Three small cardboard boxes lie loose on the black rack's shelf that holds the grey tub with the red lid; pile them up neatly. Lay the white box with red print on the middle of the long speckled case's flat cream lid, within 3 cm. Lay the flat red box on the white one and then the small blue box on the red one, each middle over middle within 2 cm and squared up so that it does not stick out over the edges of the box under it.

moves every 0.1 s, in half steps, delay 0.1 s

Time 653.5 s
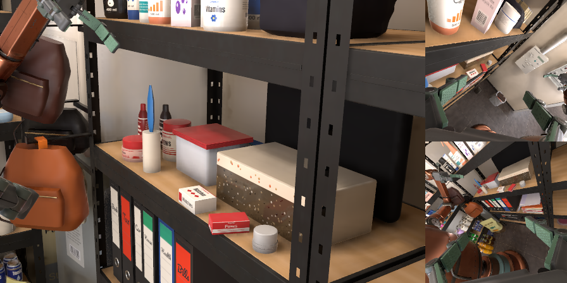C515 R445536355508553584588537469138e377555273 L438519504561555444456465417138e351554558

hold
L501508490506502500500
L506520477516506501495
L509536461528512503500
L511548449539516503492
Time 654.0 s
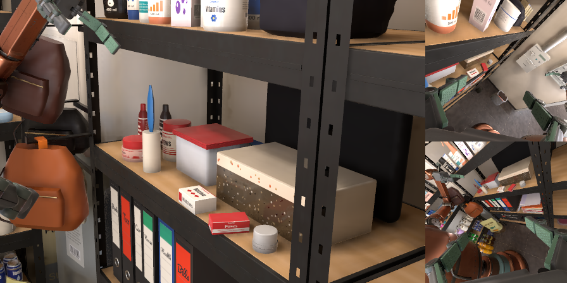C515 R445536355508553584588537469138e377555273 L439521502560559446454470416134e352552558

L511556441545522504500
L510556438547526503496
L508552437545530504500
L507546435541534503493
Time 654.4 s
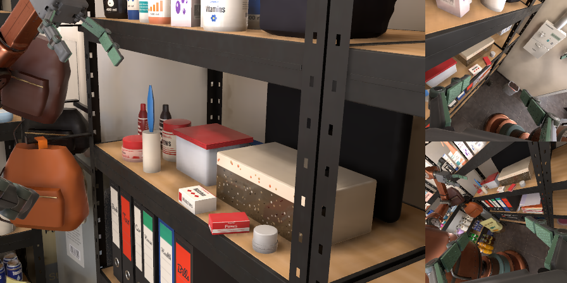C515 R445536355508553584588537469138e377555273 L440530492552572455444490418126e355542559

L508540431537538504500
L509536423532542506489
L519530411523546508500
L530526396514550509485
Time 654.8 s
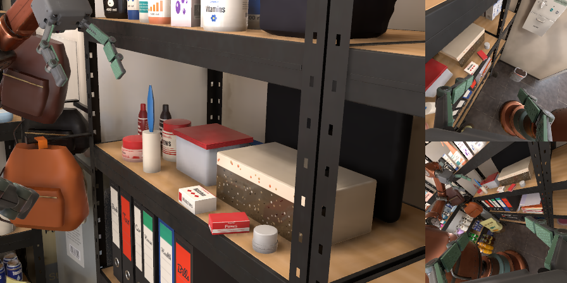C515 R445536355508553584588537468138e377555273 L442537479539583459425502434111e361527558

L550522388498548506500
L567520388482542503487
L575518407467528497500
L570516435454514491496
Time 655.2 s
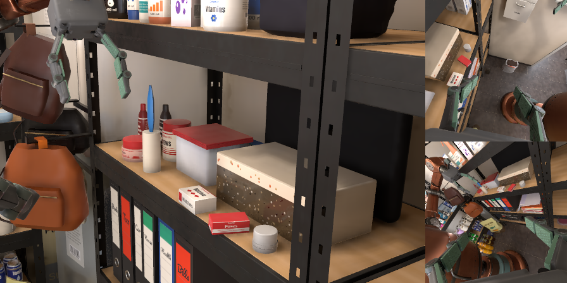C515 R445536355508553584588537469138e377555273 L451540462526580446412496452094e366501551

L556516464447502489500
L541516484442494489500e487586534
L527516496442490489500
L520518503444486490500
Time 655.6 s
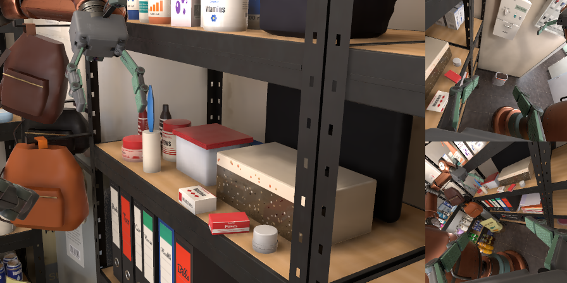C515 R445536355508553584588537469138e377555273 L458543459530561426413487453093e365507554

L515524505447484489500
L515532507449480487500
L511546510451476488500
L506556513456470487500
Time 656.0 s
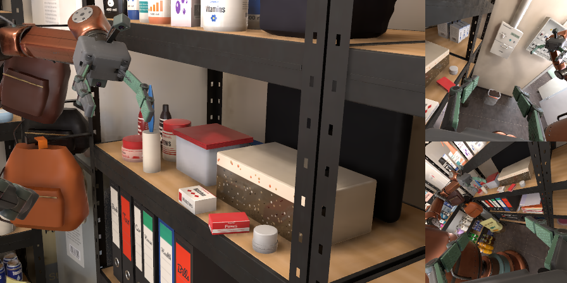C515 R445536355508553584588537469138e377555273 L460547460540540417416480450093e359531559

L494562519462464487500
L478564528469458485500
L459564541475454485500
L444562553481450487500
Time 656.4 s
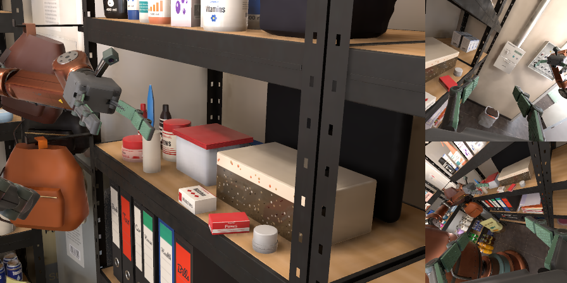C515 R445536355508553584588537469138e377555273 L458557463558521422426475438093e344553559

L433556562487448487500
L427552566493448489500
L428554564497448489500
L437558563501448490500
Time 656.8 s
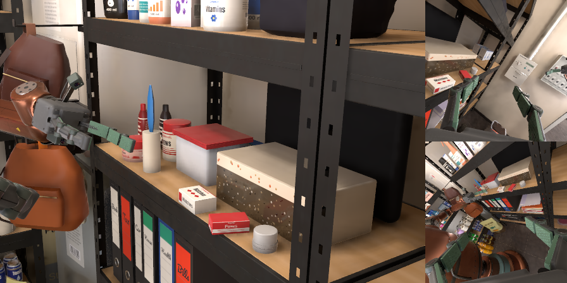C515 R445536355508553584588537469138e377555273 L446567474581512443447476419093e319563554

L457568559504448489500
L482576553504448487500
L508580545508448484500e477570461
L530578537510450482500
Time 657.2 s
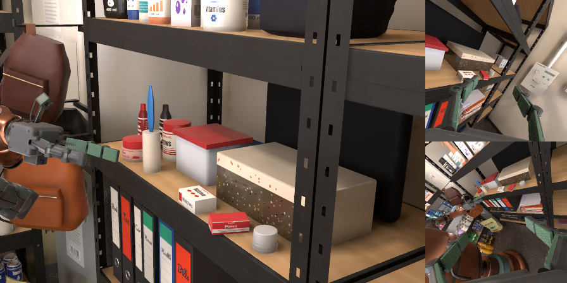C515 R444536355508553584588537469138e377555273 L443576482593508465467480408093e305570547

L543572529516452482500
L552566522521452482500
L554558510525454483500
L557552500526454485500
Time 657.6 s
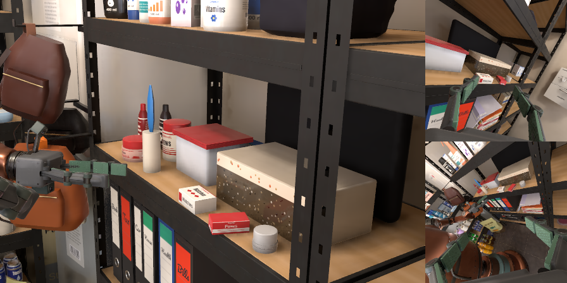C515 R445536355508553584588537469138e377555273 L451588486600498493493493400093e313584542

L562542491525454489500e586626419
L566534486521452494500e595630399
L571522484513450500500
L576514481504450508500
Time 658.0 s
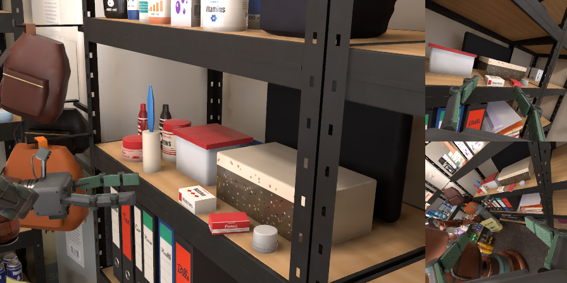C515 R445536355508553584588537468138e377555273 L460593485599493515515503401093e327604529

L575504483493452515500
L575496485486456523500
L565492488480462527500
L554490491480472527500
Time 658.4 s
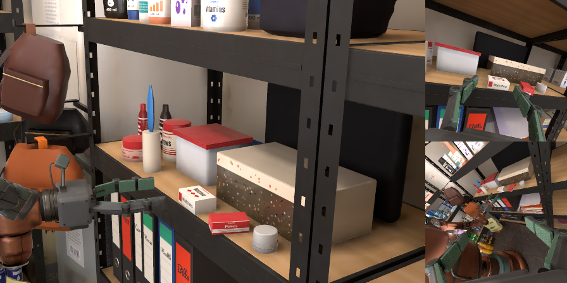C515 R445536355508553584588537468138e377555273 L472593483592503539539501408093e346618508

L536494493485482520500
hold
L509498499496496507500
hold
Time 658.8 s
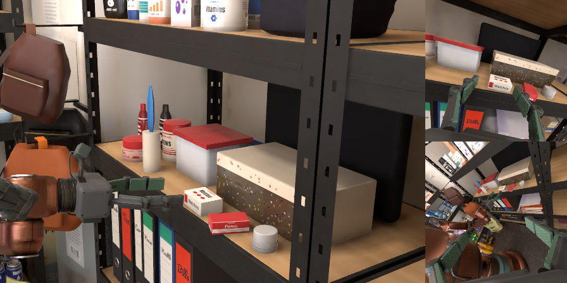C515 R445536355508553584588537469138e377555273 L476592482588514545546499411093e356621500

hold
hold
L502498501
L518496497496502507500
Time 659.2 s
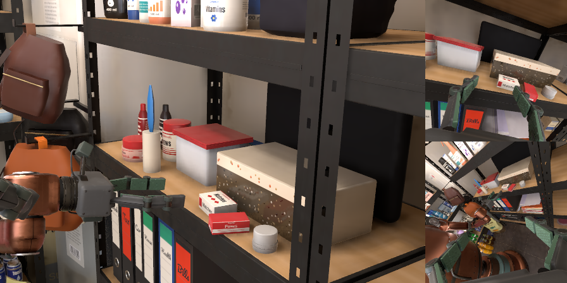C515 R445536355508553584588537469138e377555273 L477592481588515545546499411093e357621499

L538492494493502515496
L559486488490504522500
L571484484487504525495
L577486484487504527500
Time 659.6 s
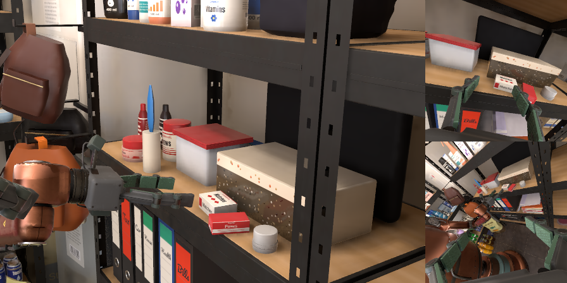C515 R445536355508553584588537469138e377555273 L484591480587524543545500411087e366620496

L575490489487504525500
L566498497491504520500
L557506506
L546512513
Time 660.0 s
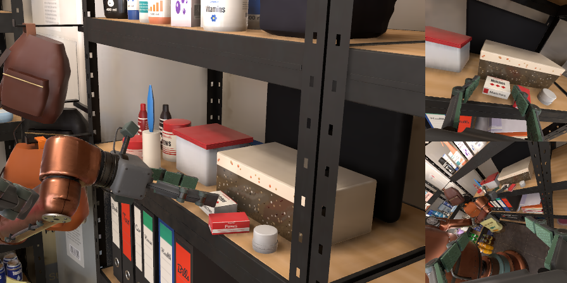C515 R445536355508553584588537469138e377555273 L495590479584536540543500410087e379616492

L540516518
L536518518
L532518517
L523512512
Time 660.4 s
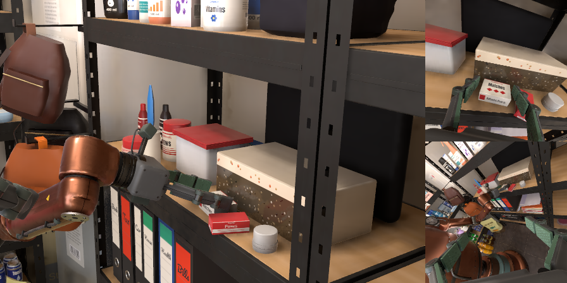C515 R445536355508553584588537469138e377555273 L501593482584537540543500410087e382615493

hold
hold
L500500500500500500482
hold
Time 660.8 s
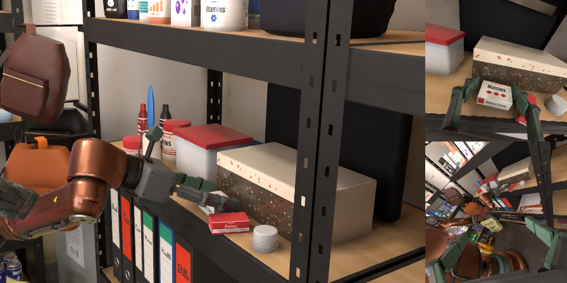C515 R445536355508553584588537469138e377555273 L503593482584537540543500410083e382614493

hold
hold
hold
hold
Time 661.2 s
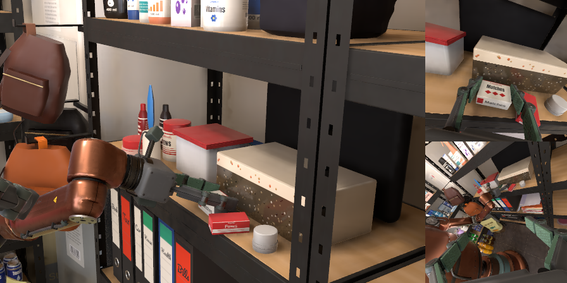C515 R445536355508553584588537469138e377555273 L503594482584537540543500410074e382614493

L500498500500500500493
L500498500500500500504
hold
hold
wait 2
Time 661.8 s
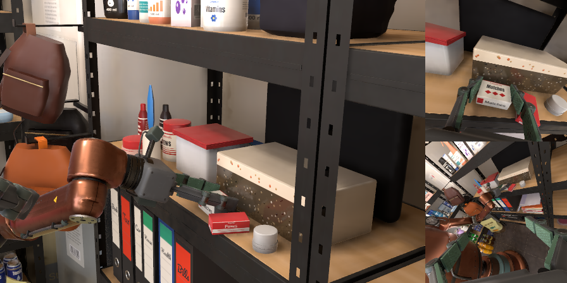C515 R445536355508553584588537469138e377555273 L503593482584537540543500410073e383614493

hold
L498482499499500497500
L497464495500498494500
L496440488503496484500
L494424479506492475500e513500481
L498412474510488465500e517498474
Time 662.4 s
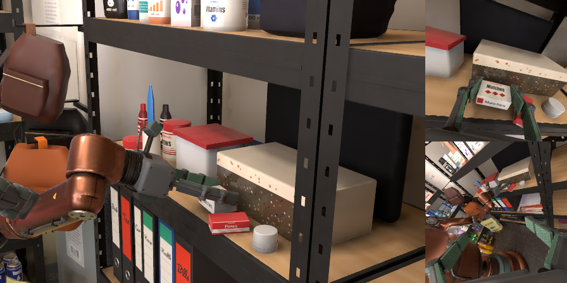C515 R445536355508553584588537469138e377555273 L502588482585534541544499410073e384614492

L504402474513484462500e527494469
L517396480515480461500
L535396491518474464500
L563410506519468468500
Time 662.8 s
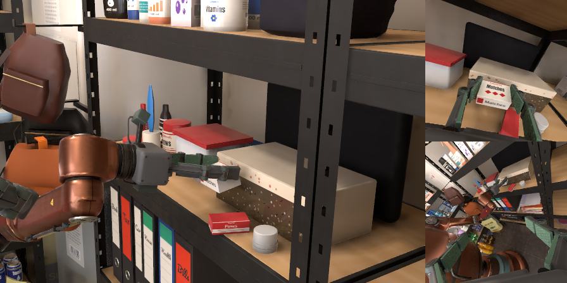C515 R445536355508553584588537469138e377555273 L504571478585512552552495415073e390612487

L590428522518464477500
L609452534518464491500
L618472544515466507500
L618490546504470514500
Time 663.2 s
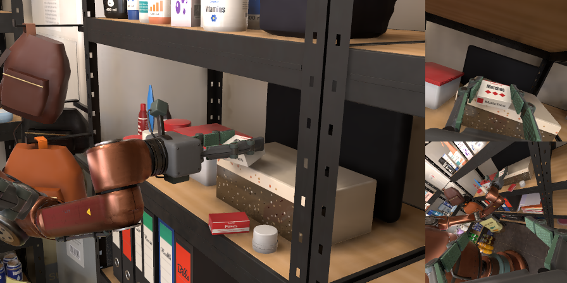C515 R445536355508553584588537468138e377555273 L517563481575499566566497425073e406602480

L614500543490472516500
L598508529477476518500
L578510513470478521500
L551514498466484527500
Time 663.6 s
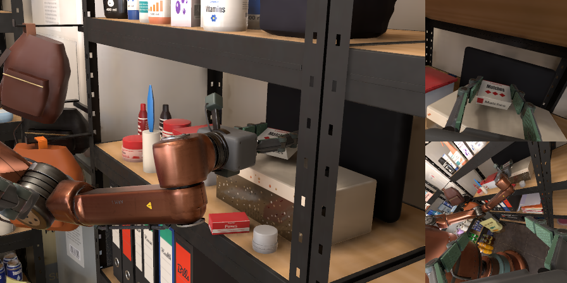C515 R445536355508553584588537468138e377555273 L536562487562510578578500438073e421587469

L529514489464488526500
L510516482467492523500
L500514481473494518500
L495512484480498515500
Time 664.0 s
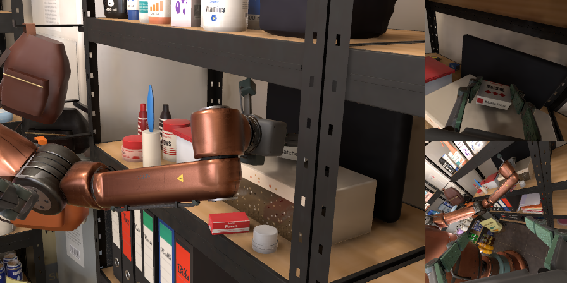C515 R445536355508553584588537469138e377555273 L539564485556529578582500442073e427577460

L496506488488500511500
hold
L497500497497500503500
hold
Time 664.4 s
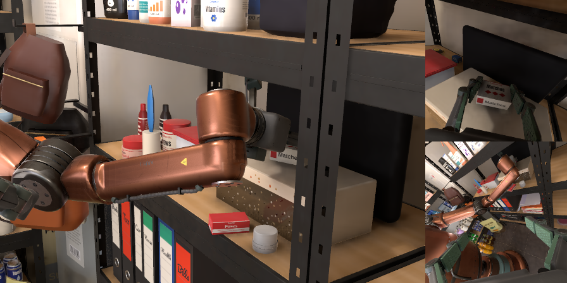C515 R445536355508553584588537469138e377555273 L539566483553537576582501443073e428575459

hold
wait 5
L497504501
L497510501
L499512502
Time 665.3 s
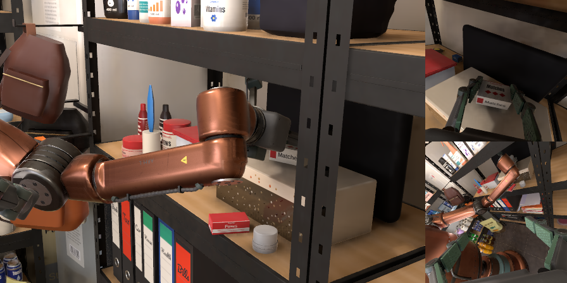C515 R445536355508553584588537469138e377555273 L539566483553537576582501443073e427576459

hold
hold
hold
hold
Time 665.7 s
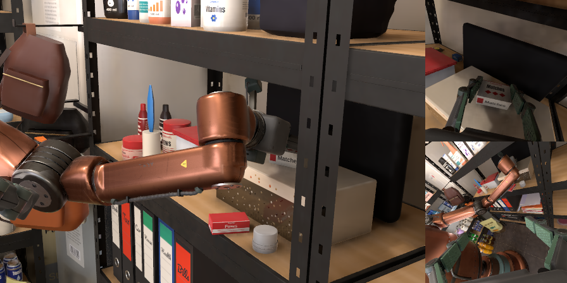C515 R445536355508553584588537469138e377555273 L539567484553537576582501443073e427576459

L498500499500500500531
hold
hold
hold
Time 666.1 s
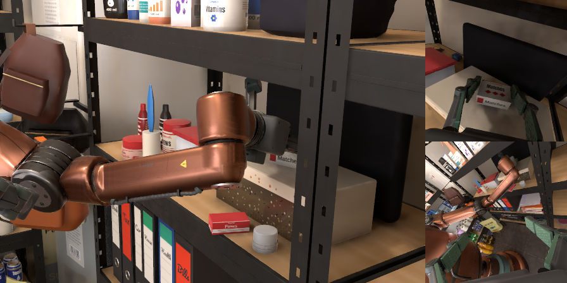C515 R445536355508553584588537469138e377555273 L539567483553537576582501443094e427576459

hold
hold
hold
hold
L493498489503500497500
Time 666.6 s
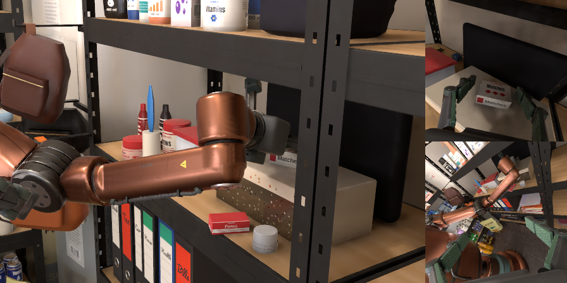C515 R445536355508553584588537469138e377555273 L539567483553537576582501443105e427576459

L479500470511498493500
L463502447516500489500
L444504433520506485500
L429504428516516484488
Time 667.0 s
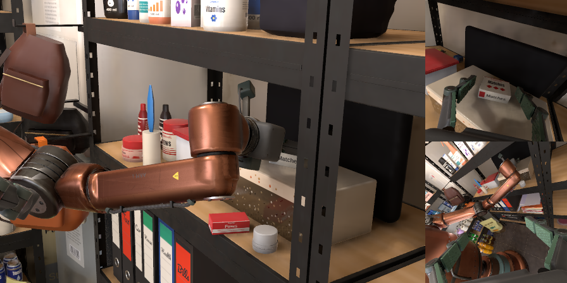C515 R445536355508553584588537469138e377555273 L534567477555530578582501442105e424581458

L413504431511530485500
L403510442506540489472
L398522451502548494500
L397536461501550498468
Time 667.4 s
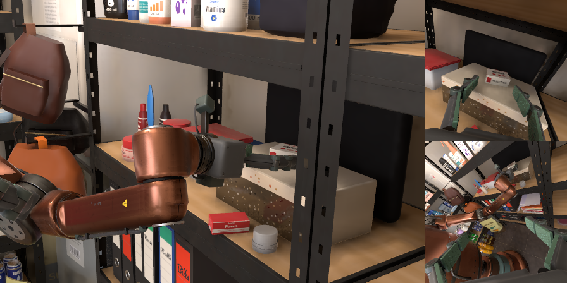C515 R445536355508553584588537469138e377555273 L521569467570522567570498428084e411598464

L399550468499550502500
L402560471499550504483
L403568474500552506500
L409570476500550506500
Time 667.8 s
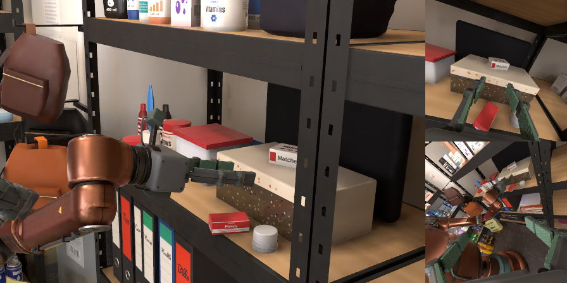C515 R445536355508553584588537469138e377555273 L504579462587524543545499410058e392613475

L415570478500548506500
L432564482500542506500
L452556486501534504500
L472542490499524504500
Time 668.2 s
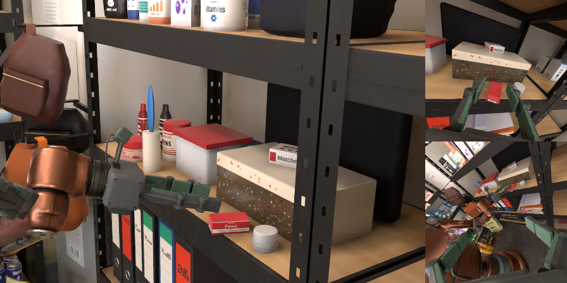C515 R445536355508553584588537469138e377555273 L494589460593527523524500403058e375619487

hold
L494512498499506502500
hold
hold
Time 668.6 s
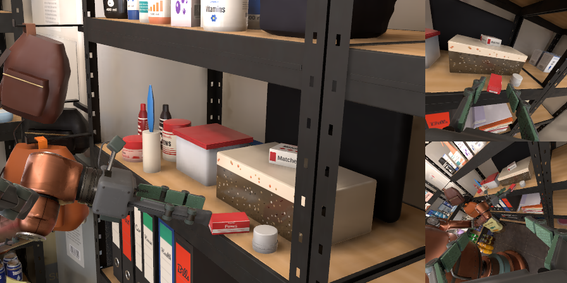C515 R445536355508553584588537469138e377555273 L493591459594528519520500402058e371619491

hold
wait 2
L513510504
L527520507500502500500e504500499
L541524510
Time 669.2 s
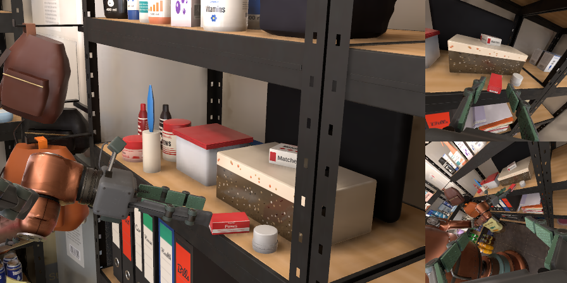C515 R445536355508553584588537469138e377555273 L494592460594528519520500402058e372619491

L546520509
L547516510
L547514510
L543512510
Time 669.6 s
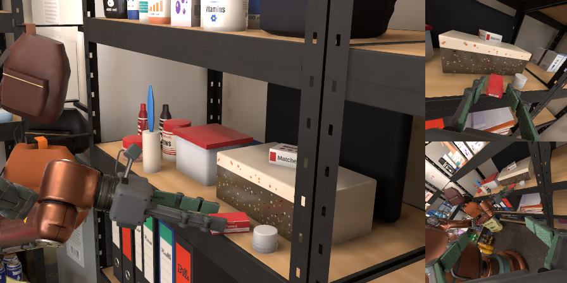C515 R445536355508553584588537469138e377555273 L502595461594528519519500402058e375618491

L539512511
L527508507
hold
hold
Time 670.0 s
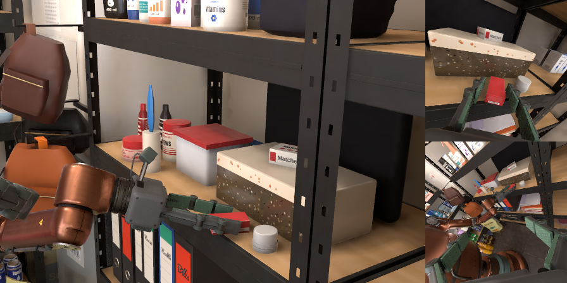C515 R445536355508553584588537469138e377555273 L506597462594528519519500402058e378617491

L500500500500500500476
hold
hold
hold
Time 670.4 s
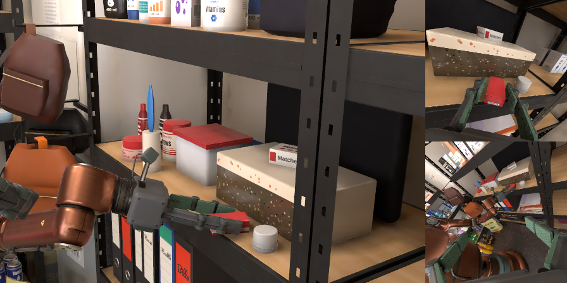C515 R445536355508553584588537469138e377555273 L507597462594528519519500402045e378617491

hold
hold
hold
L500500500500500500492
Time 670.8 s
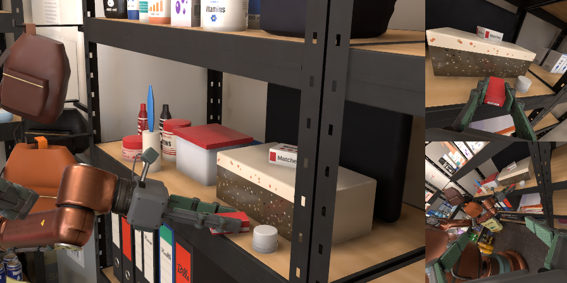C515 R445536355508553584588537469138e377555273 L506597462594528519519500402039e378617491

hold
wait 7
L501484496501502498500
L504468493501506498500
L511452487500516494500
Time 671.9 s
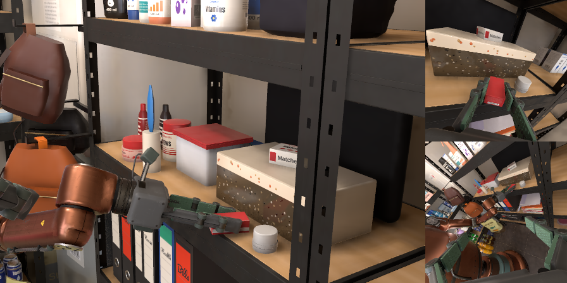C515 R445536355508553584588537469138e377555273 L507596462594527518519500402039e378617492

L515444480501526490500
L520440473501536485500
L522436465501542484500e508468566
L525434462502546482500e511460573
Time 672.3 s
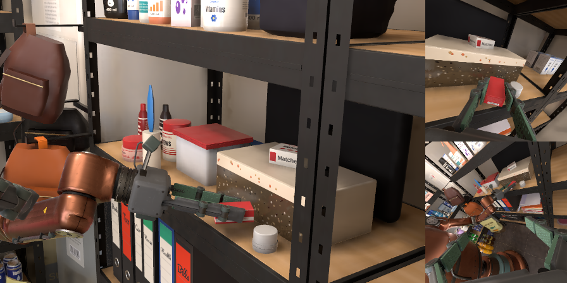C515 R445536355508553584588537469138e377555273 L509588459597523506506500400039e380613499

L525432462504548482500e516452579
L527430463504550482500e522442585
L529430465504550482500
L535430470503550484500
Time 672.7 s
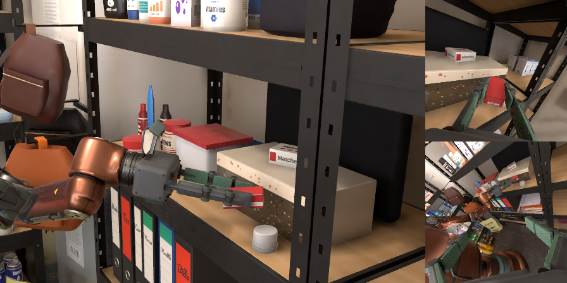C515 R445536355508553584588537469138e377555273 L513578453597514482481502402039e384605511

L544430477503550484500
L560428491505552485500
L576430506504552487500
L591432530506548489500
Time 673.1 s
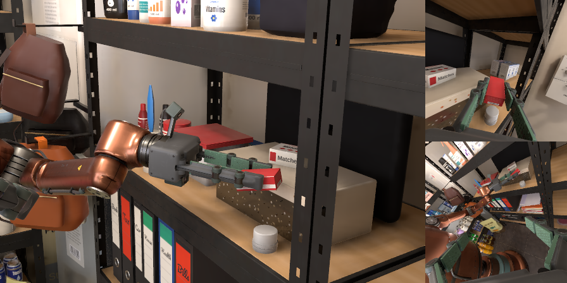C515 R445536355508553584588537469138e377555273 L521568448590506457457507410039e392588524

L601438557506540494500
L594452591506528502500
L580466622507518511500
L550480647507504523500
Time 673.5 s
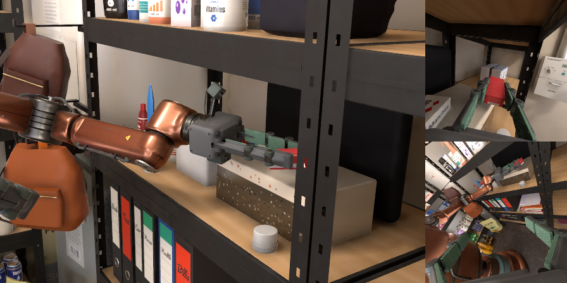C515 R445536355508553584588537468138e377555273 L535560454579505438438511422039e404557534

L521490659506494532500
L494498650507486536500
Re500500500 L479504626506482534500e465372530
L482514585504484527500e472416520
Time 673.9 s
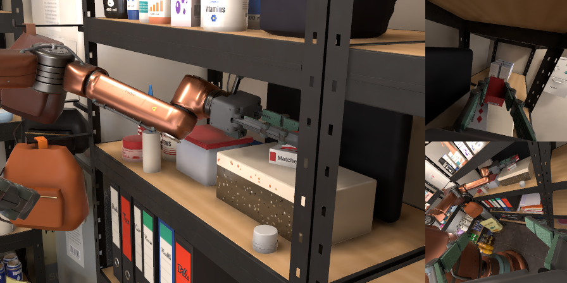C515 R445536355508553584588537469138e377555273 L539559476578519440438504421039e402532540

L491520546
L498520518
hold
hold
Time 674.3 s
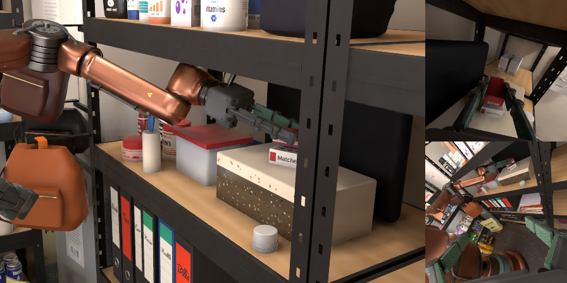C515 R445536355508553584588537469138e377555273 L538562485579527445443500418039e400527541

L498500499502500501500
hold
hold
hold
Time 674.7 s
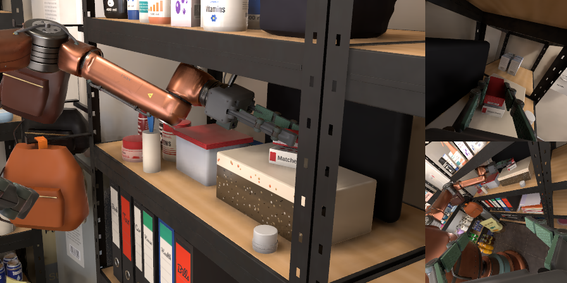C515 R445536355508553584588537469138e377555273 L538562485579528445443500418039e400526541

L497502495501498498500
L496504492501496498500
L496508492
L497506495
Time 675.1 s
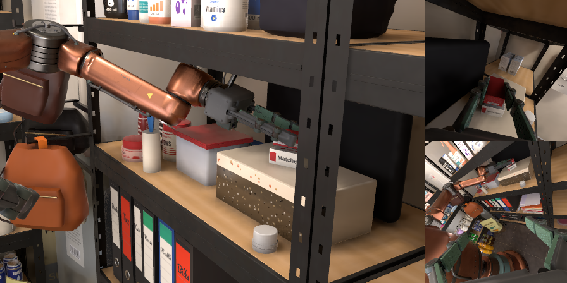C515 R445536355508553584588537469138e377555273 L538562484580527446444501417039e400528541

L499506497
L498504499
hold
hold
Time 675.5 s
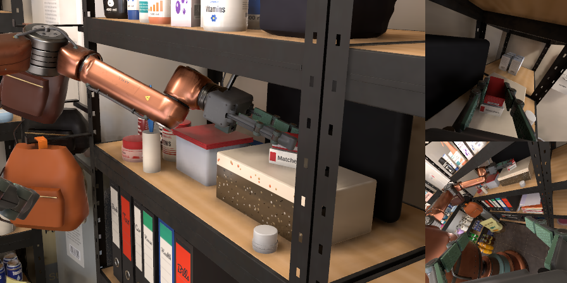C515 R445536355508553584588537469138e377555273 L537563484580527447444501417039e399529542

hold
L500502500500500500533
hold
hold
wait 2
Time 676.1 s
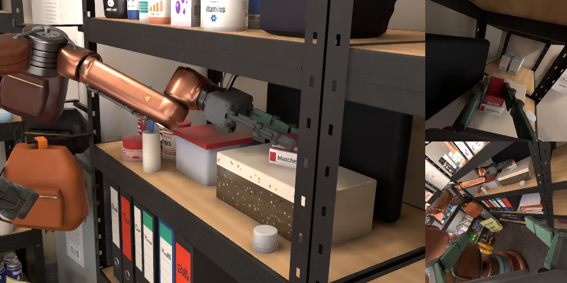C515 R445536355508553584588537469138e377555273 L537564484580527447444501417045e400530542

hold
hold
hold
hold
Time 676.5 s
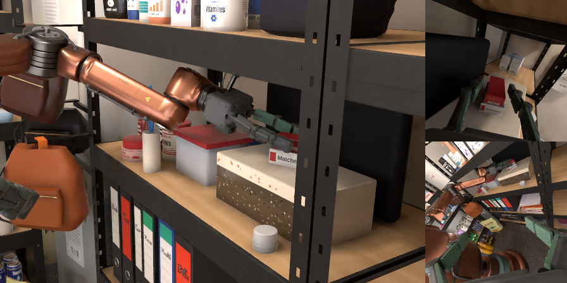C515 R445536355508553584588537469138e377555273 L537564484580527447444501417072e400530542

hold
L498484499497500497500
L496460499493500489500
L504442501492498480500
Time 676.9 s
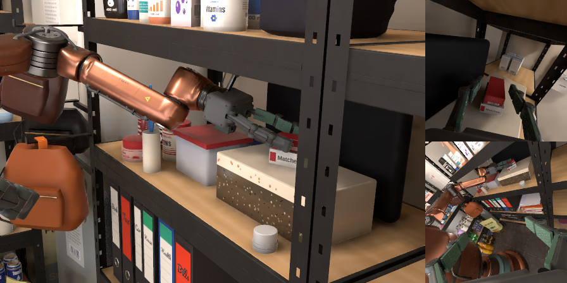C515 R445536355508553584588537469138e377555273 L537561483581524446444501417072e399530542

L519440506494494473500
L528448518499486466500
L523462537504478463500
L508474558508470465500
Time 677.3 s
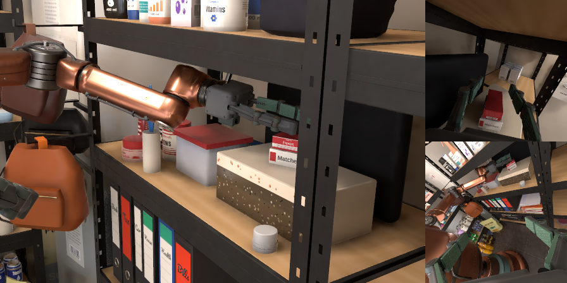C515 R445536355508553584587537469138e377555273 L541553485587510451450509414072e398544542

L489484578508462469500
L473492592509456473500
L461502599505452479500
L452508604503448484500e445670437
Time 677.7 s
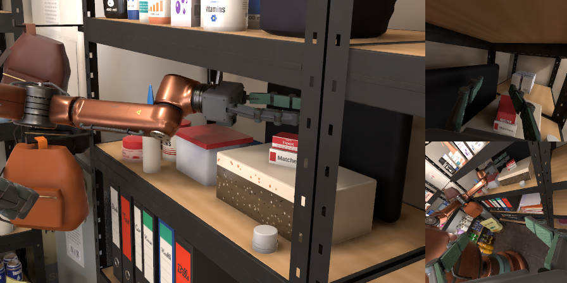C515 R445536355508553584588537469138e377555273 L537552498596500471471519406072e391569539

L447514607500446487500e448658428
L442516609499446491500e455640422
L439520612496446494500e460618423
L439520612494446498500
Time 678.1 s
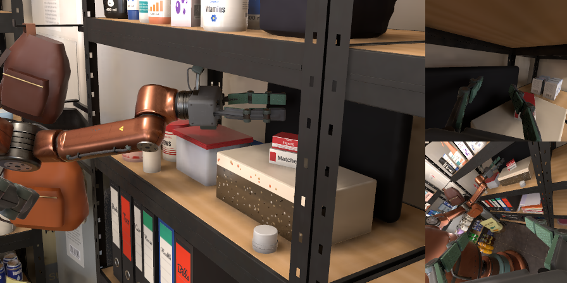C515 R445536355508553584588537469138e377555273 L530553512600496494495519402072e384590529

L439522612493446502500
L440520611492446504500
L442522609490446505500e493552445
L447522609489448509500e504538451
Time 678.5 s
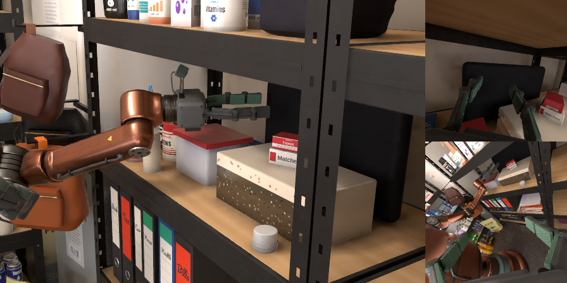C515 R445536355508553584588537469138e377555273 L520557532597498525525515404072e380600521

L451524608488448511500
L459524609487450515500
L468528609484452518500
L481532607481454519500e549486480
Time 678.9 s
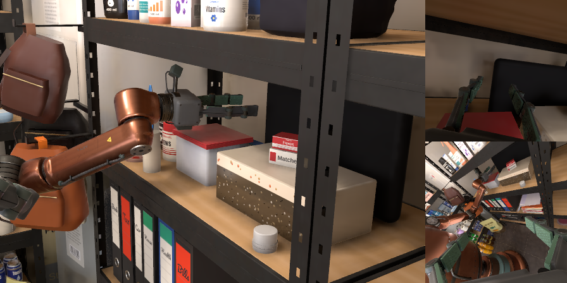C515 R445536355508553584588537469138e377555273 L514561549587508548547511413072e381603517

L497540604480456523500e563474481
L511544594477460526500e576464481
L525550584475466530500e585450484
L528552573472472533500
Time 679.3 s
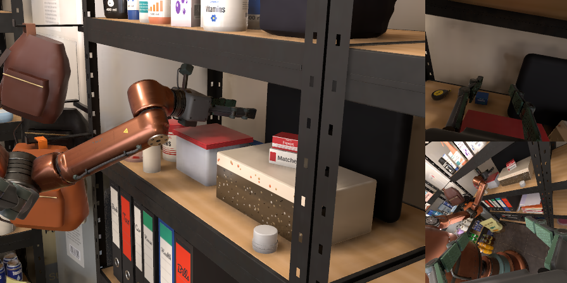C515 R445536355508553584588537468138e377555273 L516568563573526563563509423072e391598514

L530552563469478536500
L523550550466484537500
L516546539465488537500
L511542531465494537500
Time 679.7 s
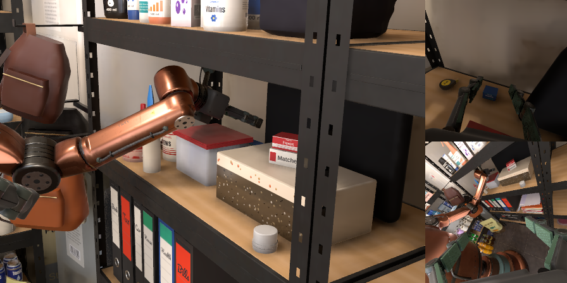C515 R445536355508553584588537468138e377555273 L520575571562547563568509427072e404588513

L506538525467496535500
L504532518470500532500
L502526513475500525500
L502518507482502517500
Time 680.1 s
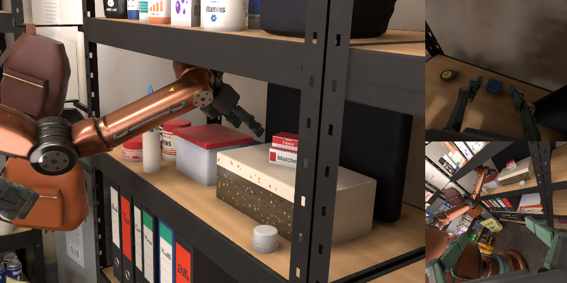C515 R445536355508553584588537468138e377555273 L521581574551566555567509426072e412576513

hold
hold
hold
hold
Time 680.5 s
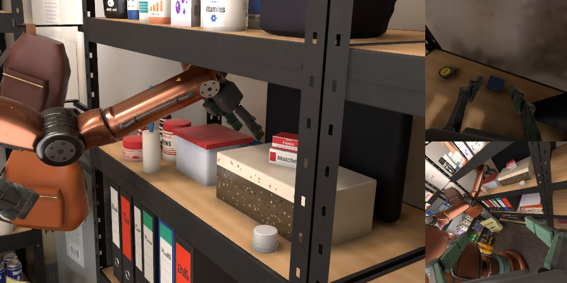C515 R445536355508553584588537469138e377555273 L521582575549571551566509425072e414573513

L506510506495500503500
L515520513492498506500
L521530520489498509500
L523532520486498510500
L518532521489498509500
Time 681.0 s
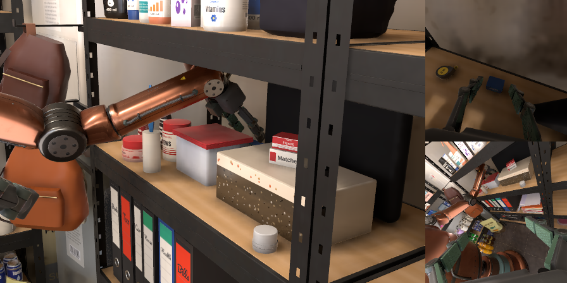C515 R445536355508553584588537469138e377555273 L524586577545575548566508426072e418567512

L516528516489500507500
L512528515492500506500
L511524512494500504500
L508516509
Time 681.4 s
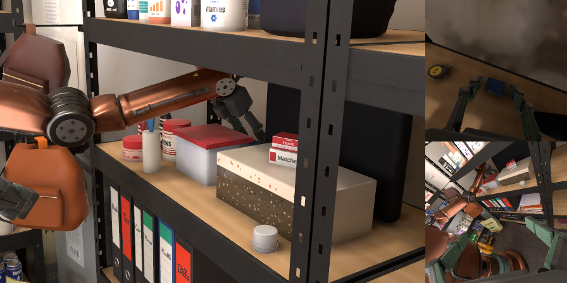C515 R445536355508553584588537469138e377555273 L526591580542579544566506425072e422559511

hold
hold
L500500500500500500472
hold
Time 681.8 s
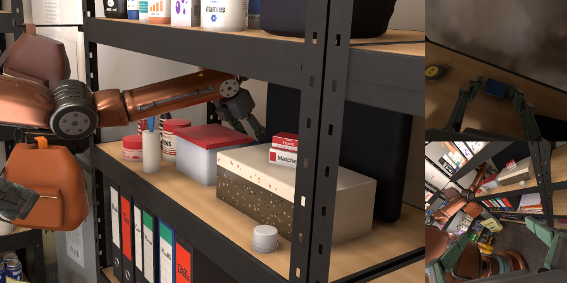C515 R445536355508553584588537469138e377555273 L527592580542580544566506426072e423557510

hold
hold
L498498499
hold
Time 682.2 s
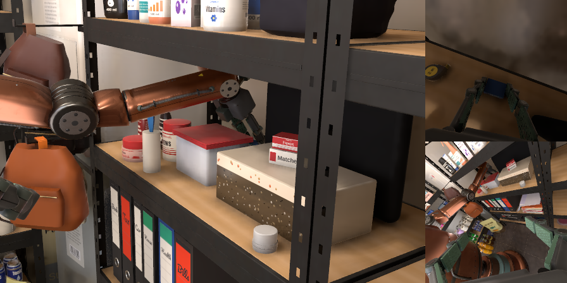C515 R445536355508553584588537469138e377555273 L527592580542580544566506426050e423557510

hold
L500498500500500500492
hold
hold
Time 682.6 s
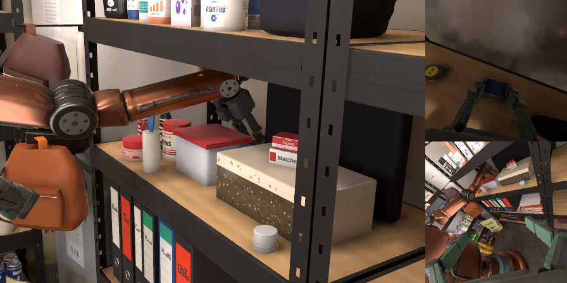C515 R445536355508553584588537469138e377555273 L527592580541580544566506426049e423557510

hold
L498500499
hold
hold
hold
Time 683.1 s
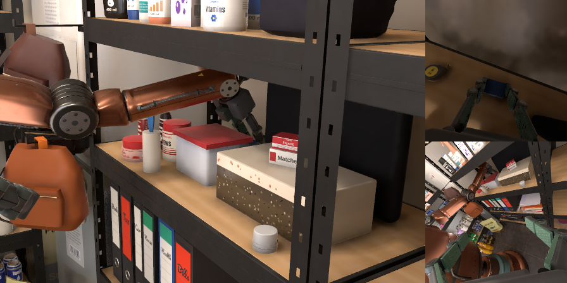C515 R445536355508553584588537469138e377555273 L527592581542580544566506426049e423557510

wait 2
L497478501506500496500
L497460503509500491500
L496444499515500486500
L495442490517502480500e468564508
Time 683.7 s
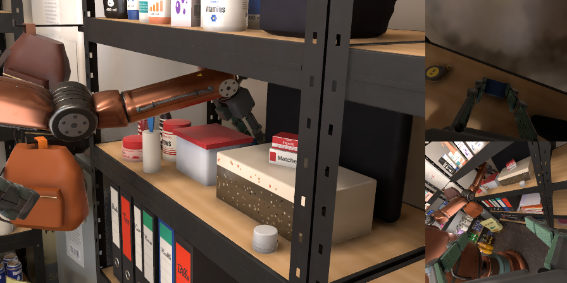C515 R445536355508553584588537469138e377555273 L527588581544576547567507426049e421561512

L496444469518504477500
L495448452518508470500
L491452438519508468500
L485456432518508464500
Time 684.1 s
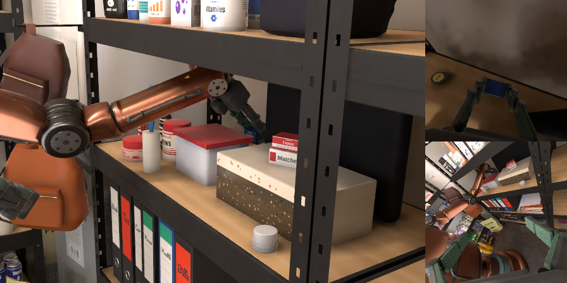C515 R445536355508553584588537469138e377555273 L526580576554567552565505425049e414574512

L480460428518508464500
L474462428517508461500
L468462432515508461500
L460464438513506460500e430586483
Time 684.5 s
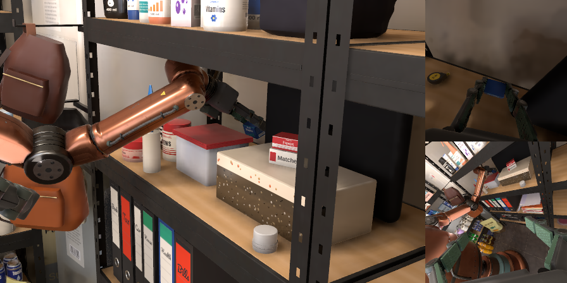C515 R445536355508553584588537469138e377555273 L523574565568550555563500422049e404589511

L453460446511504460500e431580479
L447458451511504460500e430576475
L442456453510500459500
L439456450510496459500
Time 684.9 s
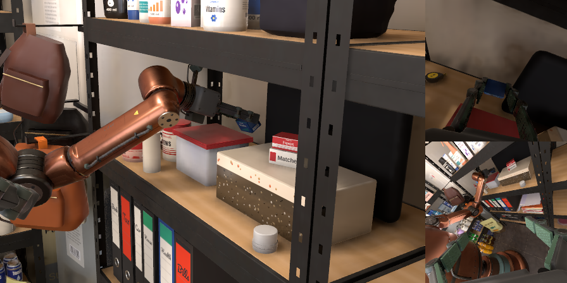C515 R445536355508553584588537469138e377555273 L516568557578531555560492420049e393601508

L439460437511490460500
L441464423511484460500
L445476399510472465500e483560380
L445486380506462475500e506548356
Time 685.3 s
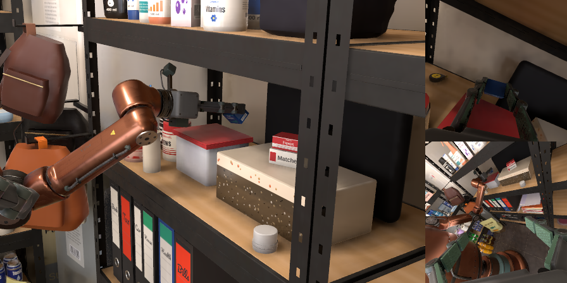C515 R445536355508553584588537469138e377555273 L506562548579511560561483423049e386611498

L448492365500456487500e532528342
L452494360494452500500
L453496362488454511500
L457498370481456519500
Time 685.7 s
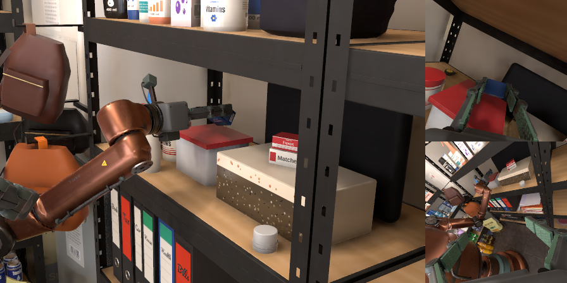C515 R445536355508553584588537469138e377555273 L497561526562508578577478440049e391614475

L460502379475460525500
L464508387471466530500
L470516395466472533500
L476526401463478534500
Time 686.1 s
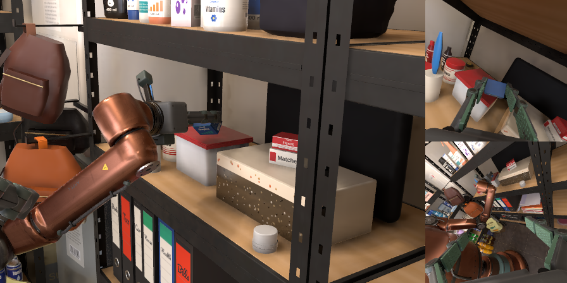C515 R445536355508553584588537469138e377555273 L491562508544526586590483459049e401607456

L487536413459482533500
L496548423458486532500
L508560433456490532500e540432412
L516572440454494531500e534432418
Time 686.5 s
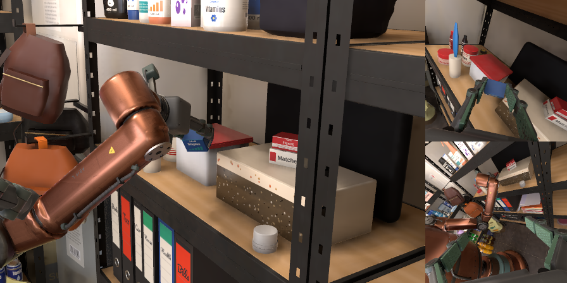C515 R445536355508553584588537469138e377555273 L490569496530550581595492470049e408597443

L521580444454496529500e531436432
L524584447455498527500e529438444
L522584454458498524500e525444451
L517578461461498521500e519454462
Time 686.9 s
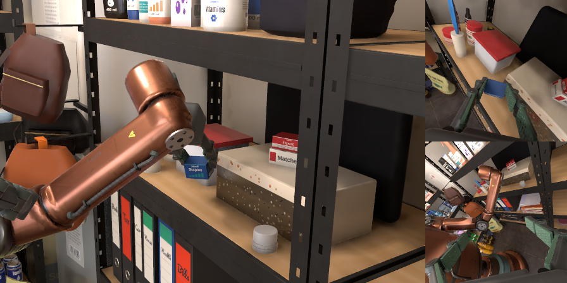C515 R445536355508553584588537469138e377555273 L493580489520570569596499473049e413587433

L509564473
L503548486
L500534494
L500522500
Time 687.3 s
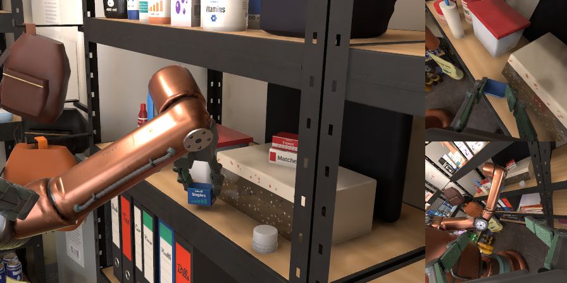C515 R445536355508553584588537469138e377555273 L494590485514580559596502474049e414585430

hold
L499504502500500500531
hold
L499502502
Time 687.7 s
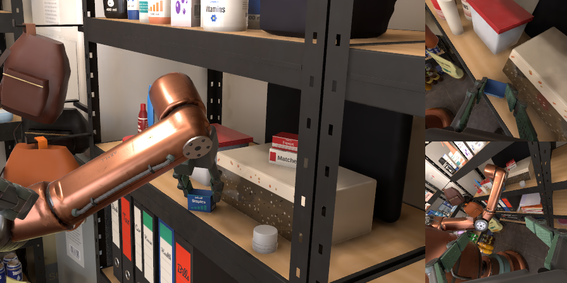C515 R445536355508553584588537469138e377555273 L494592485514580559596503474053e413585430

hold
hold
hold
hold
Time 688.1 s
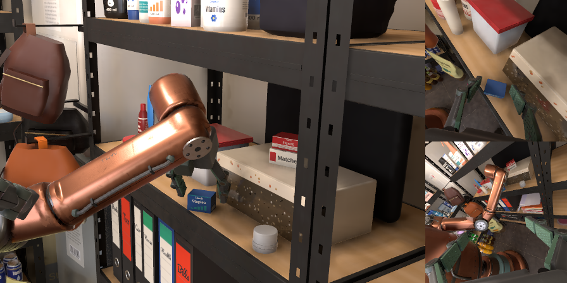C515 R445536355508553584588537469138e377555273 L494592485514580559596503474080e413586430

hold
L500498500504506493500
L500498500511512487500
L498500499515522480500
L497500501520528473500
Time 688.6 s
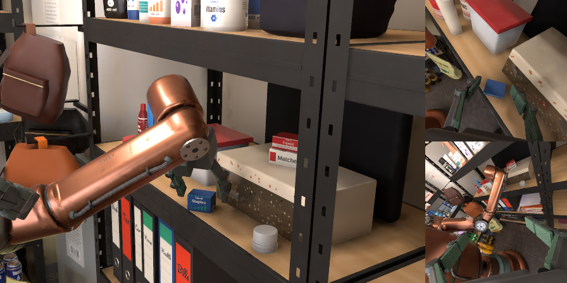C515 R445536355508553584588537469138e377555273 L495592485521577561595499469080e410589429

L497500501521534469500
L497500503521536469500e413588519
L497500503519538468500e411590540
L497500503516540470500e411592563
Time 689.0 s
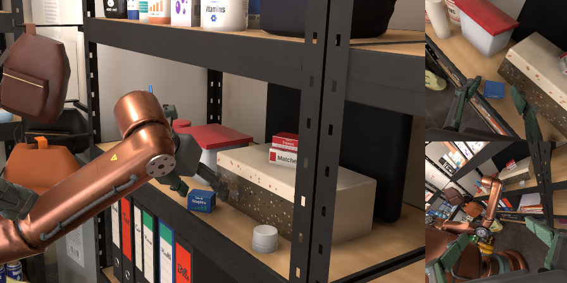C515 R445536355508553584588537469138e377555273 L494592485541566562588489454080e397602431

L497502503516542470500
L497502503514544471500
L497504501514544471500
L497502501514544471500
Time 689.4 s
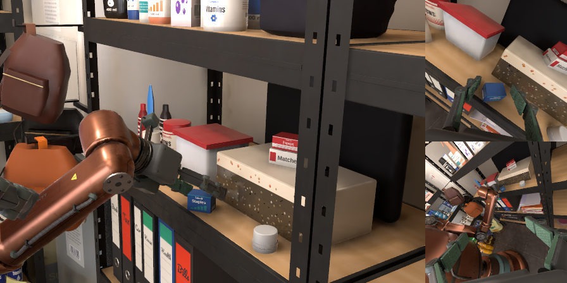C515 R445536355508553584588537469138e377555273 L494593486564553556573481434080e383614440

L497504501518544472500
L497504501518544472500
L496504501520544473500
L496504499521544475500
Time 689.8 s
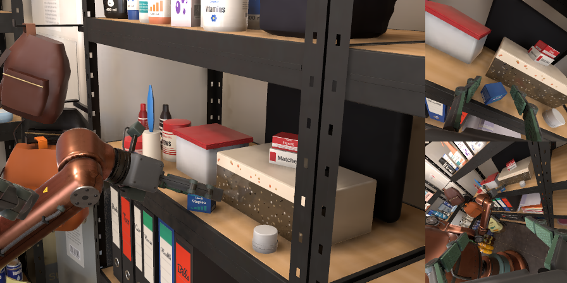C515 R445536355508553584588537469138e377555273 L494593486584536541550478416080e369622449

L496506499523542476500
L496508499523542476500
L496510501525544477500
L496510501524544479500
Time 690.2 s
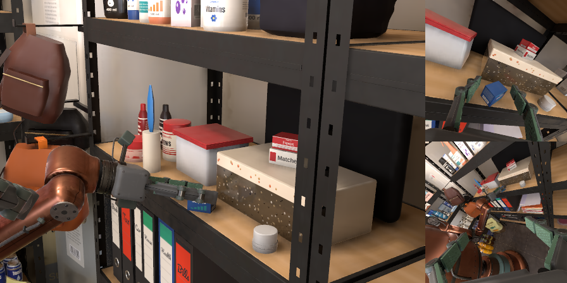C515 R445536355508553584588537469138e377555273 L494594486594522527531483406080e356627465

L495508503525546481500e432492671
L495508503524546485494e442474692
L494510504520550492500e455452711
L495510503516552497487e467430712
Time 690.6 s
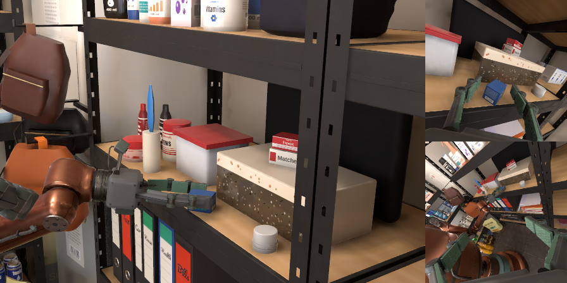C515 R445536355508553584588537469138e377555273 L493595486599510503503496400080e347625491

L496508505511550504500e483408709
L497506503508546507480
L497504503505538510500
L497504503503530509500
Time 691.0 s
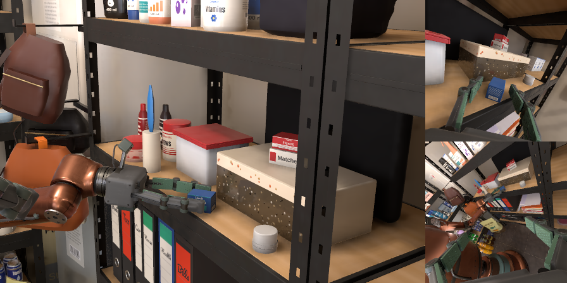C515 R445536355508553584588537469138e377555273 L492597486598511481481500402064e345611520

hold
L499502502501510504500
hold
L500500500499502502469
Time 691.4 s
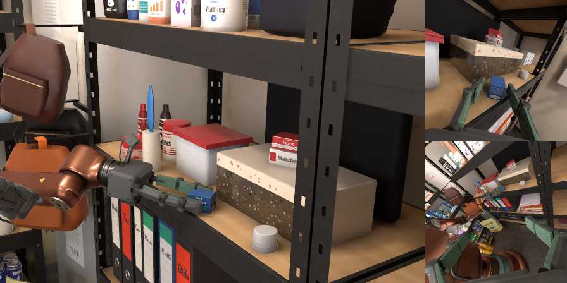C515 R445536355508553584588537469138e377555273 L492597486595515471471500404060e346603530

hold
hold
hold
hold
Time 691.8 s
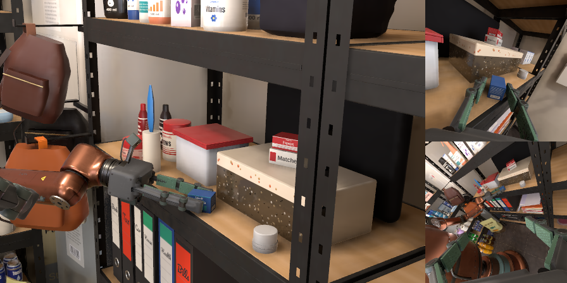C515 R445536355508553584588537469138e377555273 L492597486594516471470500405044e346603531

hold
hold
hold
L500500500500500500492
hold
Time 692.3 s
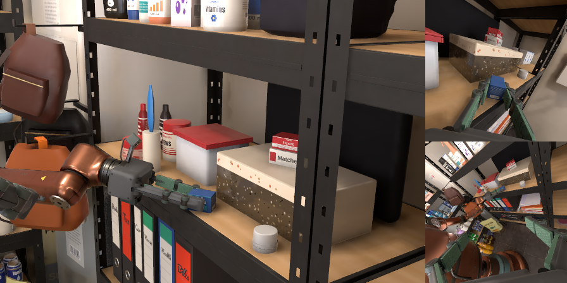C515 R445536355508553584588537469138e377555273 L492597486594516471470500405034e346603531

hold
L500500500500500500504
hold
hold
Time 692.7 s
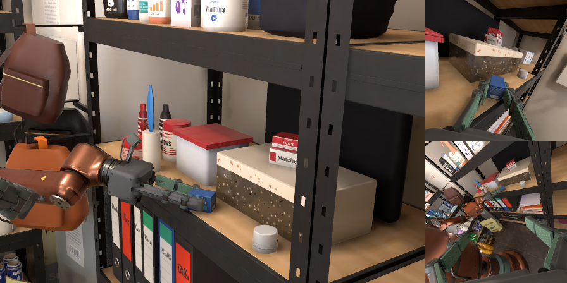C515 R445536355508553584588537469138e377555273 L492597486594516471470500405034e346603531

L499488502500498500500
L501478498501498498500
L510462482497500495500
L521452463497502491500
L537436439496508488500
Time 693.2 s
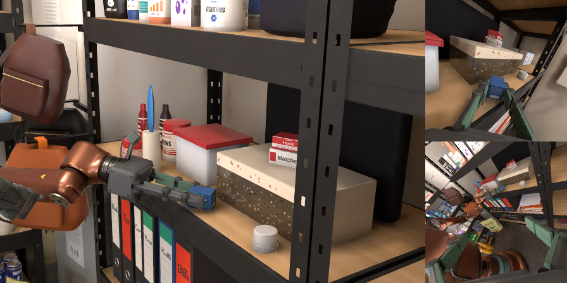C515 R445536355508553584588537469138e377555273 L493594485595515471471500404034e348603530

L549422422497512484500e578504480
L558410414499518483500e595486494
L565402414501522484500e604468503
L572400419501526484500e613448515
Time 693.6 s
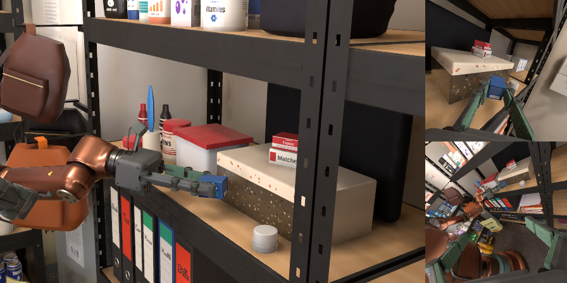C515 R445536355508553584588537469138e377555273 L500582474593507465465501406034e361603528

L581400428503526484500e618432518
L593404443505526485500
L604406459508524484500
L613412479508522484500
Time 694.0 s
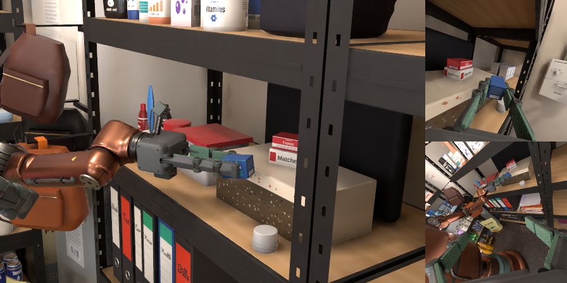C515 R445536355508553584588537468138e377555273 L515566461587499451451507413034e380591530

L618418501509520486500
L618436531507518492500
L609452564506514500500
L579468598505506516500
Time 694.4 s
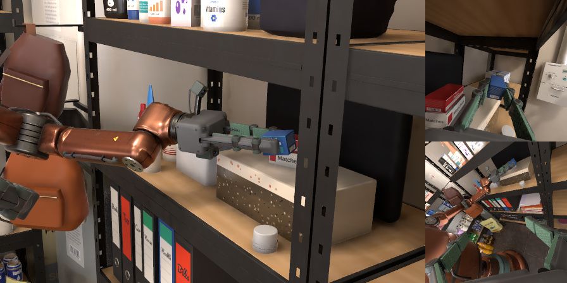C515 R445536355508553584588537468138e377555273 L531556461582495443443513419034e397569534

L543476624502500530500
L503486630502494539500
L477494619500490538500
L476508583499490529500
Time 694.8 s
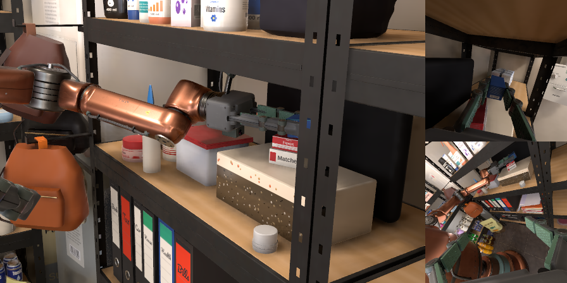C515 R445536355508553584588537469138e377555273 L538553479581509442442505419034e398541542

L487518544e484444516
L499518515499498508500e499476502
hold
hold
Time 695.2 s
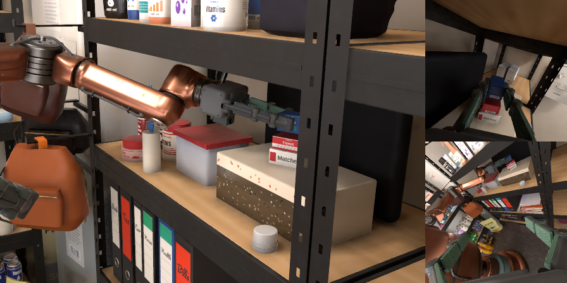C515 R445536355508553584588537469138e377555273 L536556485582515444444500417034e396535544

hold
hold
hold
L499502497502500501500
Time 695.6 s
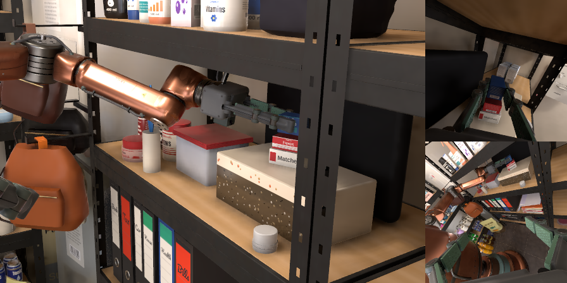C515 R445536355508553584588537469138e377555273 L536556485582515444444500417034e396534544

L497504497502502501500
L496506499
L498508499
L500508500
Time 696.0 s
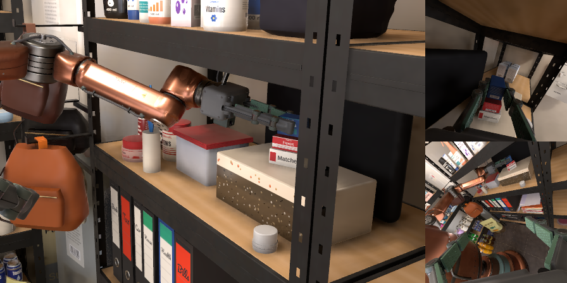C515 R445536355508553584588537469138e377555273 L536557485581516444443500418034e396534544

hold
hold
hold
L498500499500500500533
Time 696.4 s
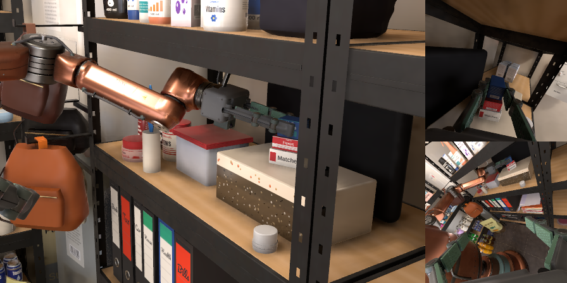C515 R445536355508553584588537469138e377555273 L536557485581516444443500418034e397535543

hold
L498500499
hold
hold
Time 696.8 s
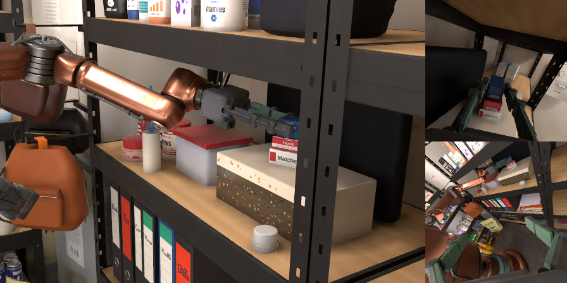C515 R445536355508553584588537469138e377555273 L536558485581516444443500418058e397535544

hold
hold
hold
L492498506
L475496519501498503500
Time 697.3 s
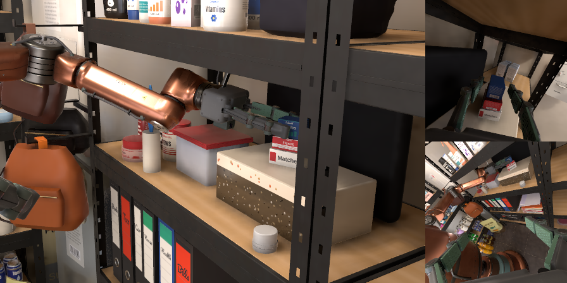C515 R445536355508553584588537469138e377555273 L536558485581516444443500418067e396535544

L456494530503498505500
L439494538504498508500
L427500524502502507500
L415514495500504506500
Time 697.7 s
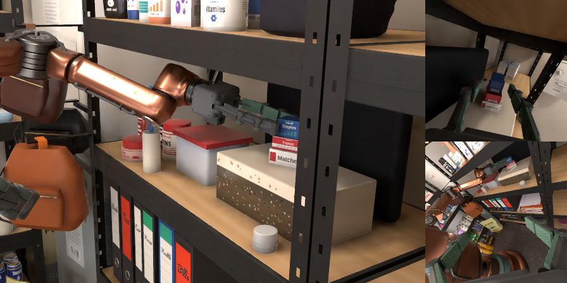C515 R445536355508553584588537469138e377555273 L528557490581519445444500417067e389531548

L407528463496508505500
L403538442495510503500
L402540433493512502500
L401542431491512501500
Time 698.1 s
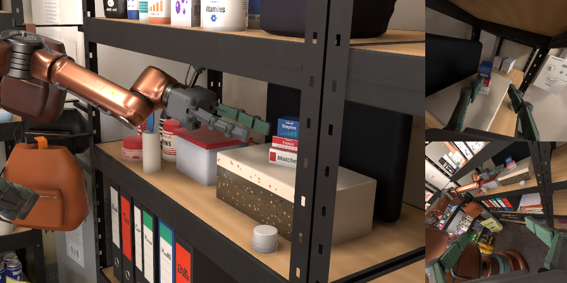C515 R445536355508553584588537469138e377555273 L514562483578520441440497420067e379536553

L405538432491512501500
L410538436491510501500
L422530444494508500500
L437524456496508501500
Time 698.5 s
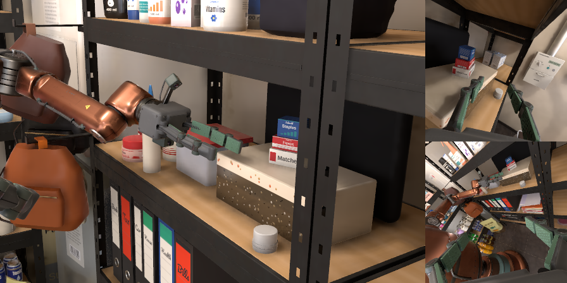C515 R445536355508553584588537469138e377555273 L500568473575518436436493423067e371547555

L457516471
L476508484497504501500
hold
hold
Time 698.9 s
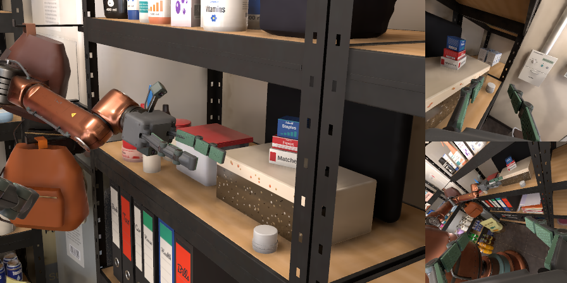C515 R445536355508553584588537469138e377555273 L494570470573517434435491425067e367551555

hold
hold
hold
hold
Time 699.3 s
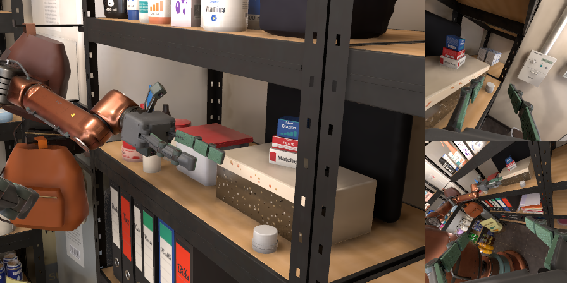C515 R445536355508553584588537469138e377555273 L494570470573517434435491425067e368551555

hold
hold
hold
hold
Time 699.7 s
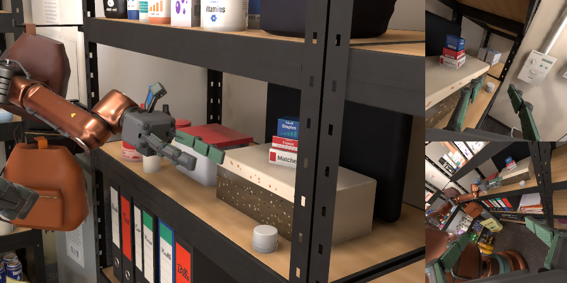C515 R445536355508553584588537469138e377555273 L494570470573517434435491425067e368550555

done
